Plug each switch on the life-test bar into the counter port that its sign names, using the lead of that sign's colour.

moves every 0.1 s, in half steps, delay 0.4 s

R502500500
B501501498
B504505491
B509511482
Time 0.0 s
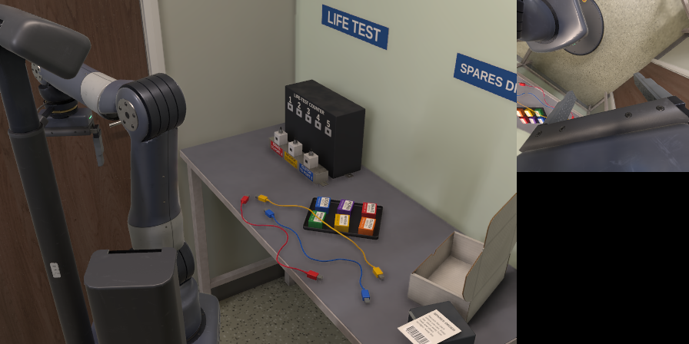C530 R389659532500600499400500498110e451597473

B514517473
B518521465
B522526457
B526530449
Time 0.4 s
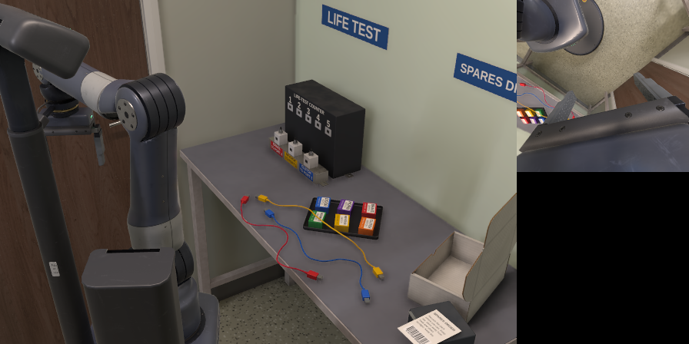C530 R390659534500600500400500500110e450597474

B530534442
B534537436
B536539431
B538541428
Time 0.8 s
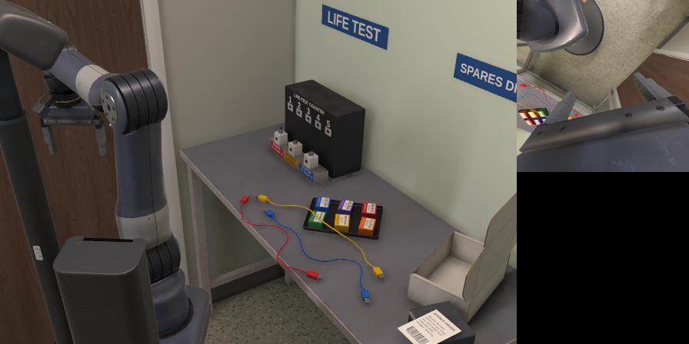C530 R387659548500600500401500511110e442597481

B541544422
B542545421
B543546419
B543547418
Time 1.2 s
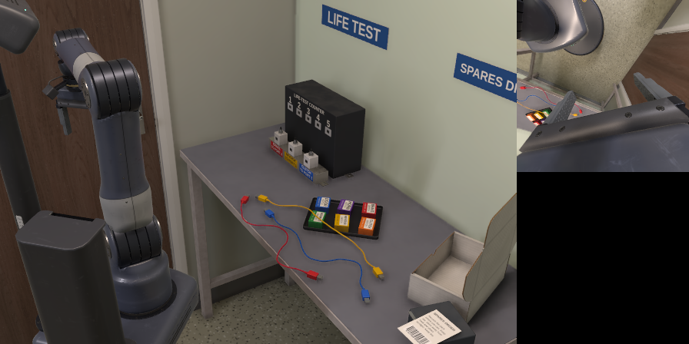C530 R389659573500600500405500531110e429597495

B543546419
B542545422
B540543424
B538542426
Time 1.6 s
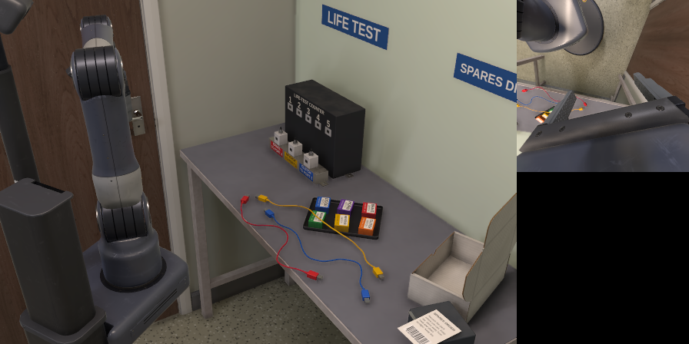C530 R397659602500600500415500553110e418597517

B536539432
B533537437
B530533443
B526529450
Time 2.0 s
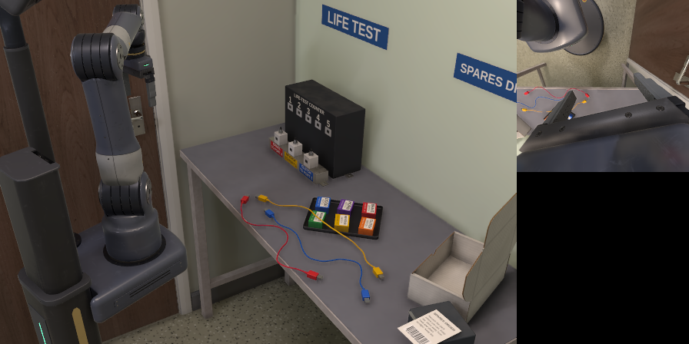C530 R412659628500600500430500572110e411597540

B522525457
B517521465
B513515474
B508510483
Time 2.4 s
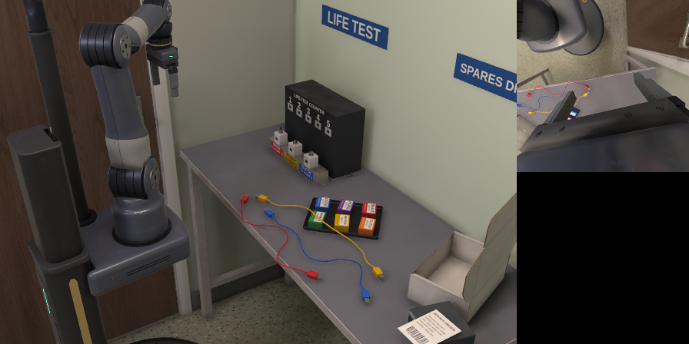C530 R427659646499600500445500583110e410597560

B504505492
hold
hold
hold
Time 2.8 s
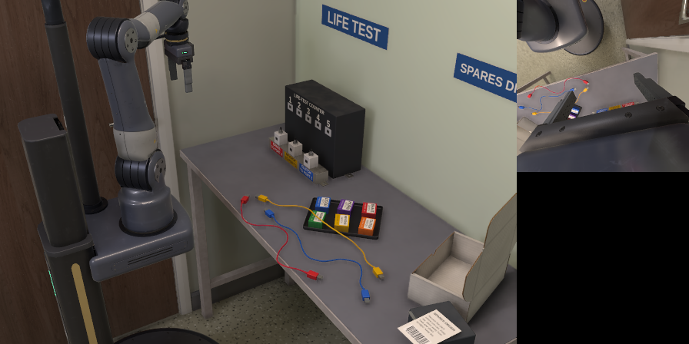C530 R437659654499600500453500588110e412597571

hold
R520504483500500500460
R539510464500502500460
R561516447500508498460
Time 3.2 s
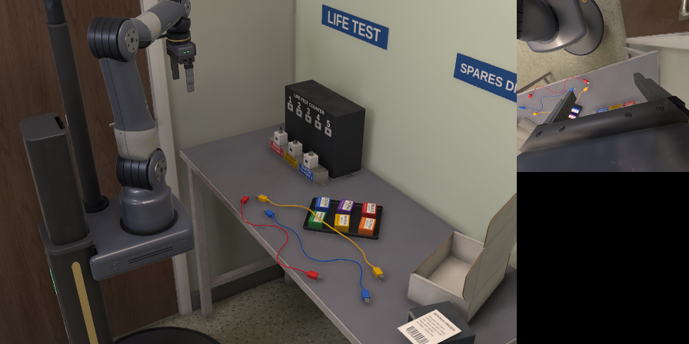C530 R437659654499600500454500589110e412597573

R577522432502514498460
R587526427501522496460
R590528422501530494460
R589530427501534492463
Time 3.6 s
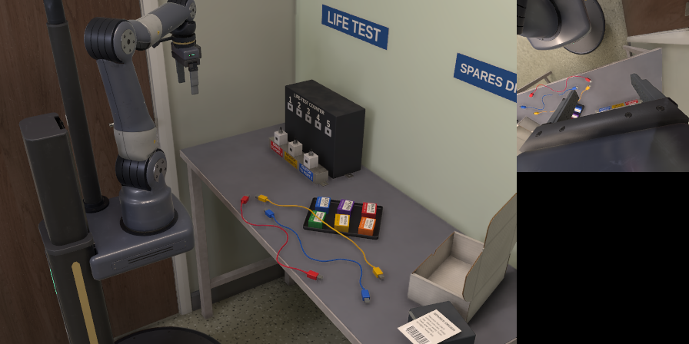C530 R443660649500600500455500589095e411598571

R590532424501538490500
R592536424501538490500
R590540424499538492500
R590542424499538492500
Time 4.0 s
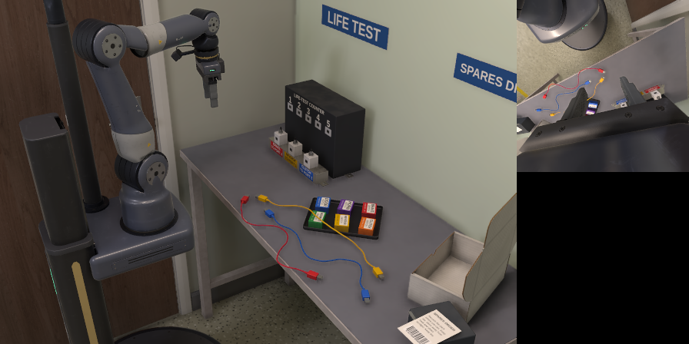C530 R462666633502600501473499596059e405598570

R590542424499538490500
R588544425497536490500
R586546425497536492500
R588548425497538490500
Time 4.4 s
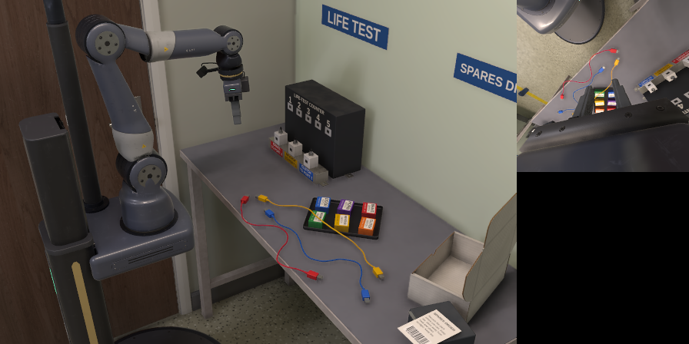C530 R482674617508600500501500600035e404598575

R588546425497538490500
R588546425497538492500
R587546427495538493500
R587548427495538491500
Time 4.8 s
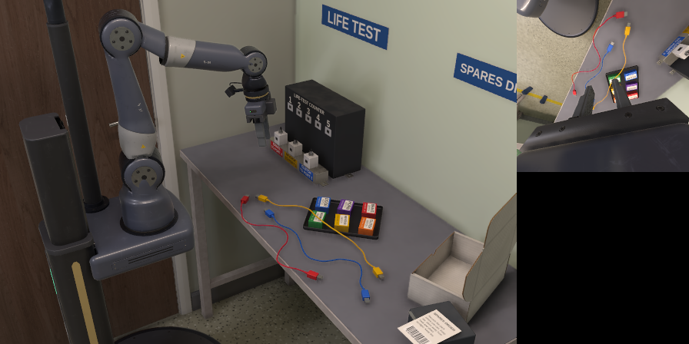C530 R501684601513599496528500596035e414597582

R586550425495538491500
R584550425493538493500
R584552425493538493500
R583554428493536493500
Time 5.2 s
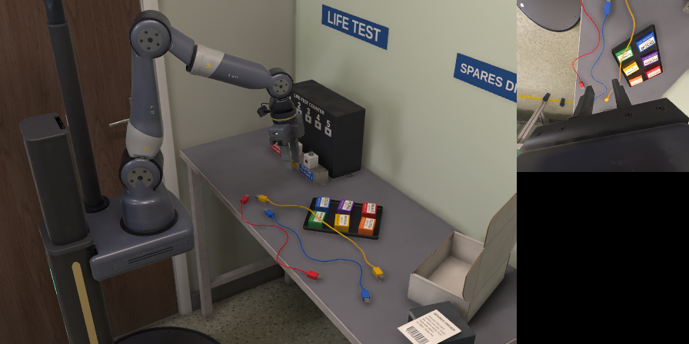C530 R517693587516598490551500586035e432598584

R581556430493536495500
R579560432493538495500
R577560432493538495500
R575564433493536495500
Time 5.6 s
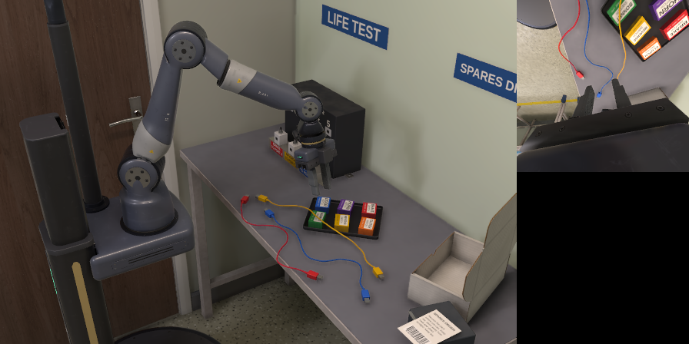C530 R538706569517597481575500566035e452605582

R574566435493532495500
R568568440493524497500
R561568447495514497500
R542560466498506498500
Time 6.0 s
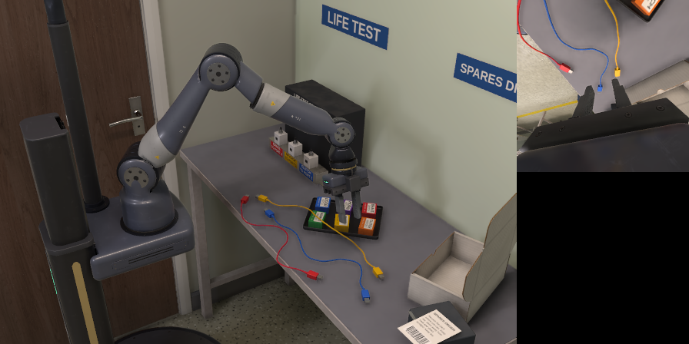C530 R555719554512595472591501542035e473618578

R522546483498502498500
R507526495
R500508500500500498500
hold
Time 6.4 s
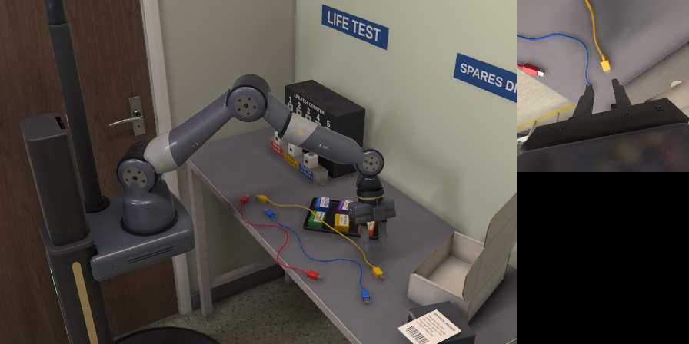C530 R569734541509594467596501528035e489636572

hold
hold
hold
hold
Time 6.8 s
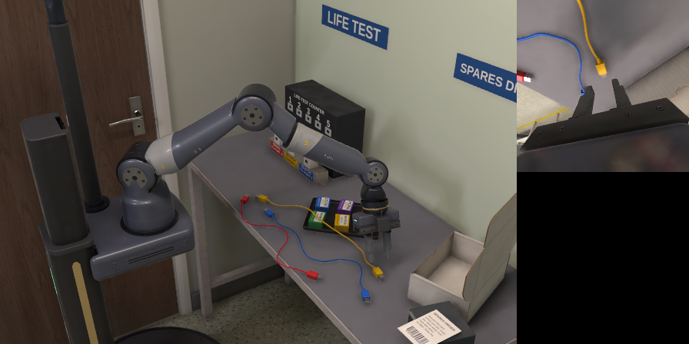C530 R571739540509594467596500527035e493641571

R498496500
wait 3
R499516506
R499536510
R501544508502498500500
R501542504
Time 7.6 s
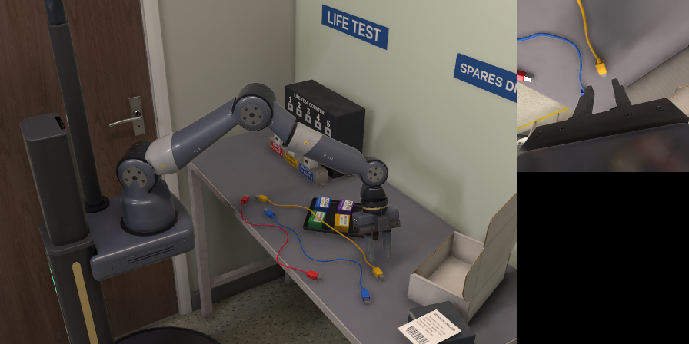C530 R571739540509594467596500527035e492641571

R498534502500500500500
R498524502
R498510500
hold
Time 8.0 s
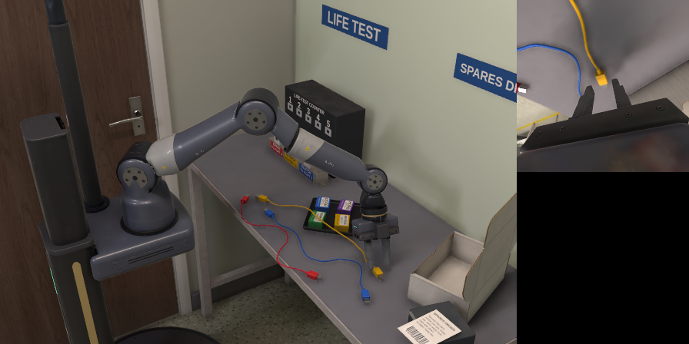C530 R571747542509594467596500528035e494644571

hold
R498498500500500500465
hold
hold
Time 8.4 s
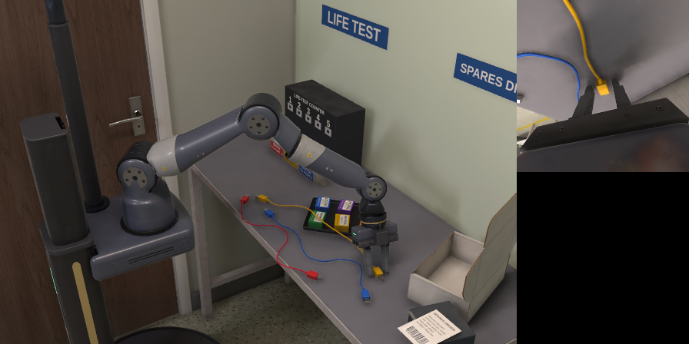C530 R571751542509594467596500528035e496648571

hold
hold
hold
hold
hold
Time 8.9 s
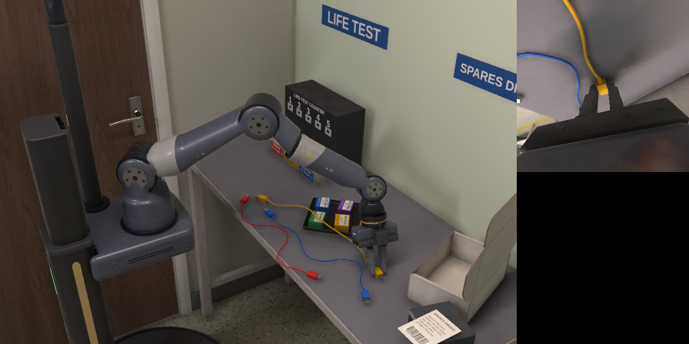C530 R571751542509594467596500528017e496648571

R498474500
R496446503500498500500
R492418513500492500500
R484404529500484500500
R473408554500474500500
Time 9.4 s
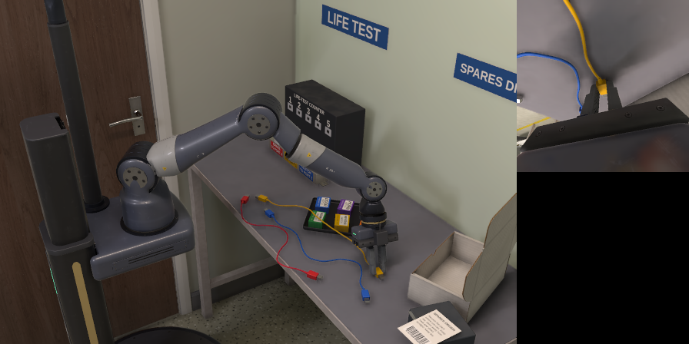C530 R571751542509594467596500528016e496648571

R463426578500466500500
R455446597500462500500
R452464604500460502500
R451476606500460502500
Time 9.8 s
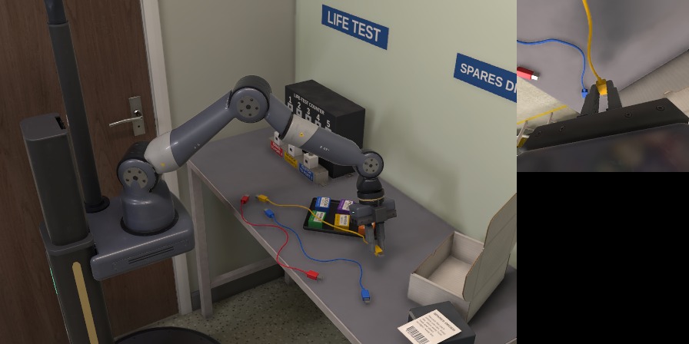C530 R569733547513594468593500536016e490637573

R451482610500460500500
R451486608502460500500
R449490608502460502500
R449492610500460502500
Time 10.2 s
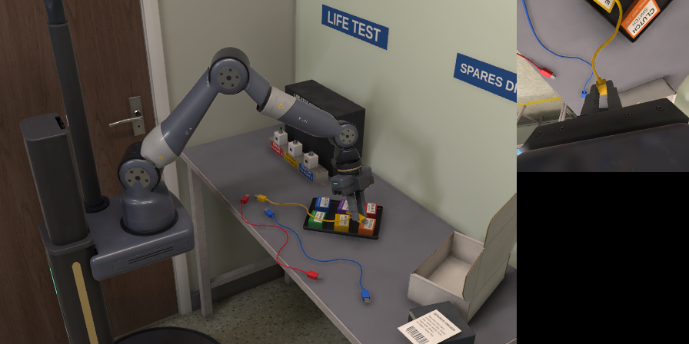C530 R561723565520594472581500558016e478622582

R449496610500460500500
R449498608502460500500
R449498608502462500500
R449500610500460500500
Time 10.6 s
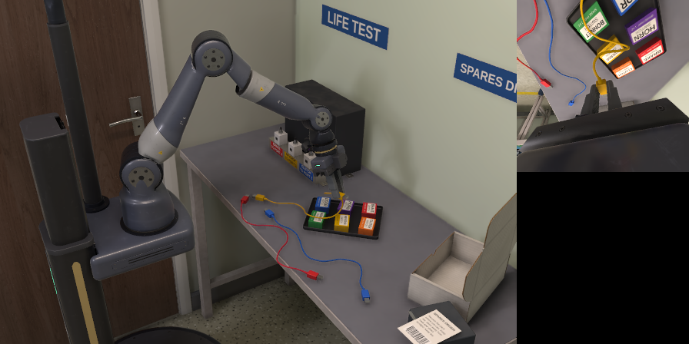C530 R548720592528594480557500582016e466613590

R447502611500460502500
R447502611502460502500
R451504608502460500500
R449510610500460500500
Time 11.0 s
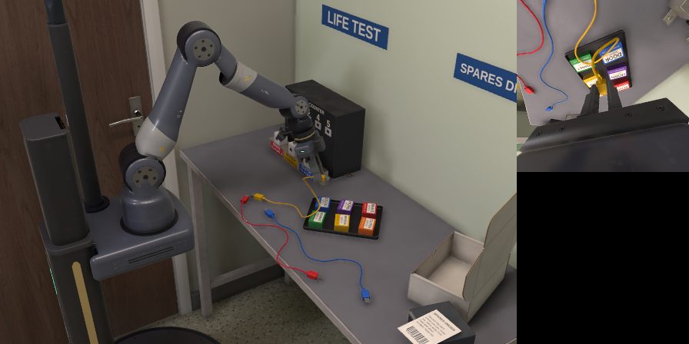C530 R537719616533594489530500595016e458609598

R449516608500460500500
R449522606502460500500
R451528606502460502500
R452536604500462502500
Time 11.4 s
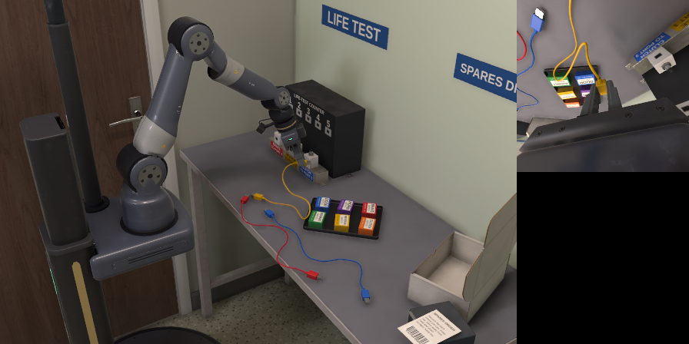C530 R526720640535594500499501600016e452608605

R454540602502466500500
R459542597502474500500
R468540589502482500500
R490532568
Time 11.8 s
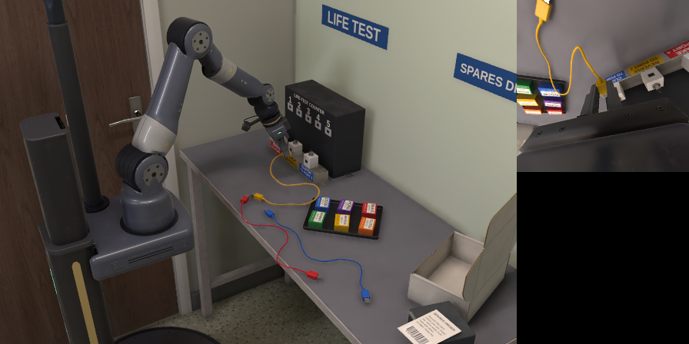C530 R514726664533594510469501595016e450610615

R508522541
R511510519
R503502504500500500500
hold
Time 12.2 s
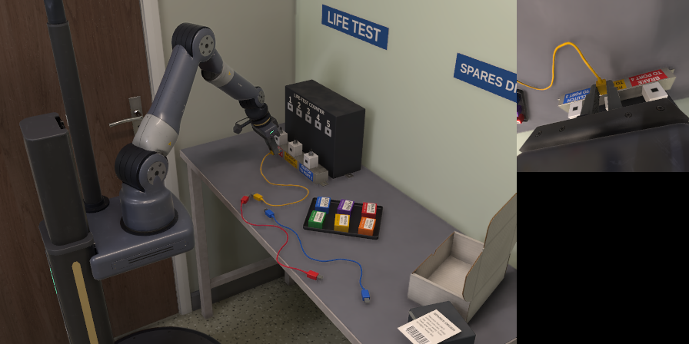C530 R506735685531594516453501588016e451618627

hold
hold
hold
hold
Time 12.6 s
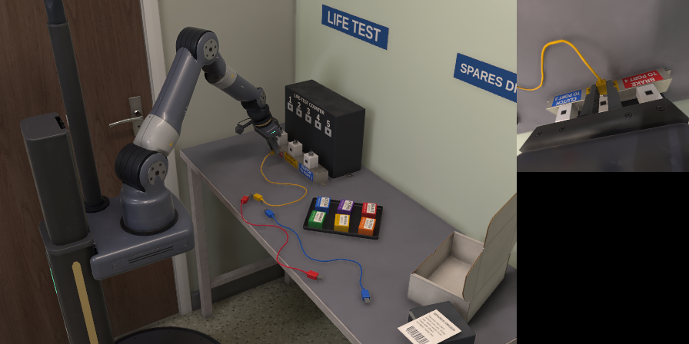C530 R508737689531594516453500588016e453622632

hold
hold
R501498496
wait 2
R499498496
hold
R502498498
R514498496
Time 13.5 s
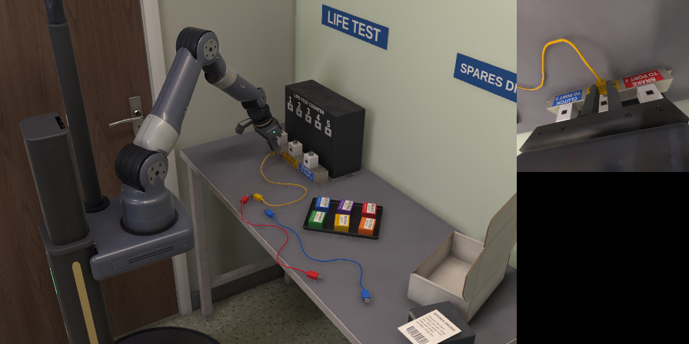C530 R508737689531594516453500588016e453622632

R523498493
R527498494502500502500
R526498500
R521498505
R517498506
R515498506
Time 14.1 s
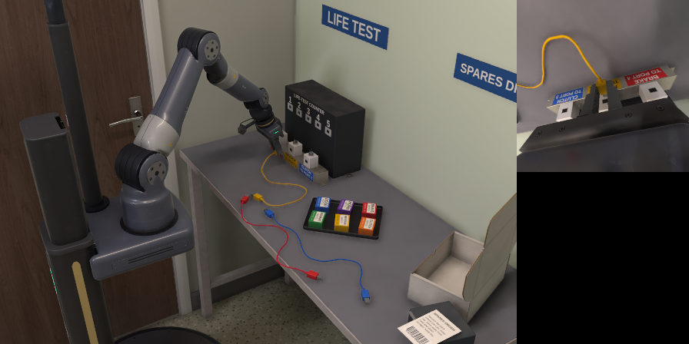C530 R511737688531594516453500588016e454622631

R515498504
R517498506
R517498506
R517500506
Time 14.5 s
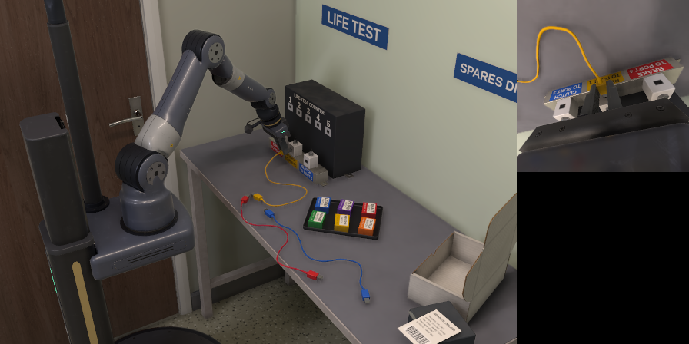C530 R516737689530594517452499588016e457624632

R515500506
R513500504
hold
hold
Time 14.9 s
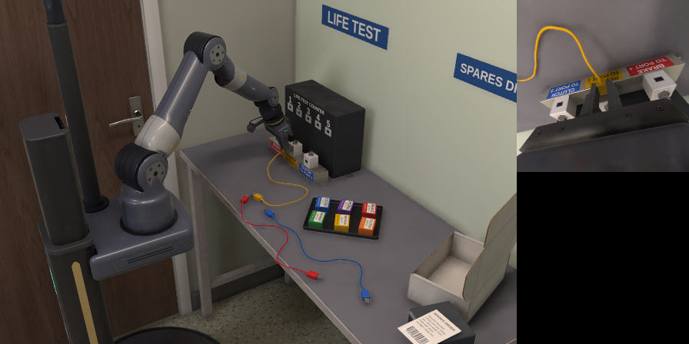C530 R517737690529594516452499588016e458625632

R504500499
R497500494
hold
hold
hold
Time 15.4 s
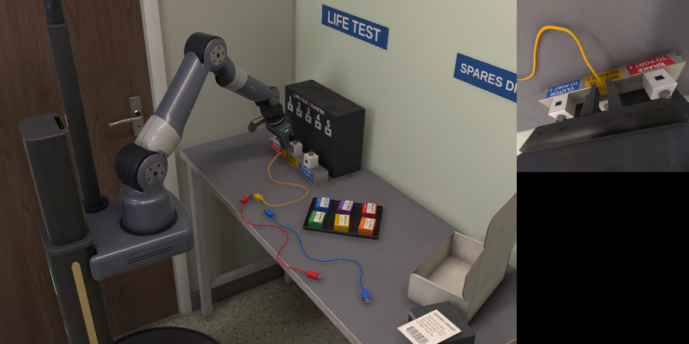C530 R518737691529594517452499588016e459626633

hold
R499498496498500500515
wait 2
R500500498
hold
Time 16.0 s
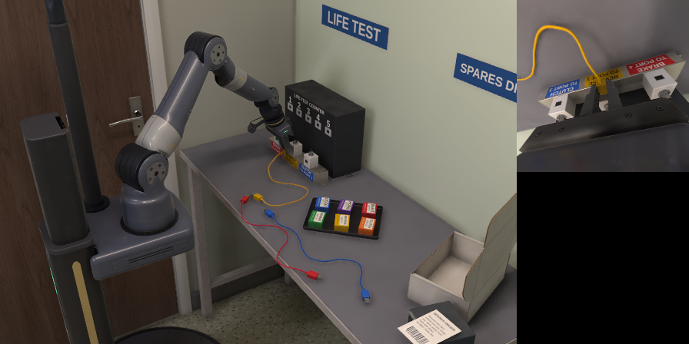C530 R518737691530594517452499588016e458625632

hold
hold
R490474489502498500504
R482454474502494500500
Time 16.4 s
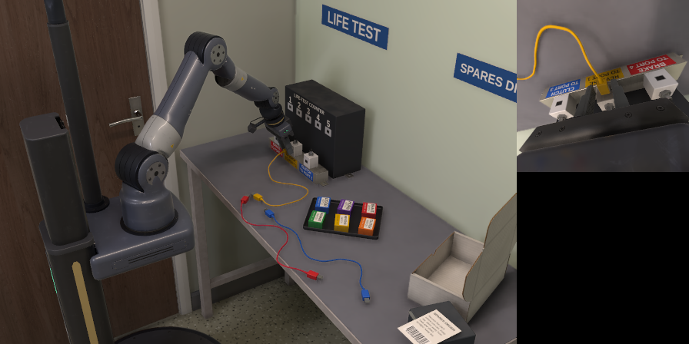C530 R518737690530594517452500588031e458625632

R478450447500474500500
R477460426500456500500
R482474428500456500500
R486490443500464500500
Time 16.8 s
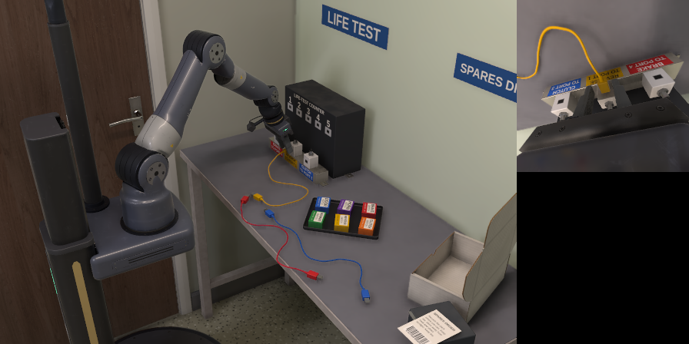C530 R517734689530594518451499587035e457624631

R489498451500466500500
R489496453500468500500
R489498451498468500500
R489498451500466500500
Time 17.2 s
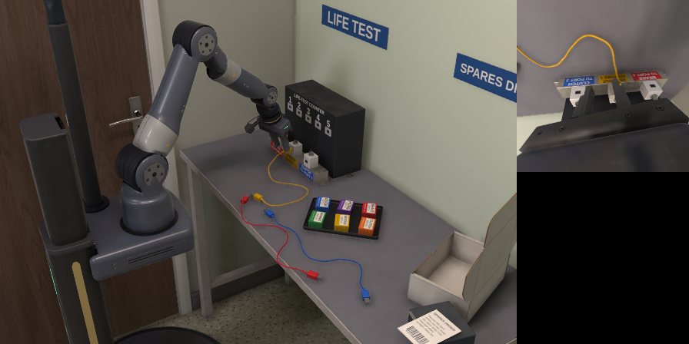C530 R513727675524594525429499570035e453614619

R489500453500466500500
R489500449500466500500
R484502430500454500500
R479502412500442498500
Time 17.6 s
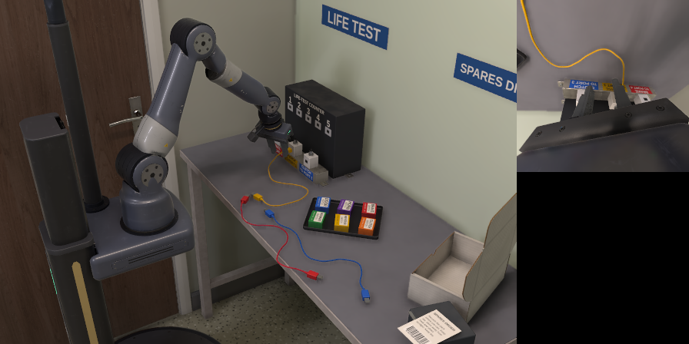C530 R510726665517594530414499551035e453611612

R478504404500438498500
R478508402498436500500
R478510402498434500500
R478514400498436500500
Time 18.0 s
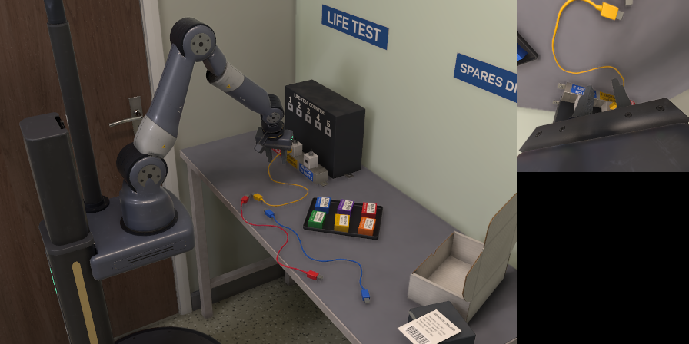C530 R508727654509594534404499527035e454609605

R480524400500442500500
R483534409500450500500
R487540435498468498500
R493542469498488498500
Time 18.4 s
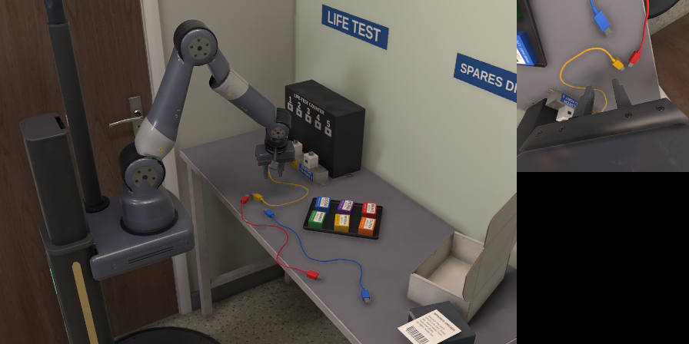C530 R503728630490593534404500474035e456608596

R496526488
R499510496
hold
hold
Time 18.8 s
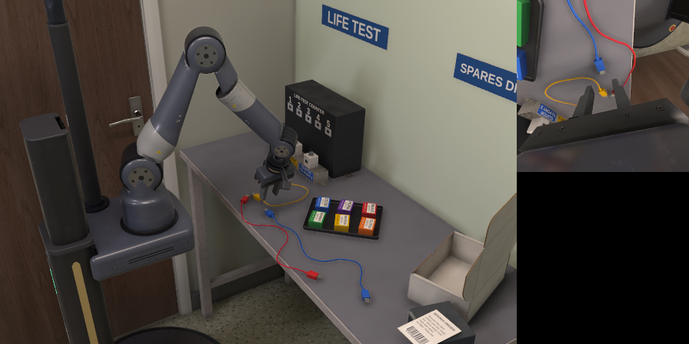C530 R500736614481593530416500446035e462610589

hold
hold
hold
R498500502
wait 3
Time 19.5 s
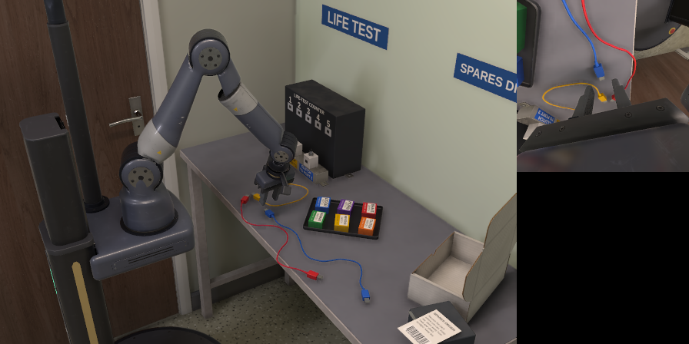C530 R500738613481594530416500446035e465612589

R502518500
R504536499
R504544499498502500500
R502544500
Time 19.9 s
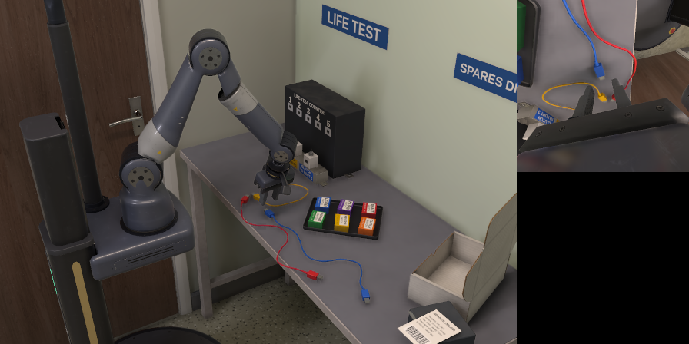C530 R500739613481594530416500446035e465612589

R500536500
R500522498
R498510498
hold
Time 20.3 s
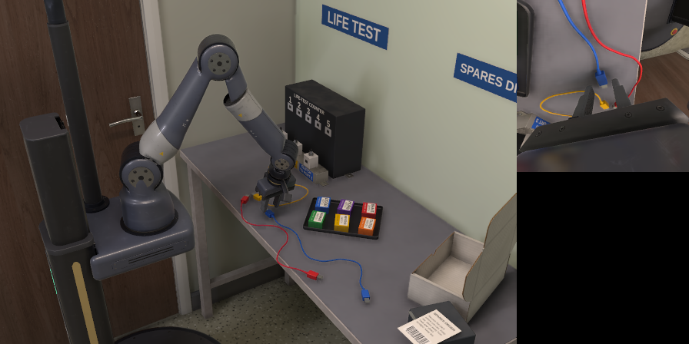C530 R501746614481594529415499447035e470616590

hold
R500500500500500498465
hold
hold
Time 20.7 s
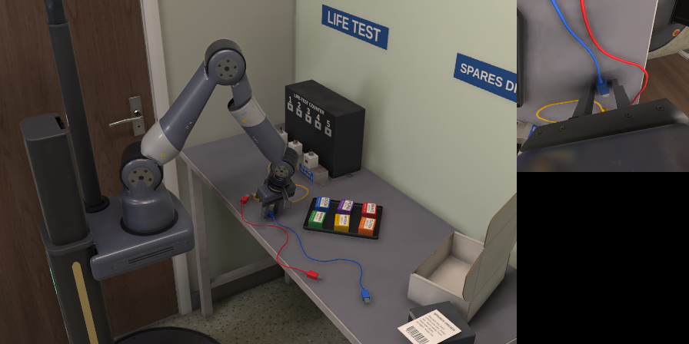C530 R500751613481594529415499447035e474619591

hold
hold
hold
hold
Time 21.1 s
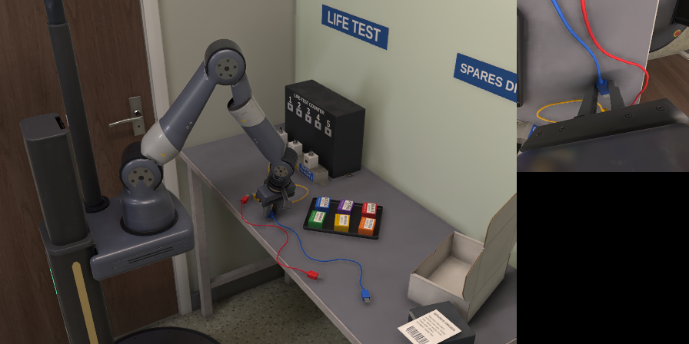C530 R501751614482594529415500447018e474619591

hold
R500474500500502500500
R501448504500510500500
R504432516500528500500
R508430529500548502500
R515440546500558500500
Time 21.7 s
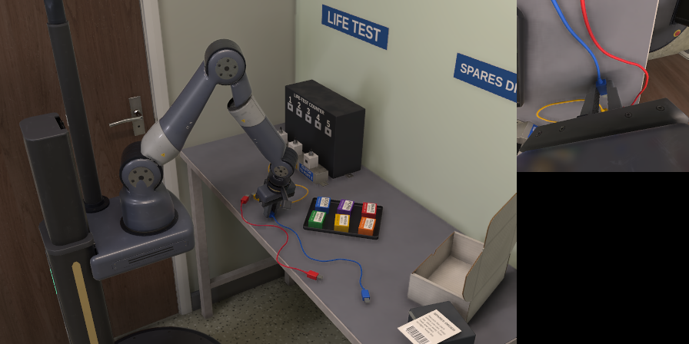C530 R501750614482594529415500447016e474619591

R519458560500560500500
R522472568502560500500
R522480570502562500500
R522488572500562500500
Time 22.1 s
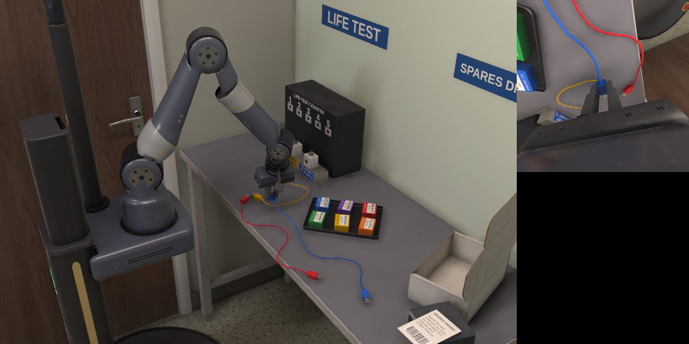C530 R502736618490594532404500471016e463611591

R522494572500562500500
R522498570502562500500
R522502566502560500500
R518504554502548502500
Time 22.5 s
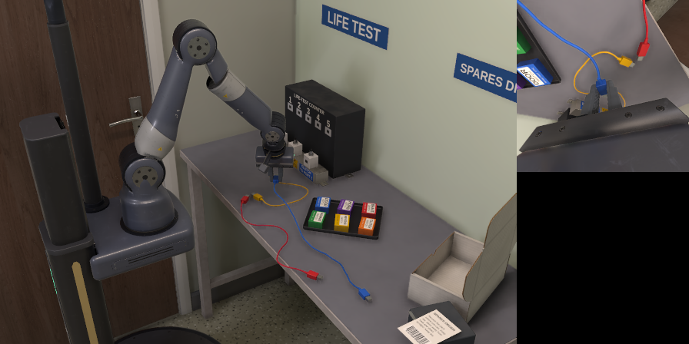C530 R507731633506594533402500518016e456608596

R514504540502538500500
R511506533500534500500
R511508535500534500500
R519516546500540500500
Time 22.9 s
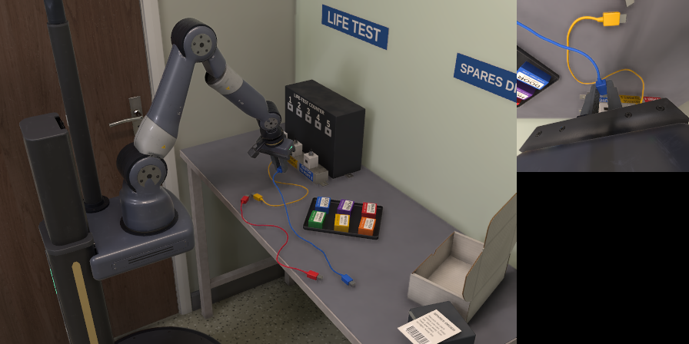C530 R512731649519594527419500558016e454609604

R526526555500544500500
R529524548502532500500
R529518534502514500500
R518508516
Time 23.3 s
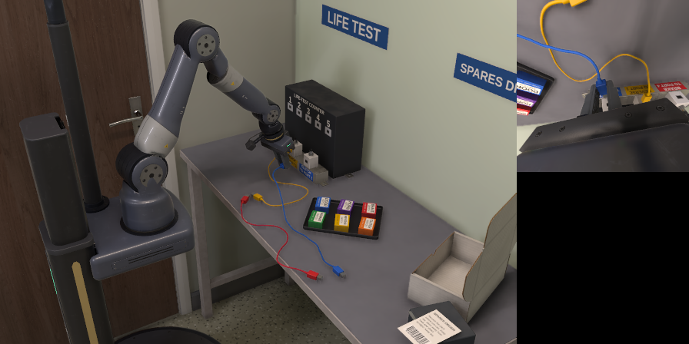C530 R515733657526594521437500577016e455611611

hold
hold
hold
hold
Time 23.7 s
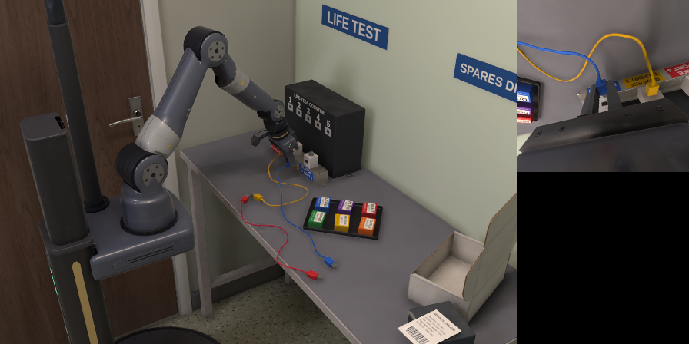C530 R521738667529594516452500588016e460618620

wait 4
R499498496
hold
hold
hold
R510496497
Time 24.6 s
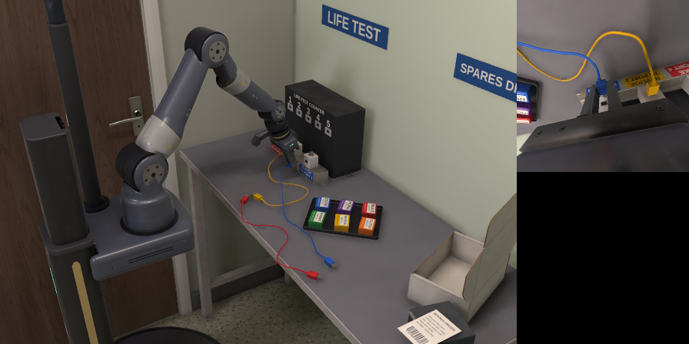C530 R521738667529594517452499588016e461619621

R521496493
R523496495
R520498499
R519498503
R517498506
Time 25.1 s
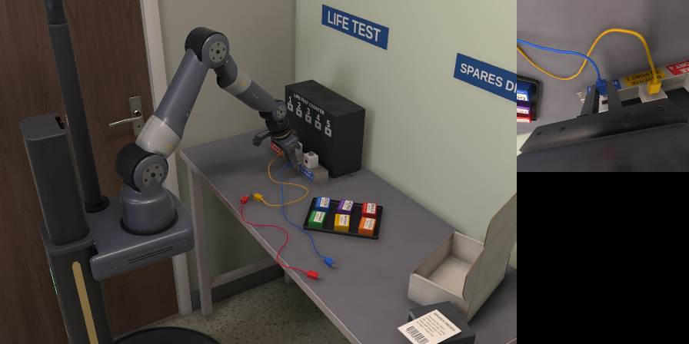C530 R523738667529594517452499588016e461619620

R515498506
R515498506
R517498506
R517498506
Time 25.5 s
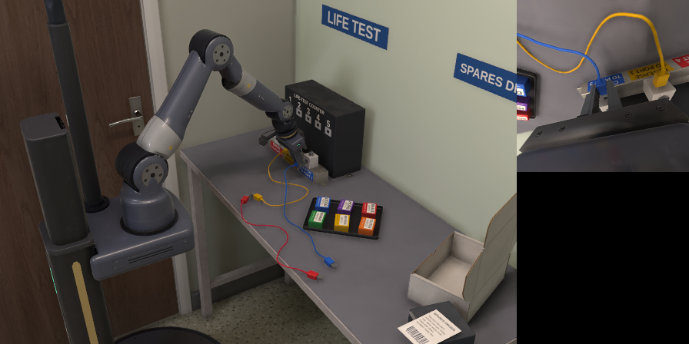C530 R527737667529594517452499588016e463621620

R517498506
R517498506
hold
hold
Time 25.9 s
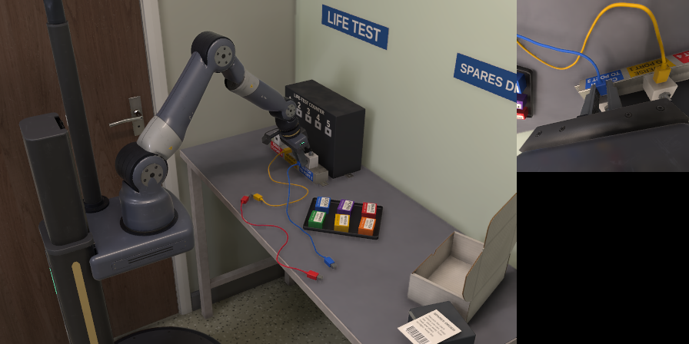C530 R529738668528595516452499588016e465622621

R504498497
R499498494
R497498494
hold
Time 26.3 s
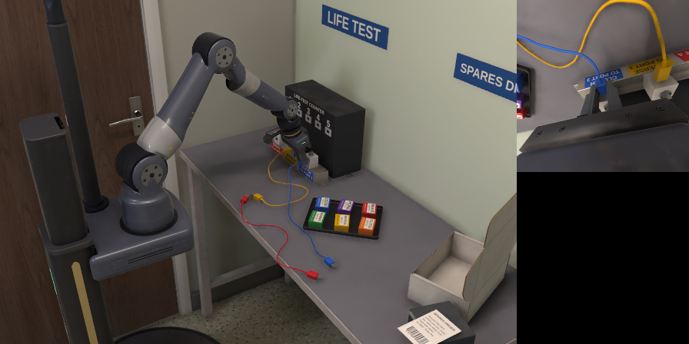C530 R530738669528595516452499588016e465623622

hold
hold
R501498496500502500515
hold
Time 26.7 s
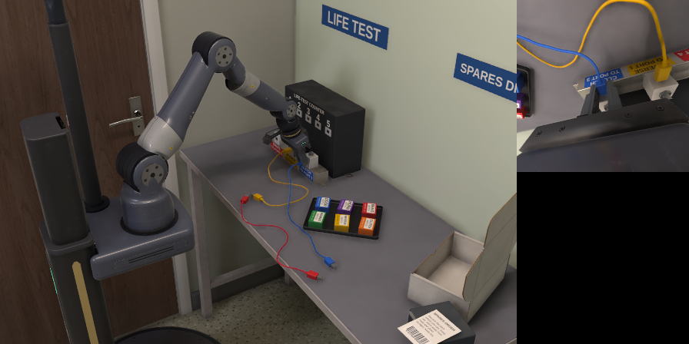C530 R530738669529594517452499588016e465622621

hold
hold
R498498498
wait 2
R491478493500498500504
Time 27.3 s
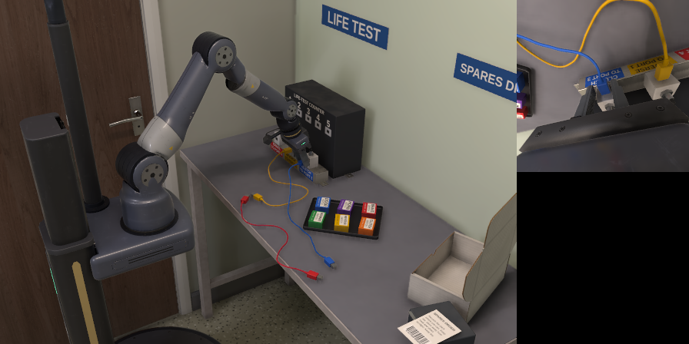C530 R530738668529594517452499588030e465623621

R478458485500496500500
R453452468500486500500
R431462455498474502500
R415474443498466502500
R410490438498464502500
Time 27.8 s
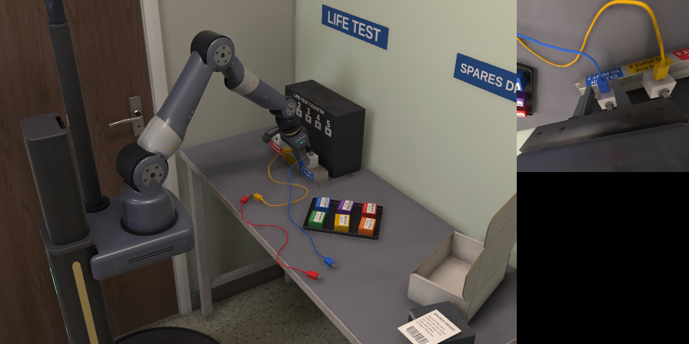C530 R529734668529594517451499587035e464621620

R406500435498462502500
R406506435498462502500
R408510434498462500500
R410514438498462500500
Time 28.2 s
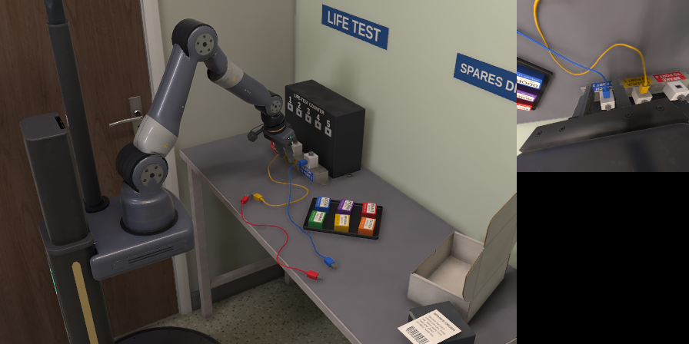C530 R514727658524595522435500576035e454611611

R415522441498466502500
R428532450498472502500
R453540468500484500500
R480540487500494500500
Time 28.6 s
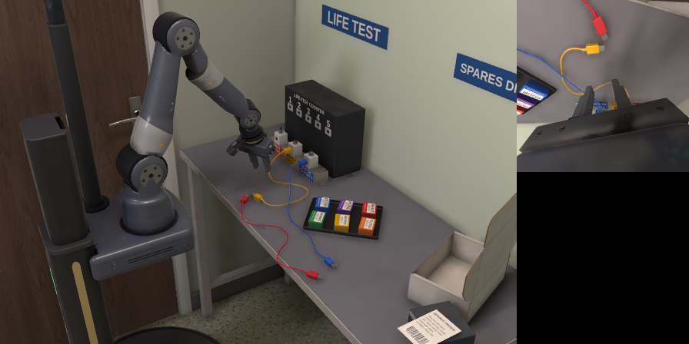C530 R496728645518595526418500557035e444604602

R493526495
hold
hold
hold
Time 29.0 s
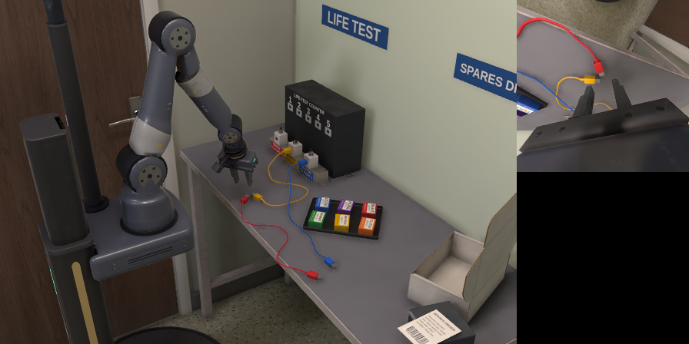C530 R480736634513595528408500540035e442603599

hold
hold
R504518497498500500500
R505536495498502500500
R506546497498502502500
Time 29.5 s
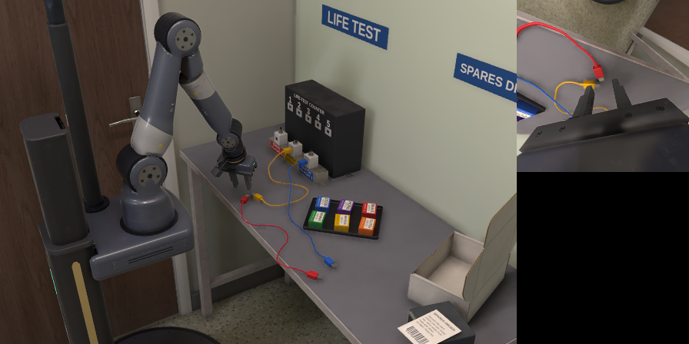C530 R480738634512595528408500540035e445604600

R502544498
R502534498
R500522498
R500510500
hold
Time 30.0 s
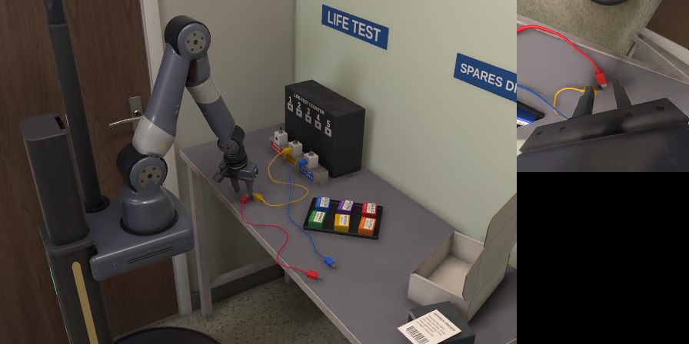C530 R481745633512596527409500541035e452608604

hold
R500498498500502500465
hold
R500500498500500500500
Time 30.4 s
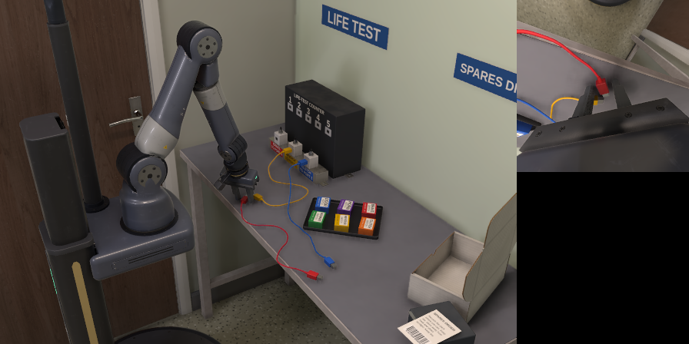C530 R481750633511596526409500541035e458611608

hold
hold
hold
hold
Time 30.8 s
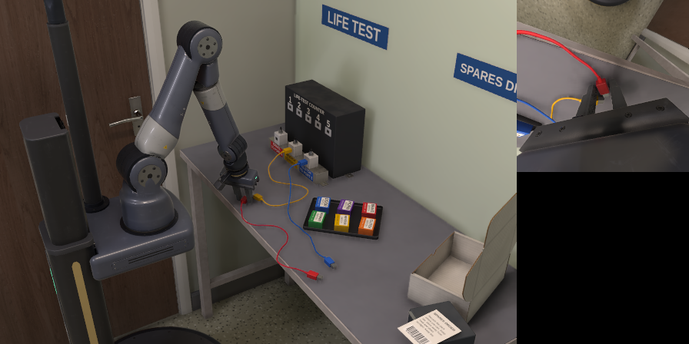C530 R481750633512596526409500541022e457611608

hold
R498472500
R500446502500502500500
R502442512498506500500
R503450524498510500500
R506450529500514500500
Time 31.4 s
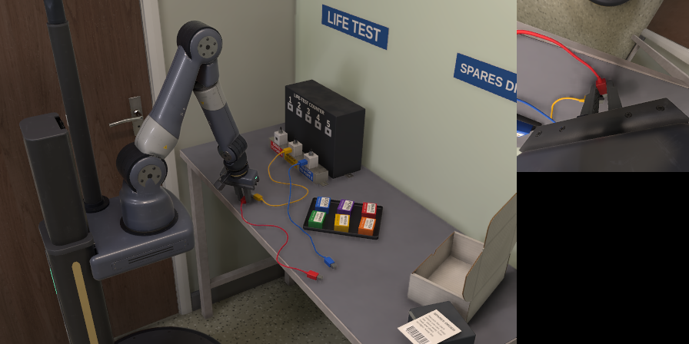C530 R481750633511596526409500541016e457611608

R507452535500516500500
R512460569500520500500
R517468603500526500500
R521478618502532500500
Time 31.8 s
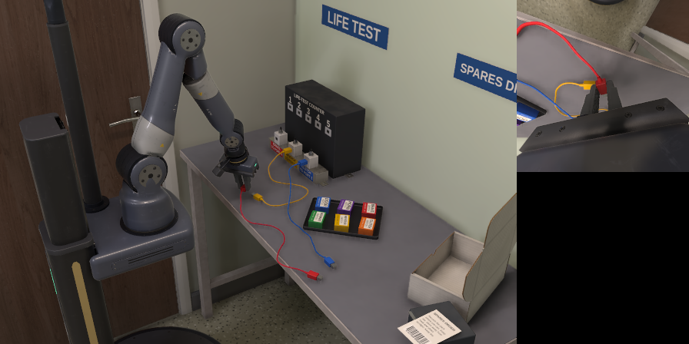C530 R482739636513596525411500545016e446605603

R522488622502532500500
R522496622502532502500
R522500622502532502500
R522506624502532500500
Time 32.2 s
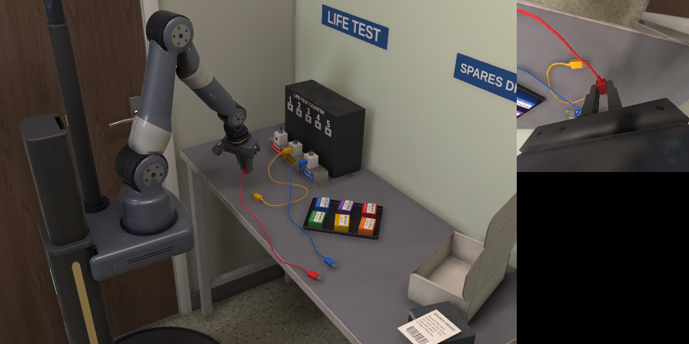C530 R484730652517596523418500557016e440603605

R521512620502530500500
R522522614502528500500
R525528604502524500500
R531526576502514498500
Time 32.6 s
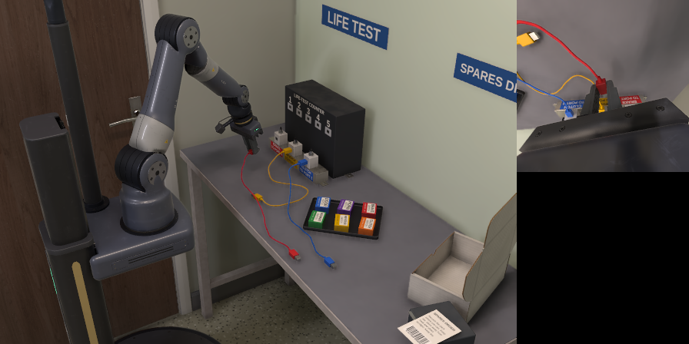C530 R489729679521596519434500575016e443610621

R531518546
R521506517
R508500503502500500500
hold
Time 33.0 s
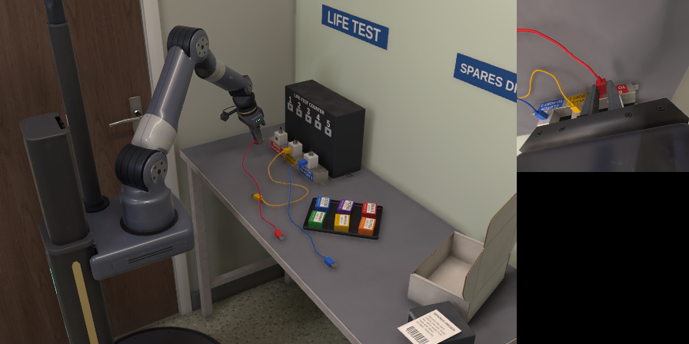C530 R493734704524596514451500587016e447624638

hold
hold
hold
hold
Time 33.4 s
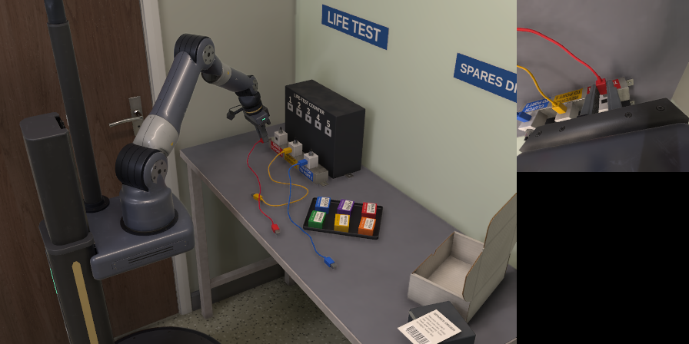C530 R498737711525596514453500588016e449629643

R508500497
R518502495
R521502495
R518500499
R516498502
R517496504
R515496506
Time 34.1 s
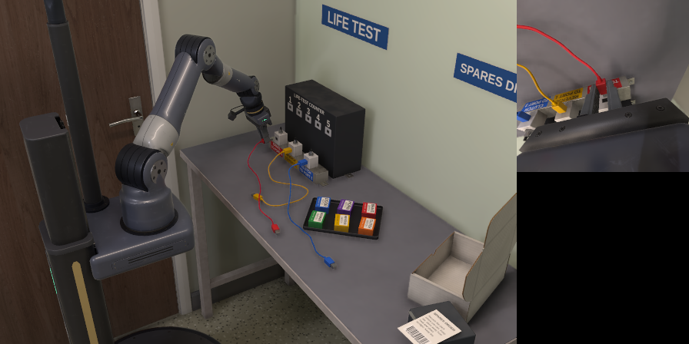C530 R500737711525596514453500588016e450630643

R515498506
R515498506
R515498506
R515498508
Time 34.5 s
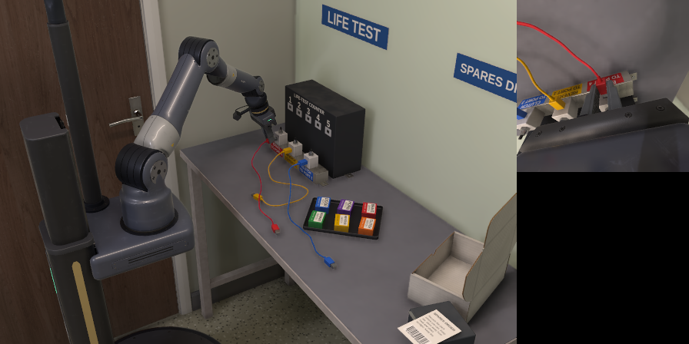C530 R503737711525596514453500588016e452632644

R513498506
hold
hold
R504498501
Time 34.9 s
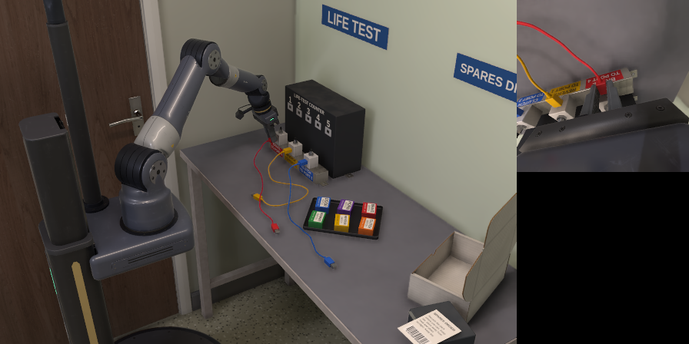C530 R506737713525596513453500588016e454634644

R497500496
hold
R497498496
hold
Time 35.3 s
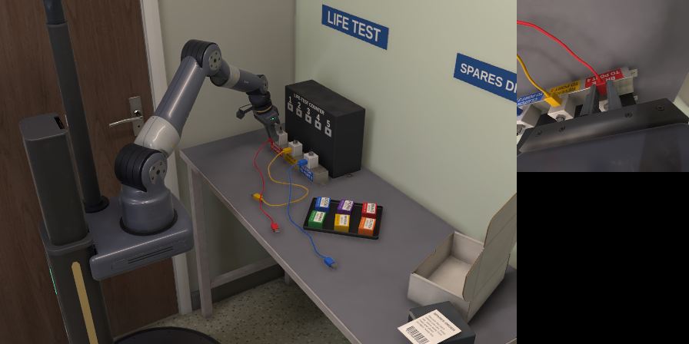C530 R506737713524596513453500588016e454634645

hold
hold
R500498498500500500515
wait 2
R500498498
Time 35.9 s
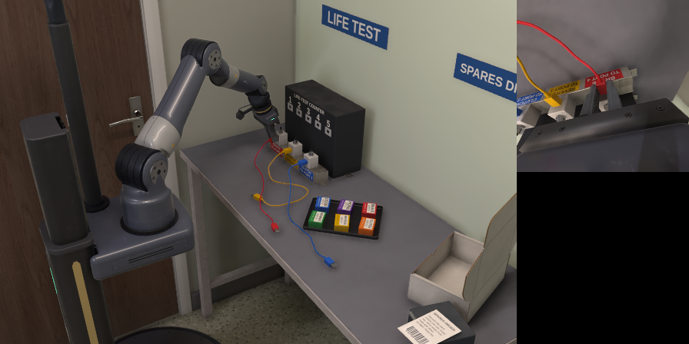C530 R506737713526596514453500588016e454633644

hold
hold
R494476489500500500504
R490456473500504500500
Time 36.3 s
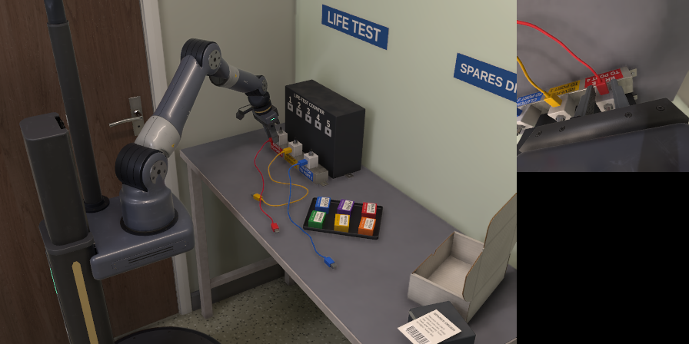C530 R506737713526596514453500588031e454633644

R490450443502518500500
R493456410502532500500
R498466389500546500500
R501478379500556498500
R503488378500558498500
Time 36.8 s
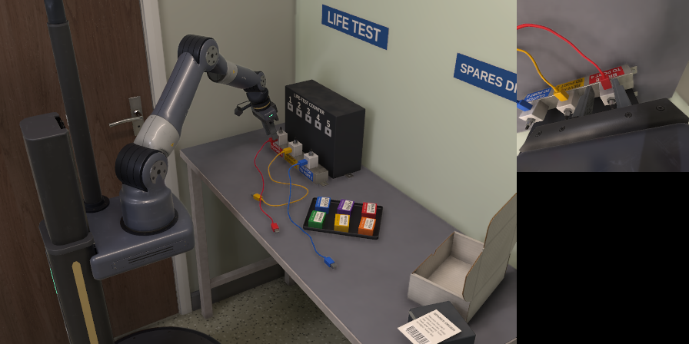C530 R505732709526596514455499589035e452630642

R502492376500560498500
R502496374498560498500
R500498375498560500500
R500500375498560500500
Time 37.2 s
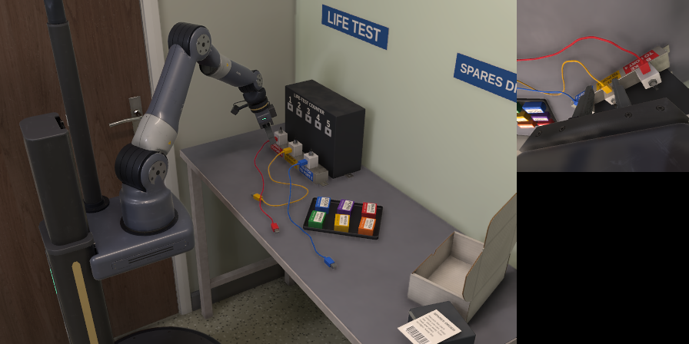C530 R505725685530595504490499599035e448618630

R501502379498560498500
R501504379498560498500
R498506375498560498500
R499508377498560498500
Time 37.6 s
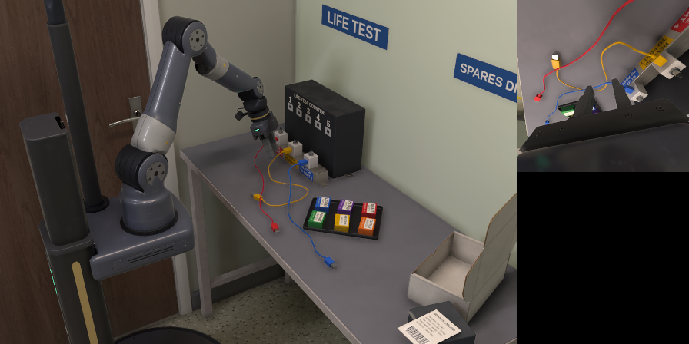C530 R505725662530595492529499596035e447611619

R499510379498558498500
R497514381498558498500
R497518383498556500500
R499528391498546500500
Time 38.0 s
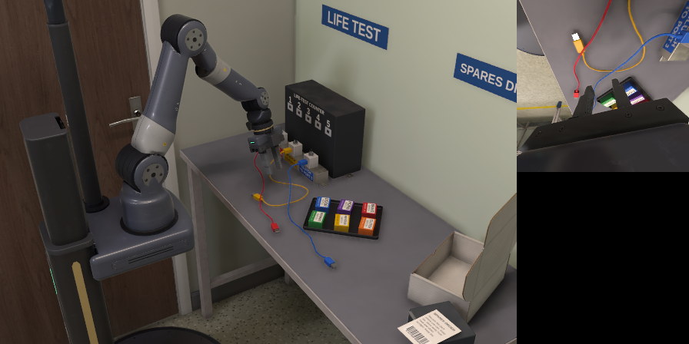C530 R505726631522595477573500569035e447607610

R499536405498532500500
R499540437498516500500
R500538470
R501524490
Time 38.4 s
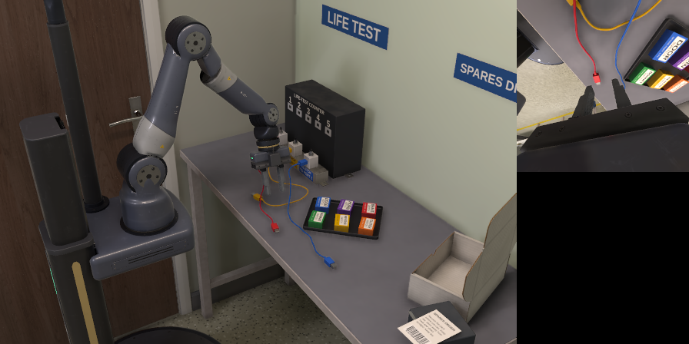C530 R505729606511594469595500532035e451607602

R500506498500500498500
hold
R500498500500500500500
hold
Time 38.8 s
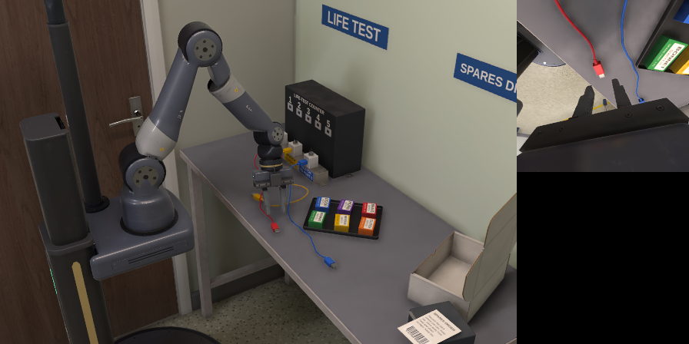C530 R505737594507594467598501522035e459610598

hold
hold
R496518503500496500500
R495538505500494500500
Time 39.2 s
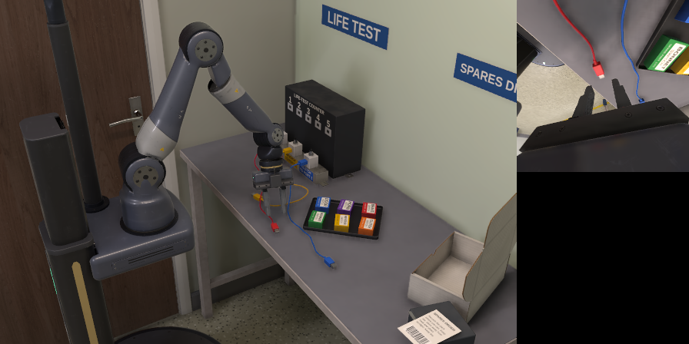C530 R505738594507594467598500521035e459610598

R494548503500494500500
R496546501500494500500
R498536500
R498524500
R498510500
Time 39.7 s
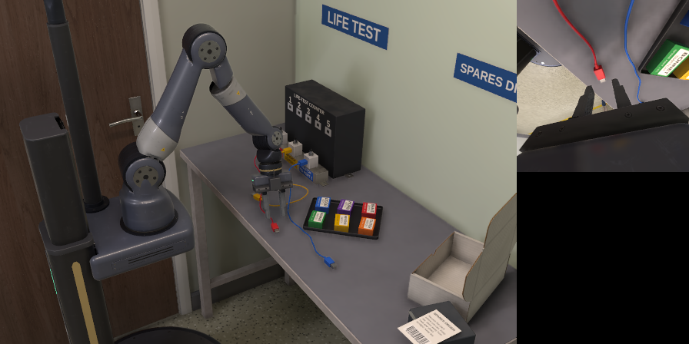C530 R505741595508594467597500523035e462612600

hold
R500500498
R500500498502500500465
hold
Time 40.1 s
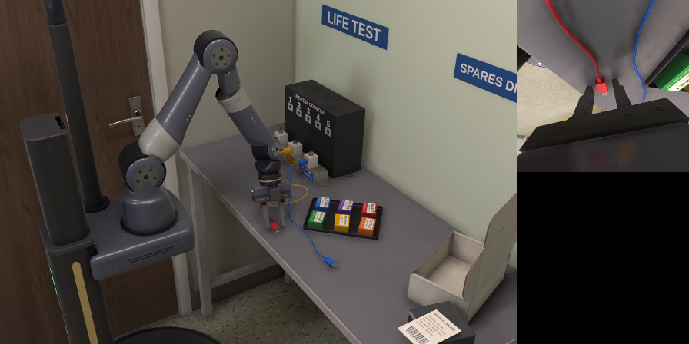C530 R504750595509594467596501526035e468617603

R498498498500500500500
hold
hold
hold
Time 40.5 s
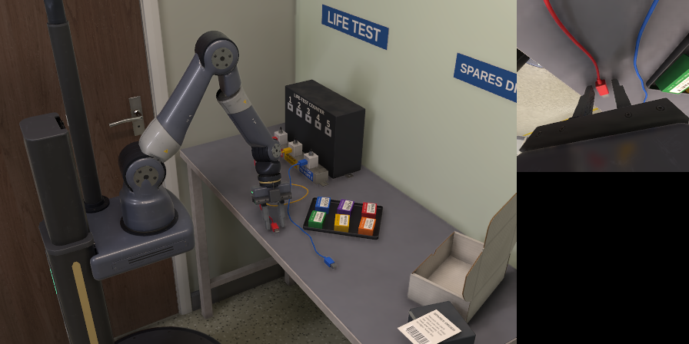C530 R504751595509594468596500526030e468617603

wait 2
R500474500
R503446504500494500500
R507424521500476500500
R512414543500460500500
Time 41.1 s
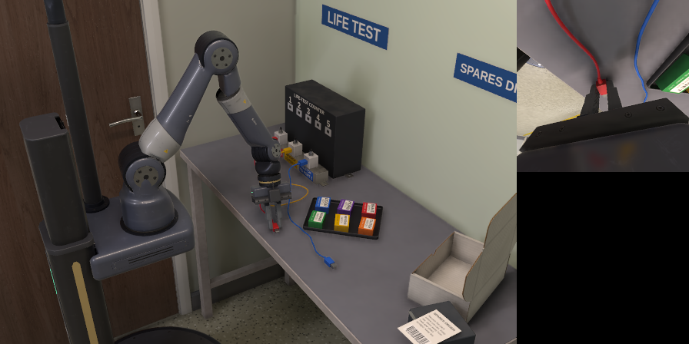C530 R504751595509594467596500526016e468617603

R520420568500446500500
R524438583500440500500
R530452595500438500500
R530460599500438500500
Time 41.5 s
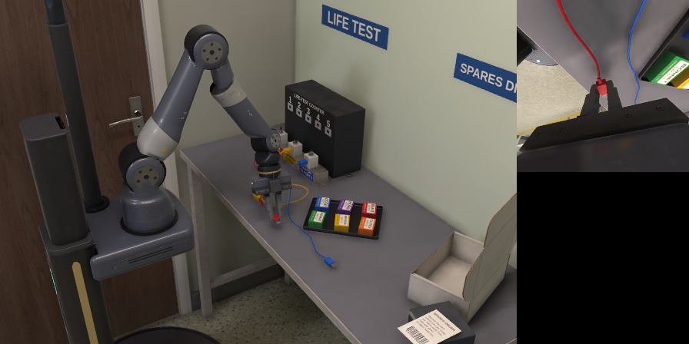C530 R505743596510594468595500530016e460611600

R529464601500438500500
R529466601502436500500
R529468601502436500500
R529468603500436500500
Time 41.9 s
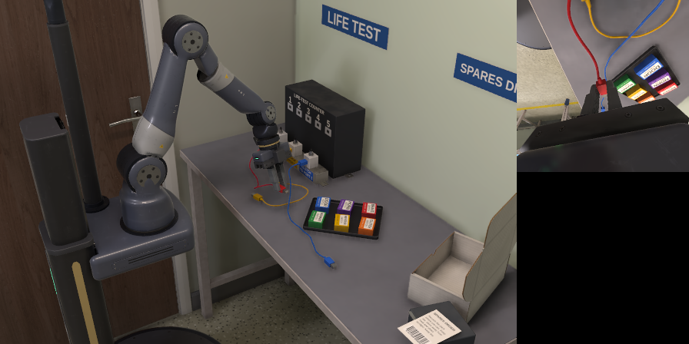C530 R510726615524594476571500570016e449606602

R527470605500436500500
R527474605502438500500
R525476604502438500500
R527478603502438500500
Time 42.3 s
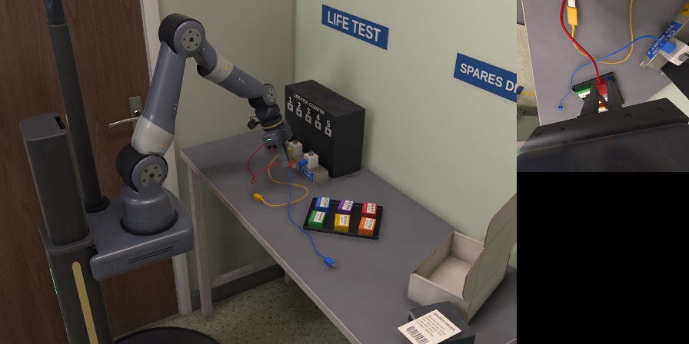C530 R516719637532594490531500595016e447606606

R529484603500446500500
R532492594500458500500
R533500572502474500500
R532504542
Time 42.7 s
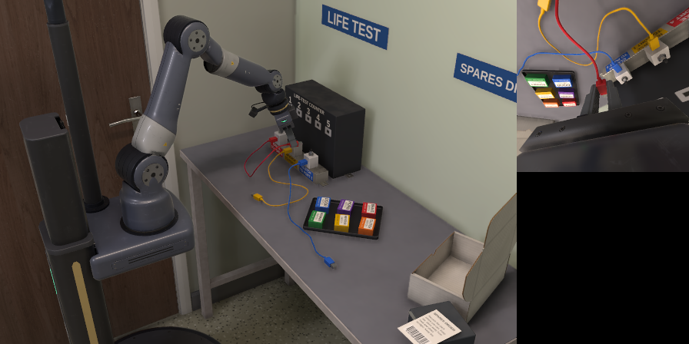C530 R522713661533594506483500599016e450609612

R518504516
R506500501
hold
hold
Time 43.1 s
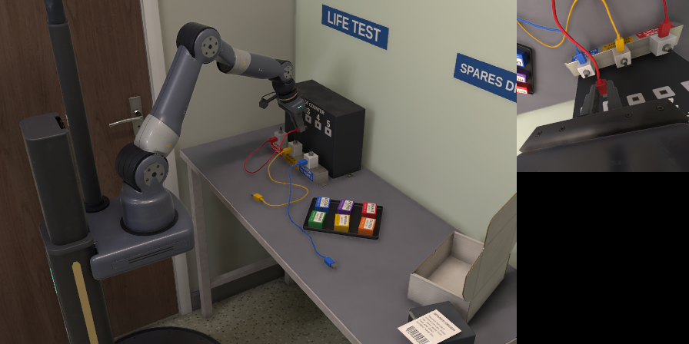C530 R528711680530594516454500589016e456616620

hold
hold
hold
R510498497
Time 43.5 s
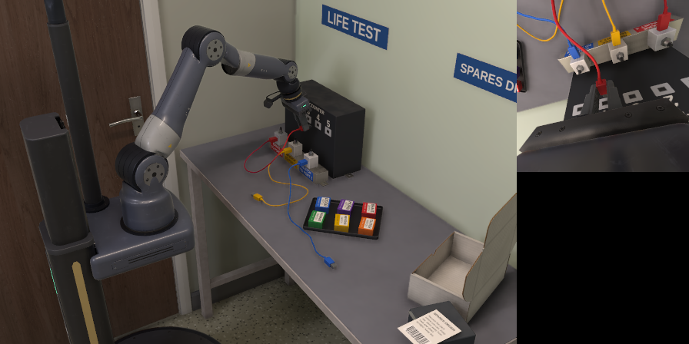C530 R532712684530594517453499588016e458618622

R522496497
R524496499
R520496501
R517498504
R515498506
R515498506
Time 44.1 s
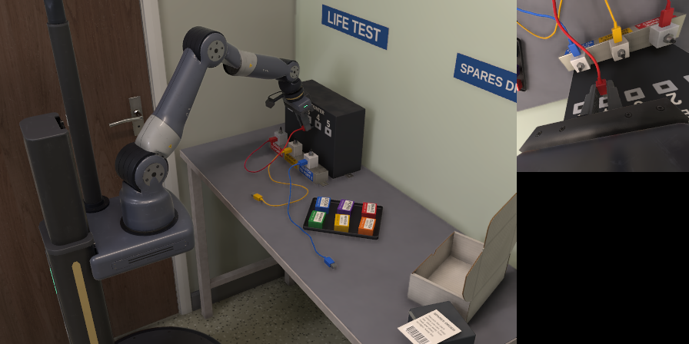C530 R534712684530594517453499588016e460619622

R515498506
R515498506
R515498506
R515498506
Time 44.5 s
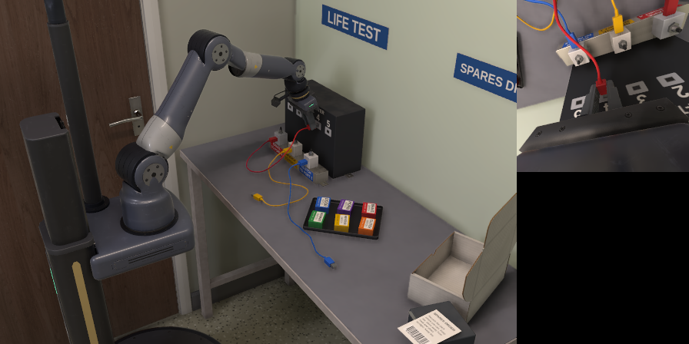C530 R538712685530594517453499588016e462622624

R513498504
R513498504
hold
hold
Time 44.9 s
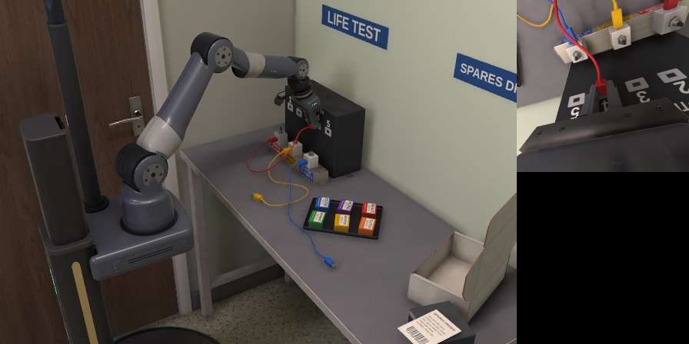C530 R540712686529594516453499588016e464624625

R504498501
R497500496501500496500
R495500495
hold
hold
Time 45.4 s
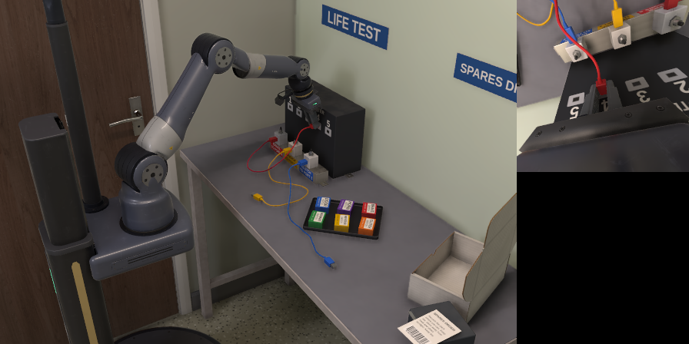C530 R541712686528595516452499588016e464625625

R497498496
R500498498500500502515
hold
hold
hold
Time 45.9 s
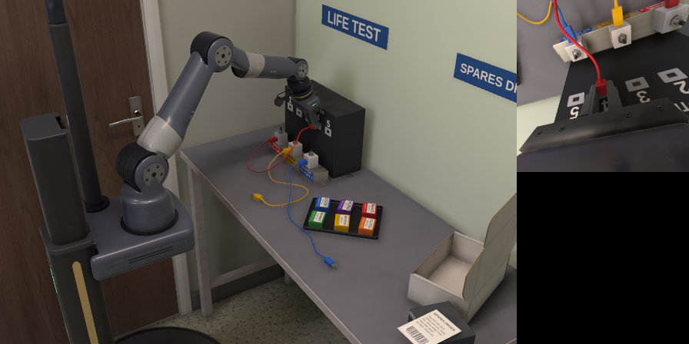C530 R541712686530594517452499588016e463623624

hold
hold
R488478490500498498504
R477460481500492498500
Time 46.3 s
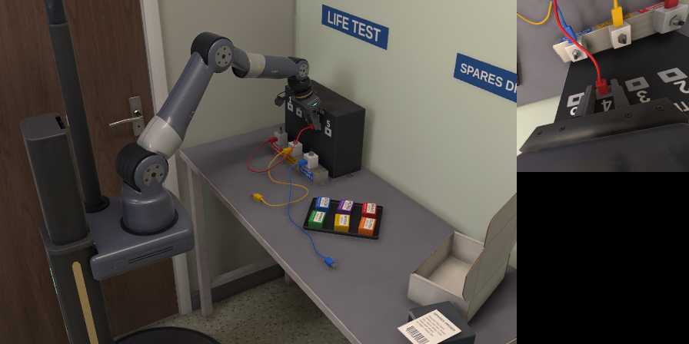C530 R541712686529594517452499588031e464624625

R458466464500474500500
R446486449500454500500
R441504444500444500500
R442516446500440500500
R444524447500436500500
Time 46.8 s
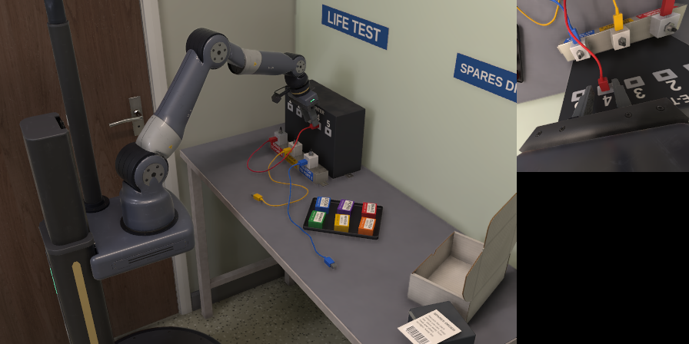C530 R537707684529594519448500585035e461620622

R446526449500438500500
R446530449498438500500
R444530447500438500500
R446530447500438500500
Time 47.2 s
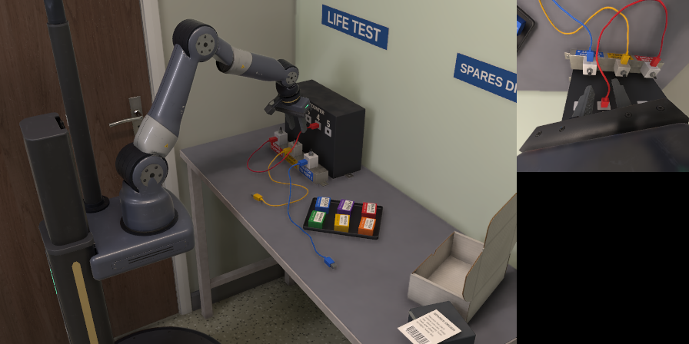C530 R525708672519594529417500556035e454611612

R446530447500438500500
R446534447500438500500
R448534447500438500500
R450536447498438500500
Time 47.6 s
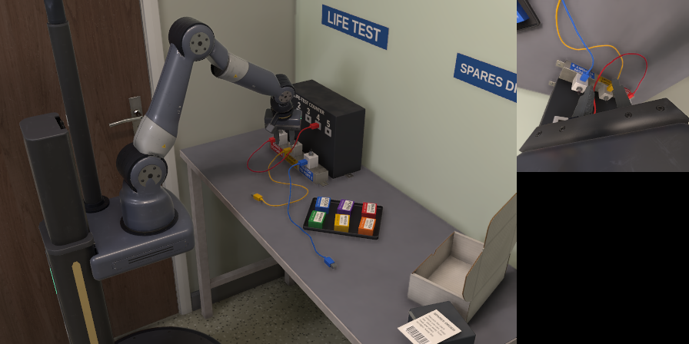C530 R513715660504594535401500513035e453608606

R450540447498440500500
R450548449500444500500
R455554452500450500500
R471552466500470500500
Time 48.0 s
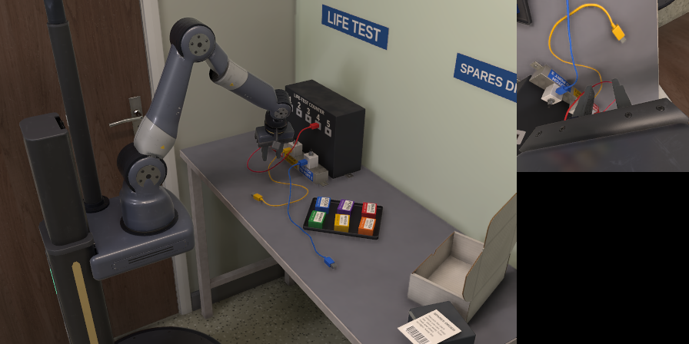C530 R502722649488593533406500466035e454608602

R486544484500490500500
R493526495500498500500
hold
R500500498
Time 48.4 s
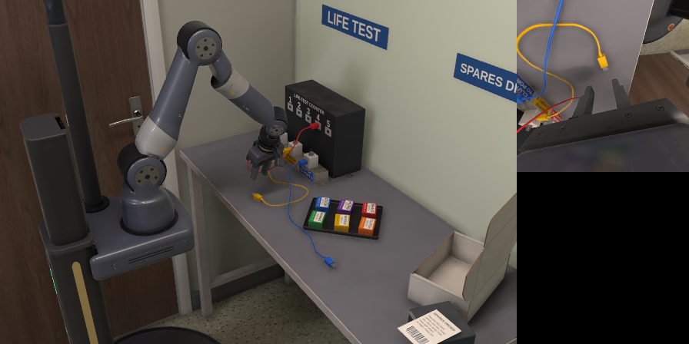C530 R492733638476594526426500433035e458610602

hold
hold
hold
R504518497
R506536497498500498500
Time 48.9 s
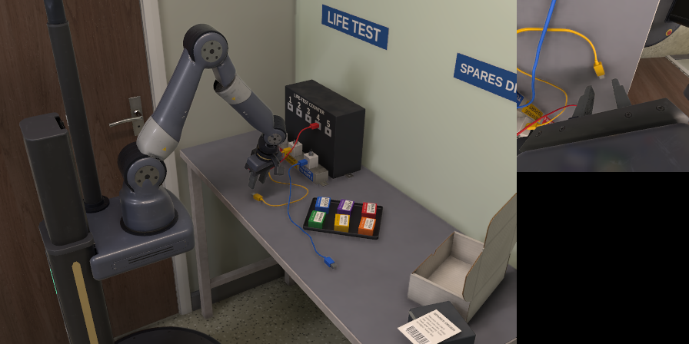C530 R491738637476593526427500431035e462612603

R506546497498502498500
R502544498
R500536498
R500522498
R500512498
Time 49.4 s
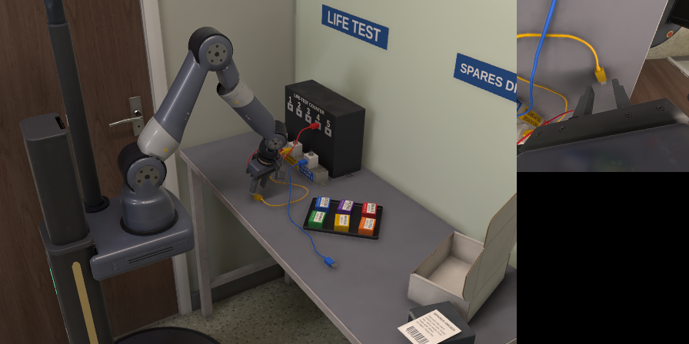C530 R491743637476594525427500431035e464615604

hold
hold
R500498498500500500464
hold
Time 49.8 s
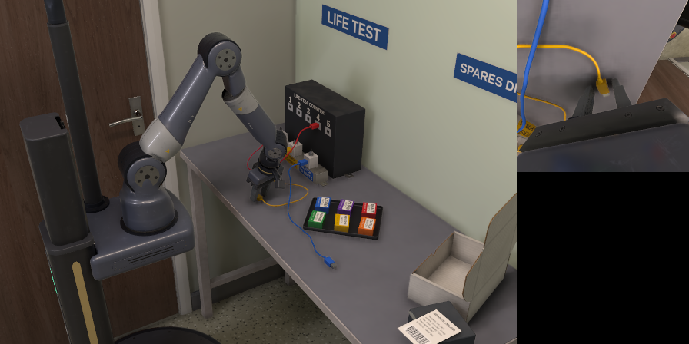C530 R492750637477594525427500432035e470619606

hold
hold
hold
hold
hold
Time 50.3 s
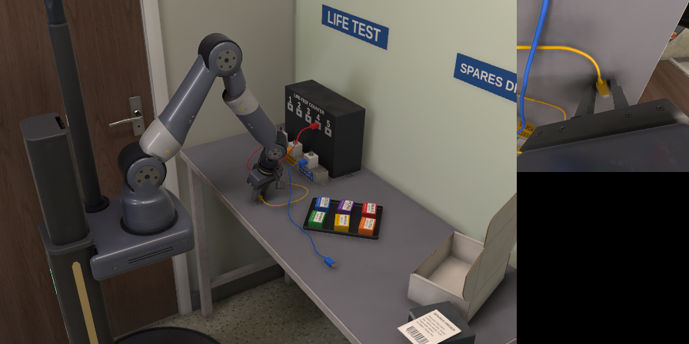C530 R492751637477594525427500432025e470620606

hold
R498472502
R497442508500504500500
R494424529500520500500
R490414556500538500500
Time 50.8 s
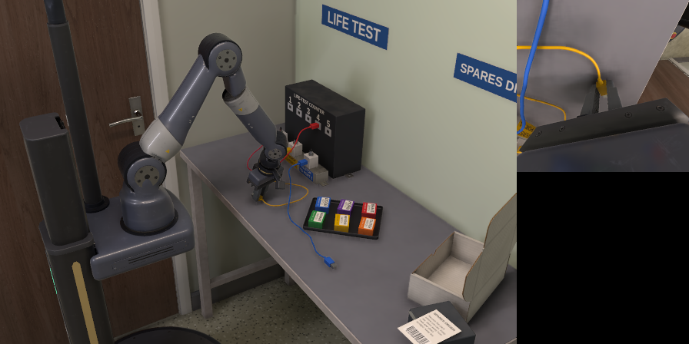C530 R492751637477594525427500432016e470620606

R491422576500552500500
R492436588500562500500
R501448591500566500500
R511452591500566500500
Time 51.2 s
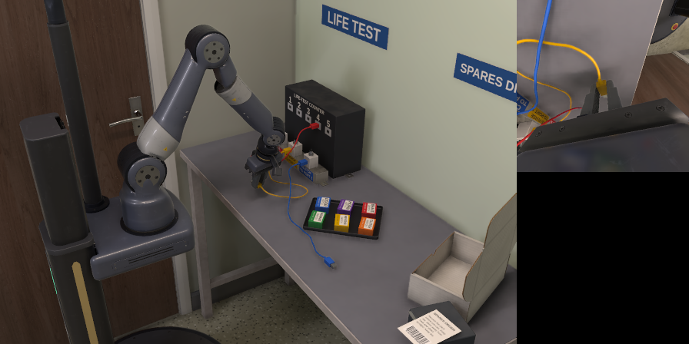C530 R491738641479594527420500440016e462613605

R521456592502564500500
R529460593502566500500
R531466590502566502500
R530470595502566500500
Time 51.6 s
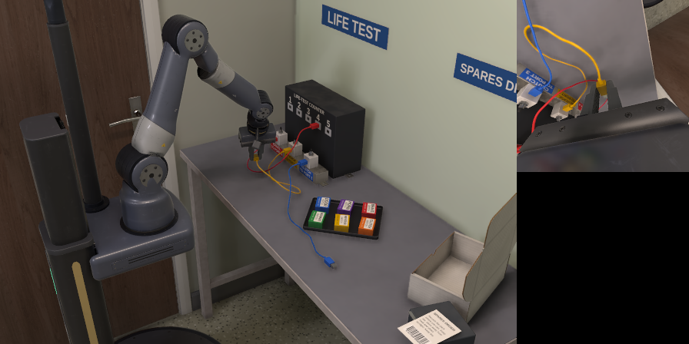C530 R491725661494594532402500482016e449607606

R528476595502566500500
R526478597502568500500
R526480595502568500500
R526482595502566500500
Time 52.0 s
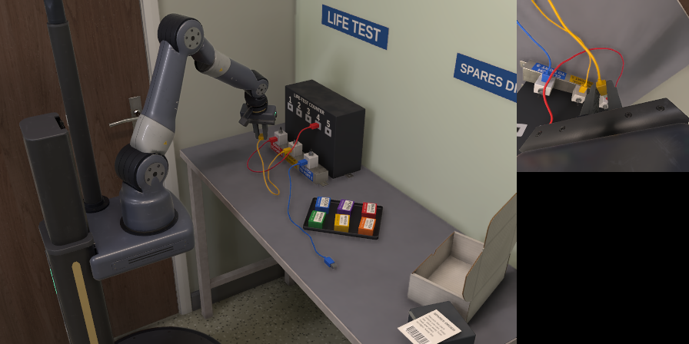C530 R497717681510594532405500531016e445608613

R528486597504556499500
R530488597502544498500
R531494574502524498500
R531498548
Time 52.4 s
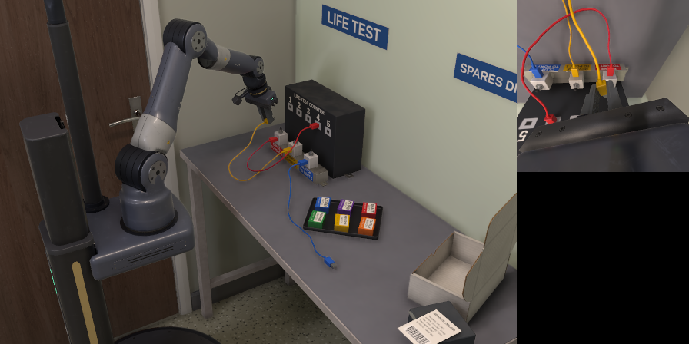C530 R502712703524594523431500572016e446614626

R519498520
R505498503
hold
R500498498
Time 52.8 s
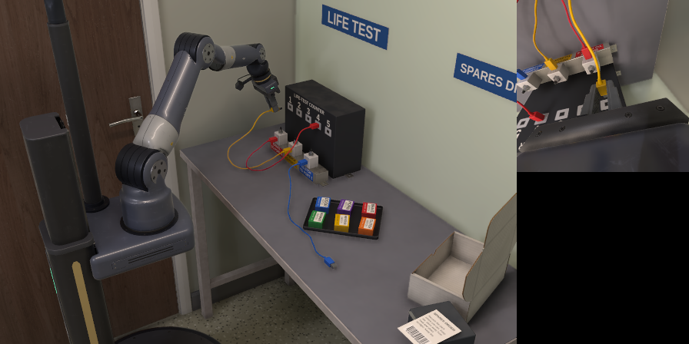C530 R509711722530594516452500588016e449628642

hold
hold
hold
R509498495
R519500493
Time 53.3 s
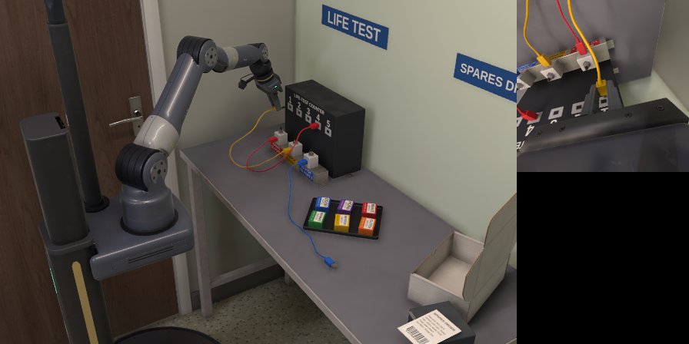C530 R510711724530594517452500588016e451631644

R521502495
R520500499
R516498502
R515498504
R513498504
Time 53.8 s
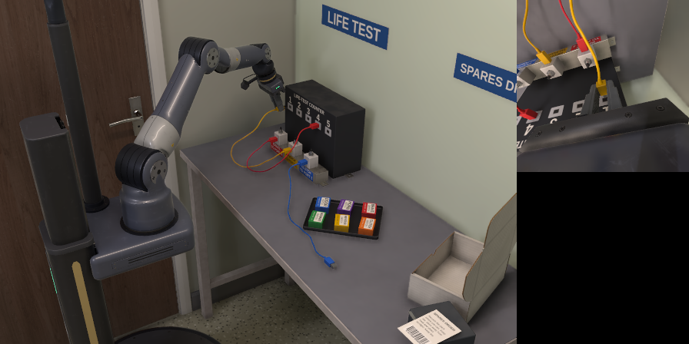C530 R513712724530594517452500588016e452632644

R515498508
R515498508
R515498508502500500500
R518500510
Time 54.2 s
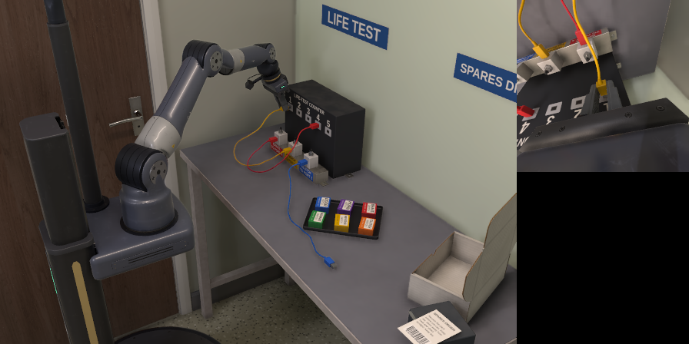C530 R517712724530594517452500588016e455635645

R515500508
hold
hold
R504500501
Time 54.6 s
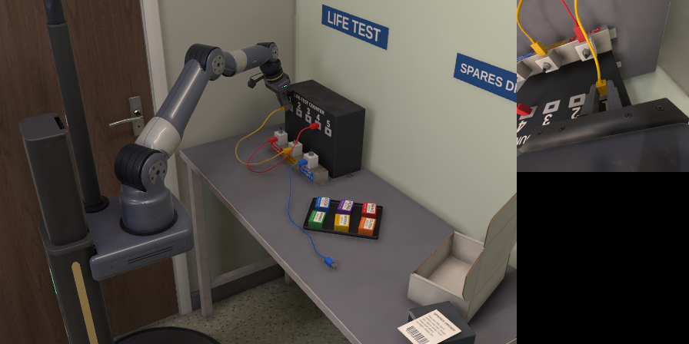C530 R518712725529594516453500588016e456638646

R497500496
R495500497
hold
hold
R500498498
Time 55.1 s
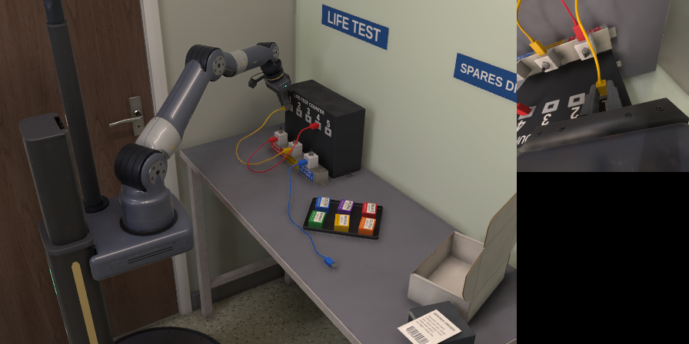C530 R518712725529594516453500588016e456638646

R500498498500500500515
hold
R500498498
hold
hold
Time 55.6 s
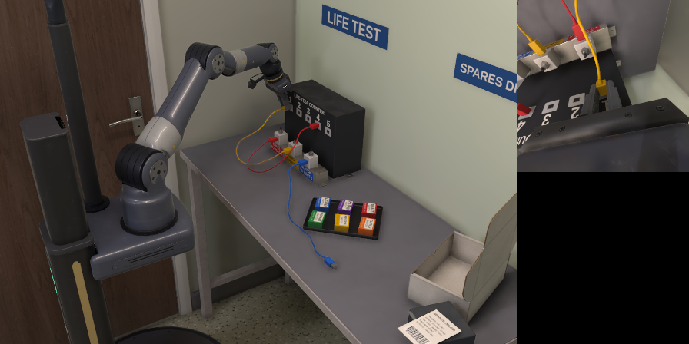C530 R518712725530594517453500588016e456637646

hold
hold
R494478485500500500504
R489460467500502500500
R495456434500508500500
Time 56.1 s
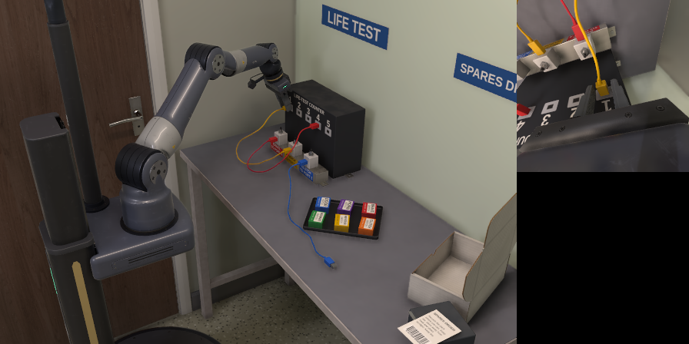C530 R518712726530594517453500588031e456637646

R504466402500514500500
R510478383500522500500
R513488377500530500500
R517496376500534500500
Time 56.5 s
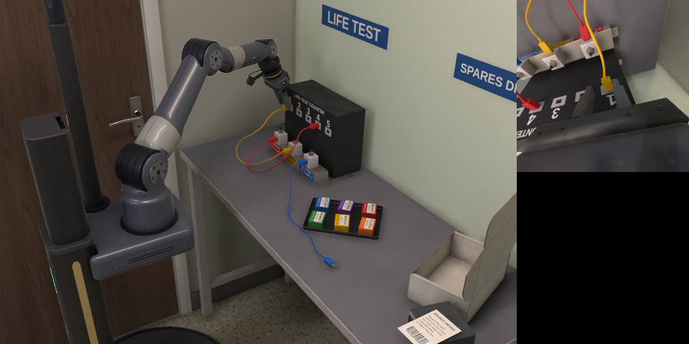C530 R517707721530594516454500589035e454633643

R516502374500536500500
R516506374500536500500
R515508377500536500500
R516512374498536500500
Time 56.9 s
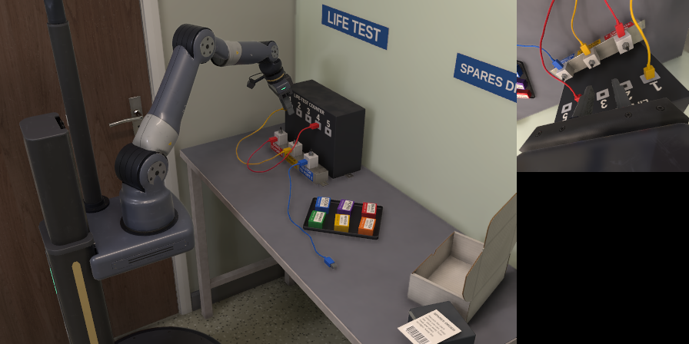C530 R520703696533594511471499596035e451619629

R515514379498534500500
R517516376500536500500
R515518377500536498500
R515518377498536498500
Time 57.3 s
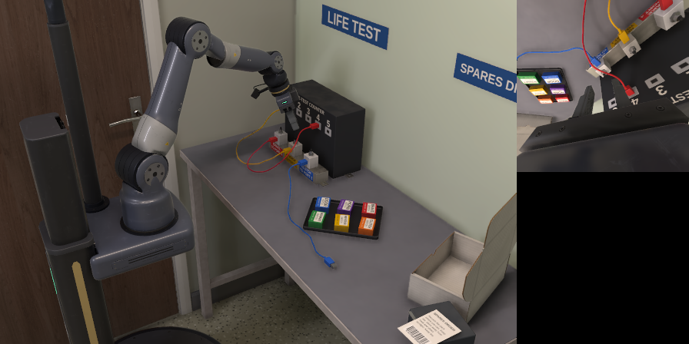C530 R524705669535594502498499600035e449611617

R515518381498536500500
R515520377498536500500
R515520379500536500500
R513520379500536500500
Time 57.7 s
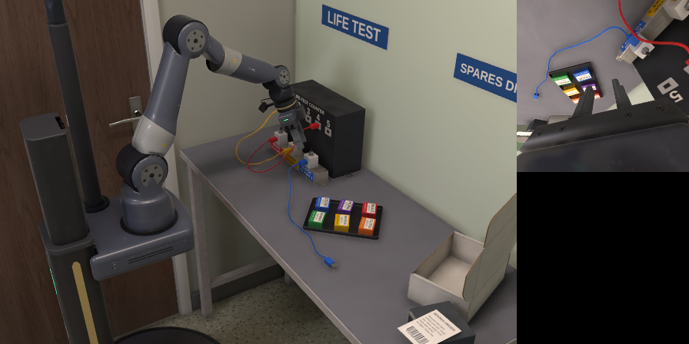C530 R528709642534594492525499597035e449607607

R513522377498536498500
R513526379498536498500
R513528381500536500500
R513530381500536500500
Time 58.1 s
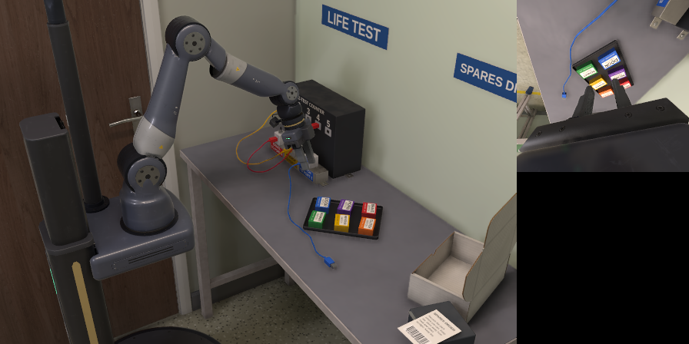C530 R531713619531594484547499588035e451606599

R514534383498534500500
R512538387498532500500
R512542387498532498500
R513546395498524498500
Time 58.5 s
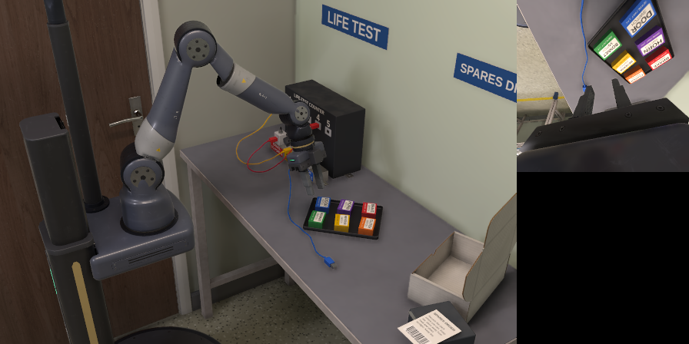C530 R535719590525594475572499570035e457607592

R511548408500516500500
R507546438
R504540469
R501522490498500498500
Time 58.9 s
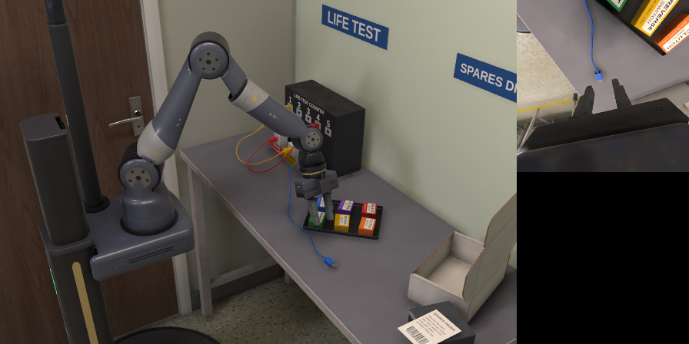C530 R538728565518593469587500550035e466612584

hold
hold
hold
hold
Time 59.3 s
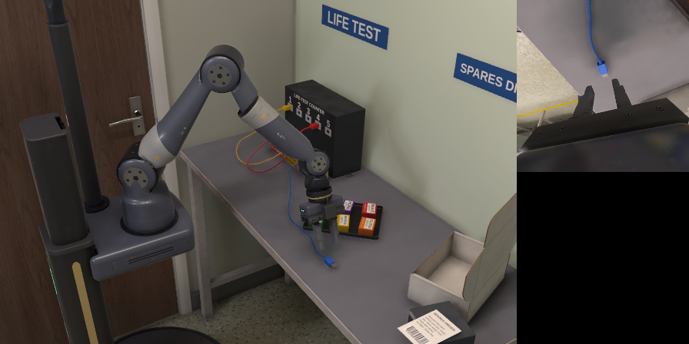C530 R539738553516594469589500546035e474618577

hold
hold
R498500502
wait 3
R503518504
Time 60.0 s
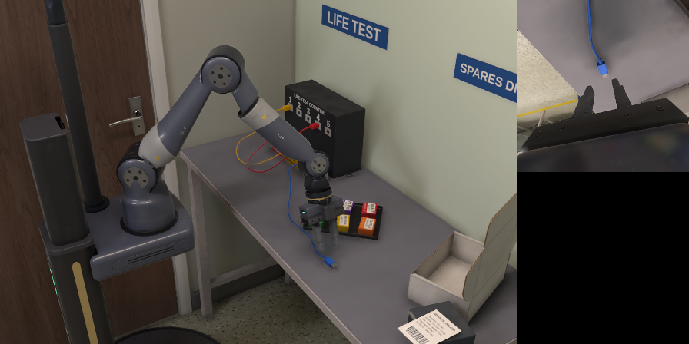C530 R539738553516593468589500545035e474619577

R505538507502498502500
R505548507
R503546504502500502500
R500536502502500500500
R498524500
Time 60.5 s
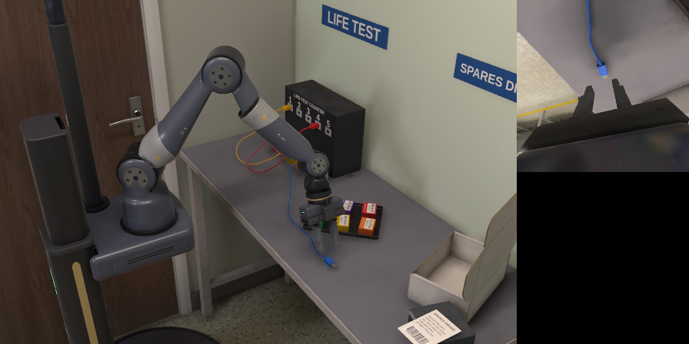C530 R539739553517593468589500545035e475620577

R498512500
hold
hold
R498498500500500500465
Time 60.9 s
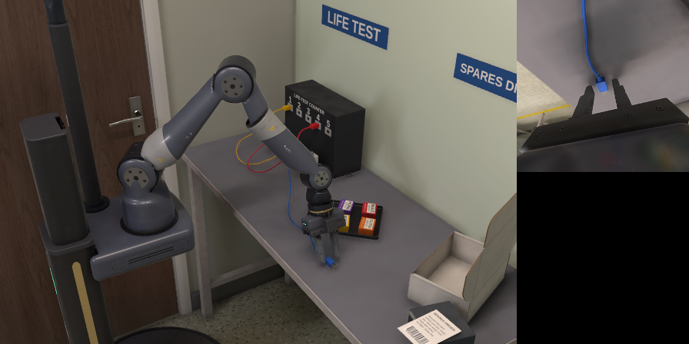C530 R540749555515594470589501546035e481625577

hold
hold
hold
hold
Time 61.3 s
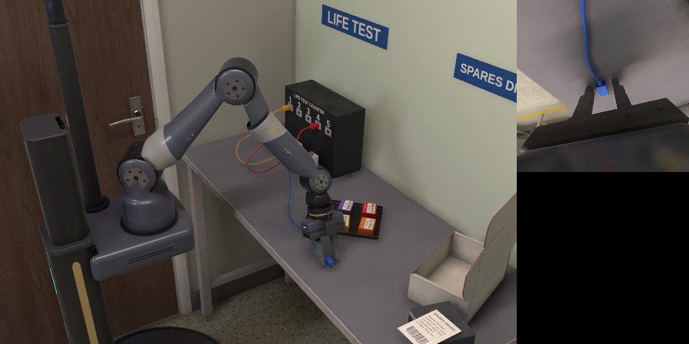C530 R540751555516594470589500546035e482626577

hold
hold
hold
R498472500
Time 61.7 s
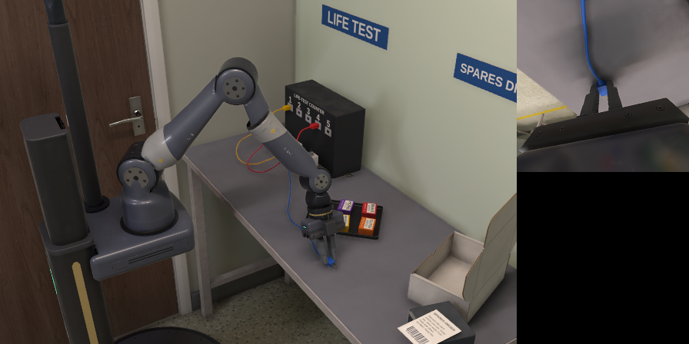C530 R540751555516594470589500546017e482626577

R497444507
R494422531500494500500
R490416560500488500500
R486422585500476500500
R484434603502464502500
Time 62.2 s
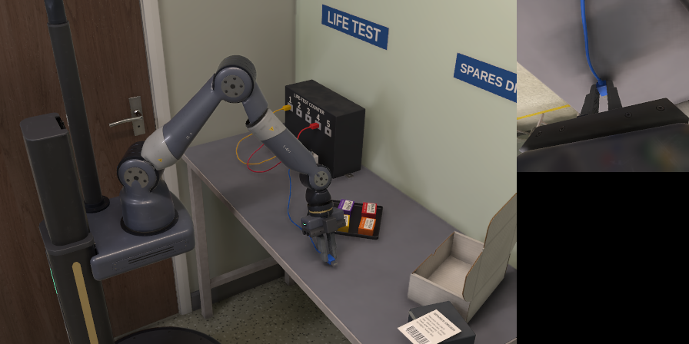C530 R540747555516594470589500546016e481625577

R484446613502458502500
R484456615502458502500
R483462620500456502500
R483462622500456500500
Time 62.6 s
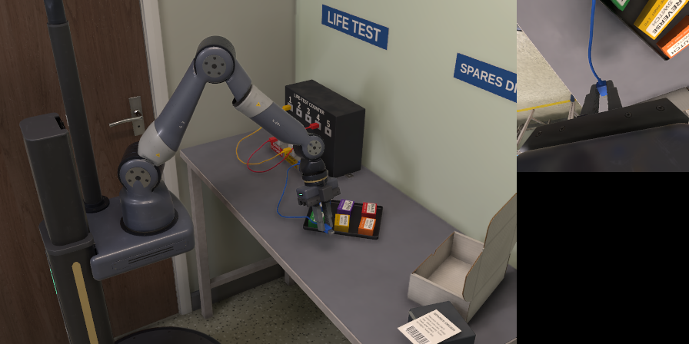C530 R538730570520594472581500558016e469615583

R483464618502458500500
R481466622502456502500
R479468622502456502500
R479470620502456500500
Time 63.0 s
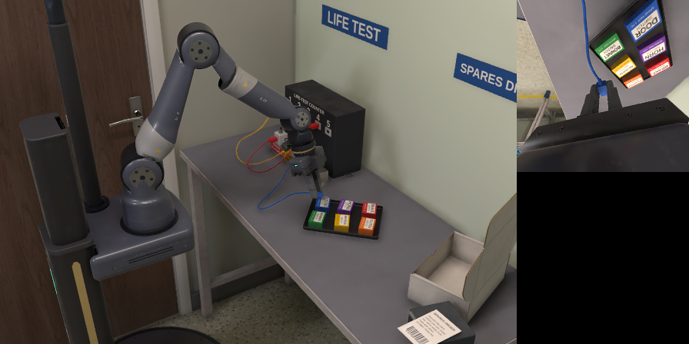C530 R535721592526594479561500579016e458608591

R479470620502456500500
R477474621500458500500
R477476621500458500500
R475478621502456500500
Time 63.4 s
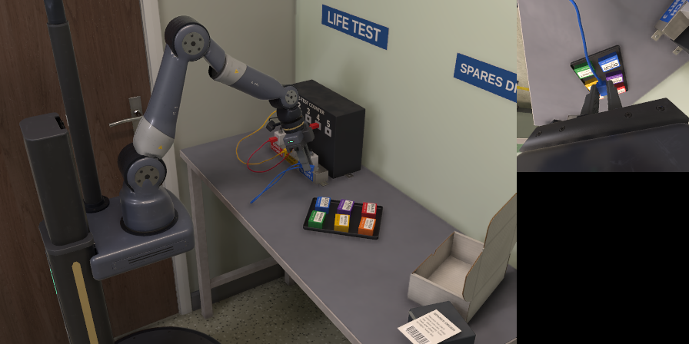C530 R530713622532594491529500596016e451606598

R475478623502456498500
R477482622502456498500
R480492626502456500500
R485504621502460500500
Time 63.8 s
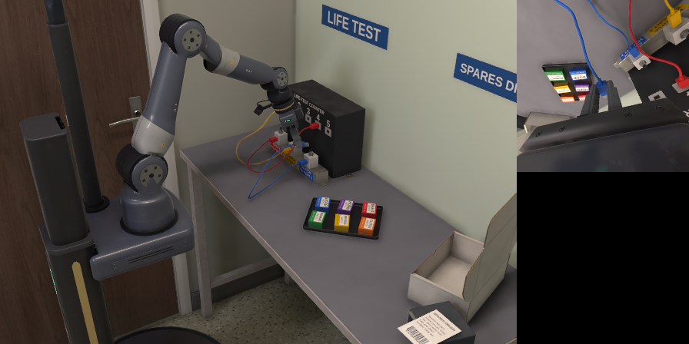C530 R525708649533594501496500600016e447606605

R496520616502470500500
R511534604502480500500
R524532571
R528522542
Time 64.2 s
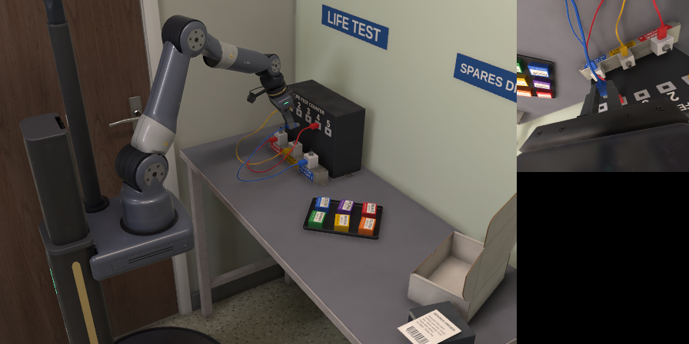C530 R520705673532594511467500595016e447609614

R518510516502500500500
hold
hold
hold
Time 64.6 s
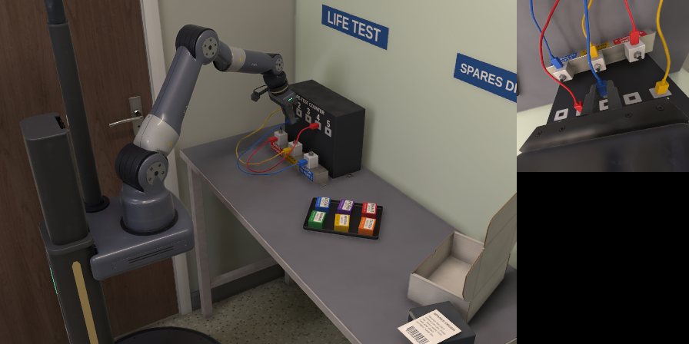C530 R522711696530594517452500588016e454619627

hold
hold
hold
hold
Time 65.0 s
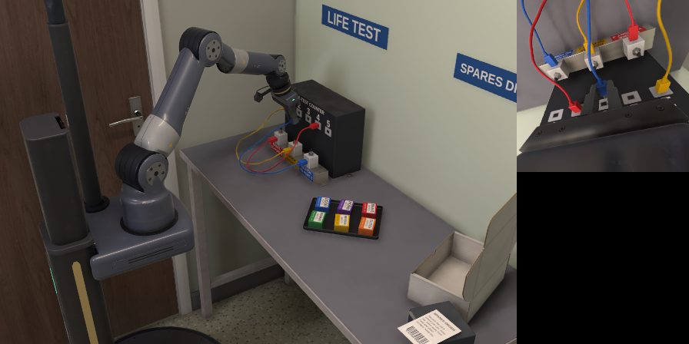C530 R524712698530594517452499588016e456621629

hold
R499496496
hold
R499498496
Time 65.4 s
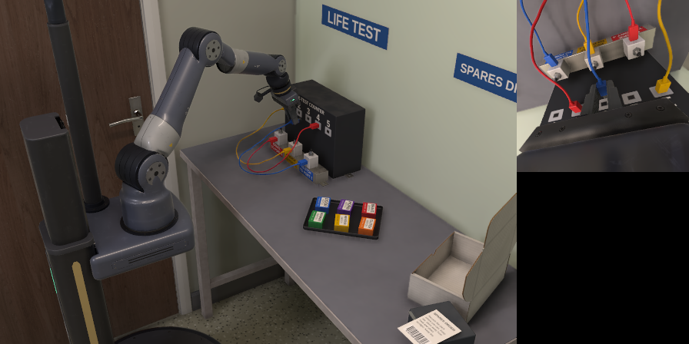C530 R524712698530594517452499588016e456621629

hold
hold
hold
R509496495
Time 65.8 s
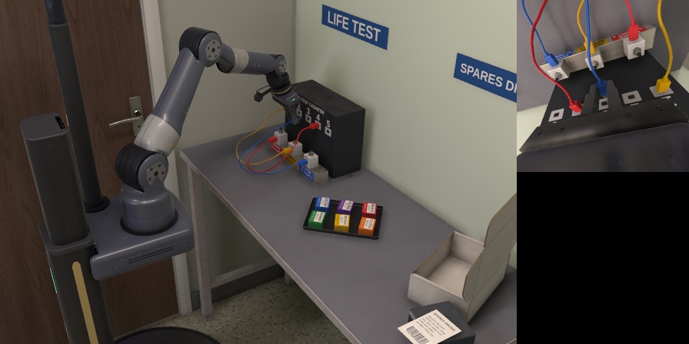C530 R524712697530594517452499588016e456621629

R521496493
R523498495
R520498499
R516496502
R515496504
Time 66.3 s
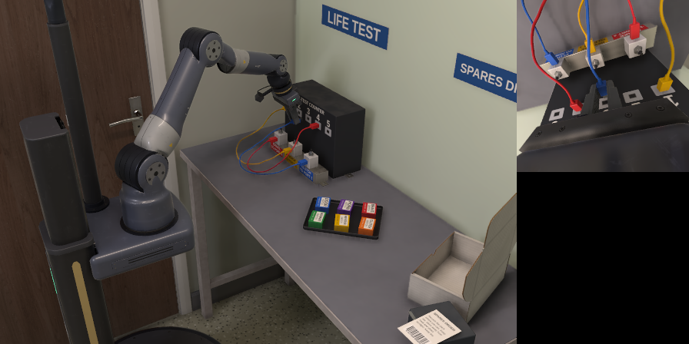C530 R526712697530594517452499588016e456621629

R515498506
R515498506
R515498506
R515500506
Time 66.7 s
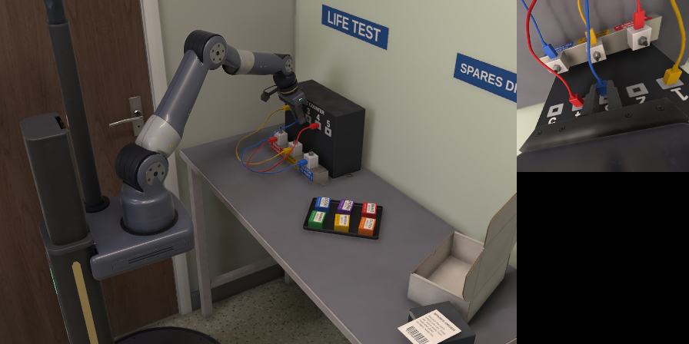C530 R530712697530594517452499588016e459623629

R515500506
R513500504
hold
hold
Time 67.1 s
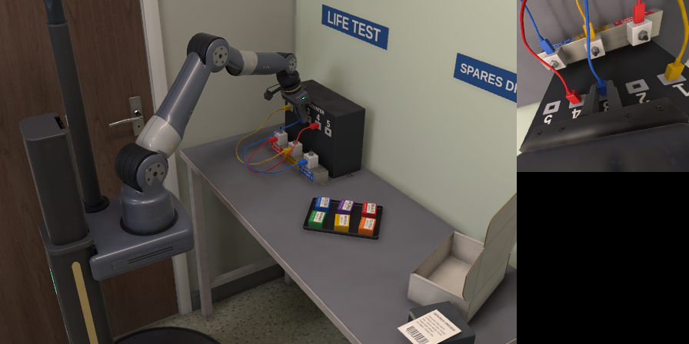C530 R532712699529594517452499588016e461626631

R504500499
R497500494
R495500495502500498500
hold
hold
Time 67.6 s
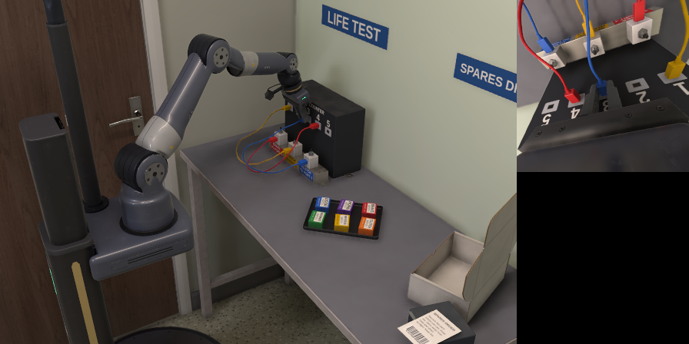C530 R533712699529594516452499588016e461627631

hold
R499500496500500500515
hold
hold
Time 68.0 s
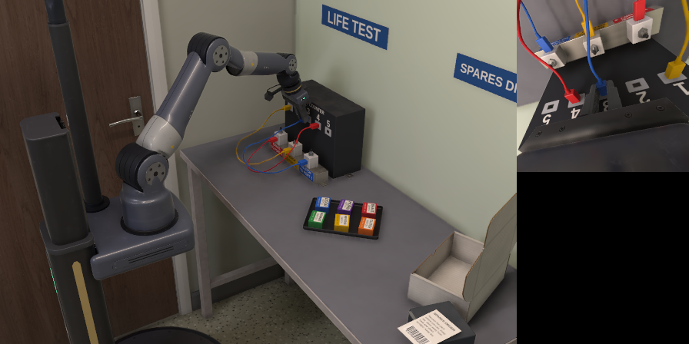C530 R533712699531594518452499588016e460625631

hold
R497494496
R493480495
R484464490
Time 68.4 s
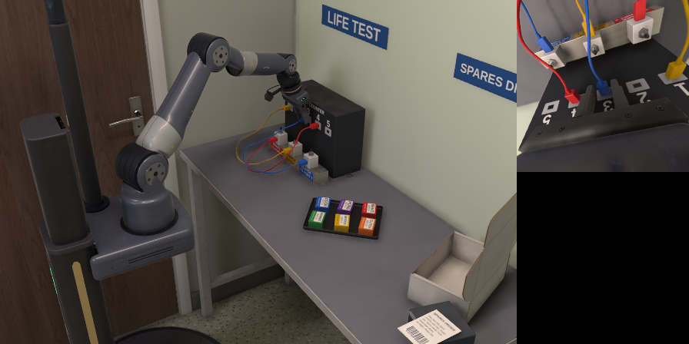C530 R533712699531594518452499588031e461626631

R471448482
R462436477500500500528
R456434474
R454442474
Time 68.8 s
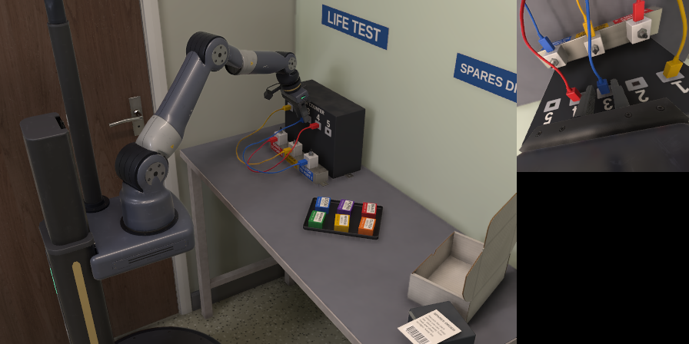C530 R532710698531594518452499588031e460625630

R463456479
R475470483
R488486490
hold
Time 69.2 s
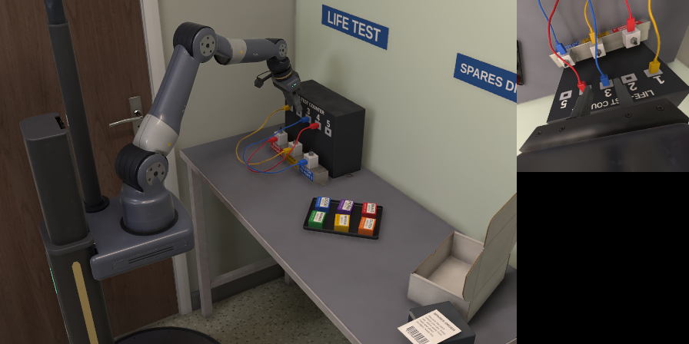C530 R524697694531594518452499588046e453616624

R498498498
hold
hold
hold
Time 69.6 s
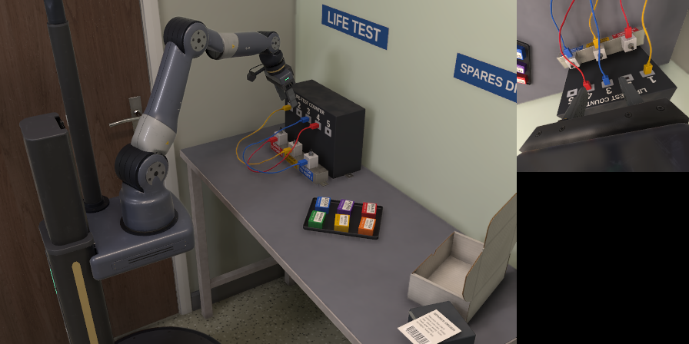C530 R519691691531594518452499588059e448611619

hold
hold
hold
hold
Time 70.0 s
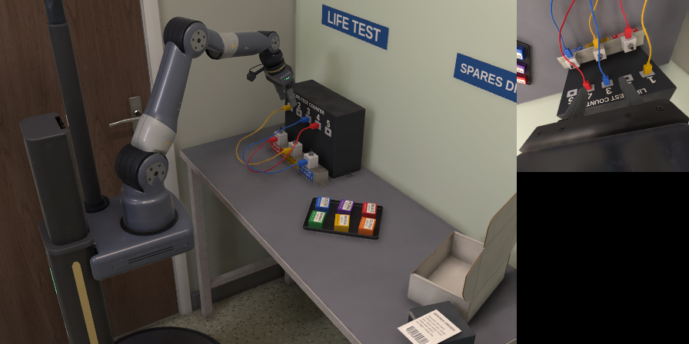C530 R519691691531594517452499588059e447611619

hold
hold
hold
hold
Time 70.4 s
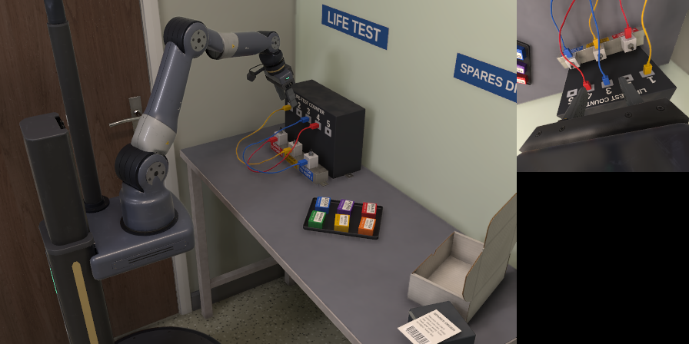C530 R519691691531594517452499588059e447611619

done
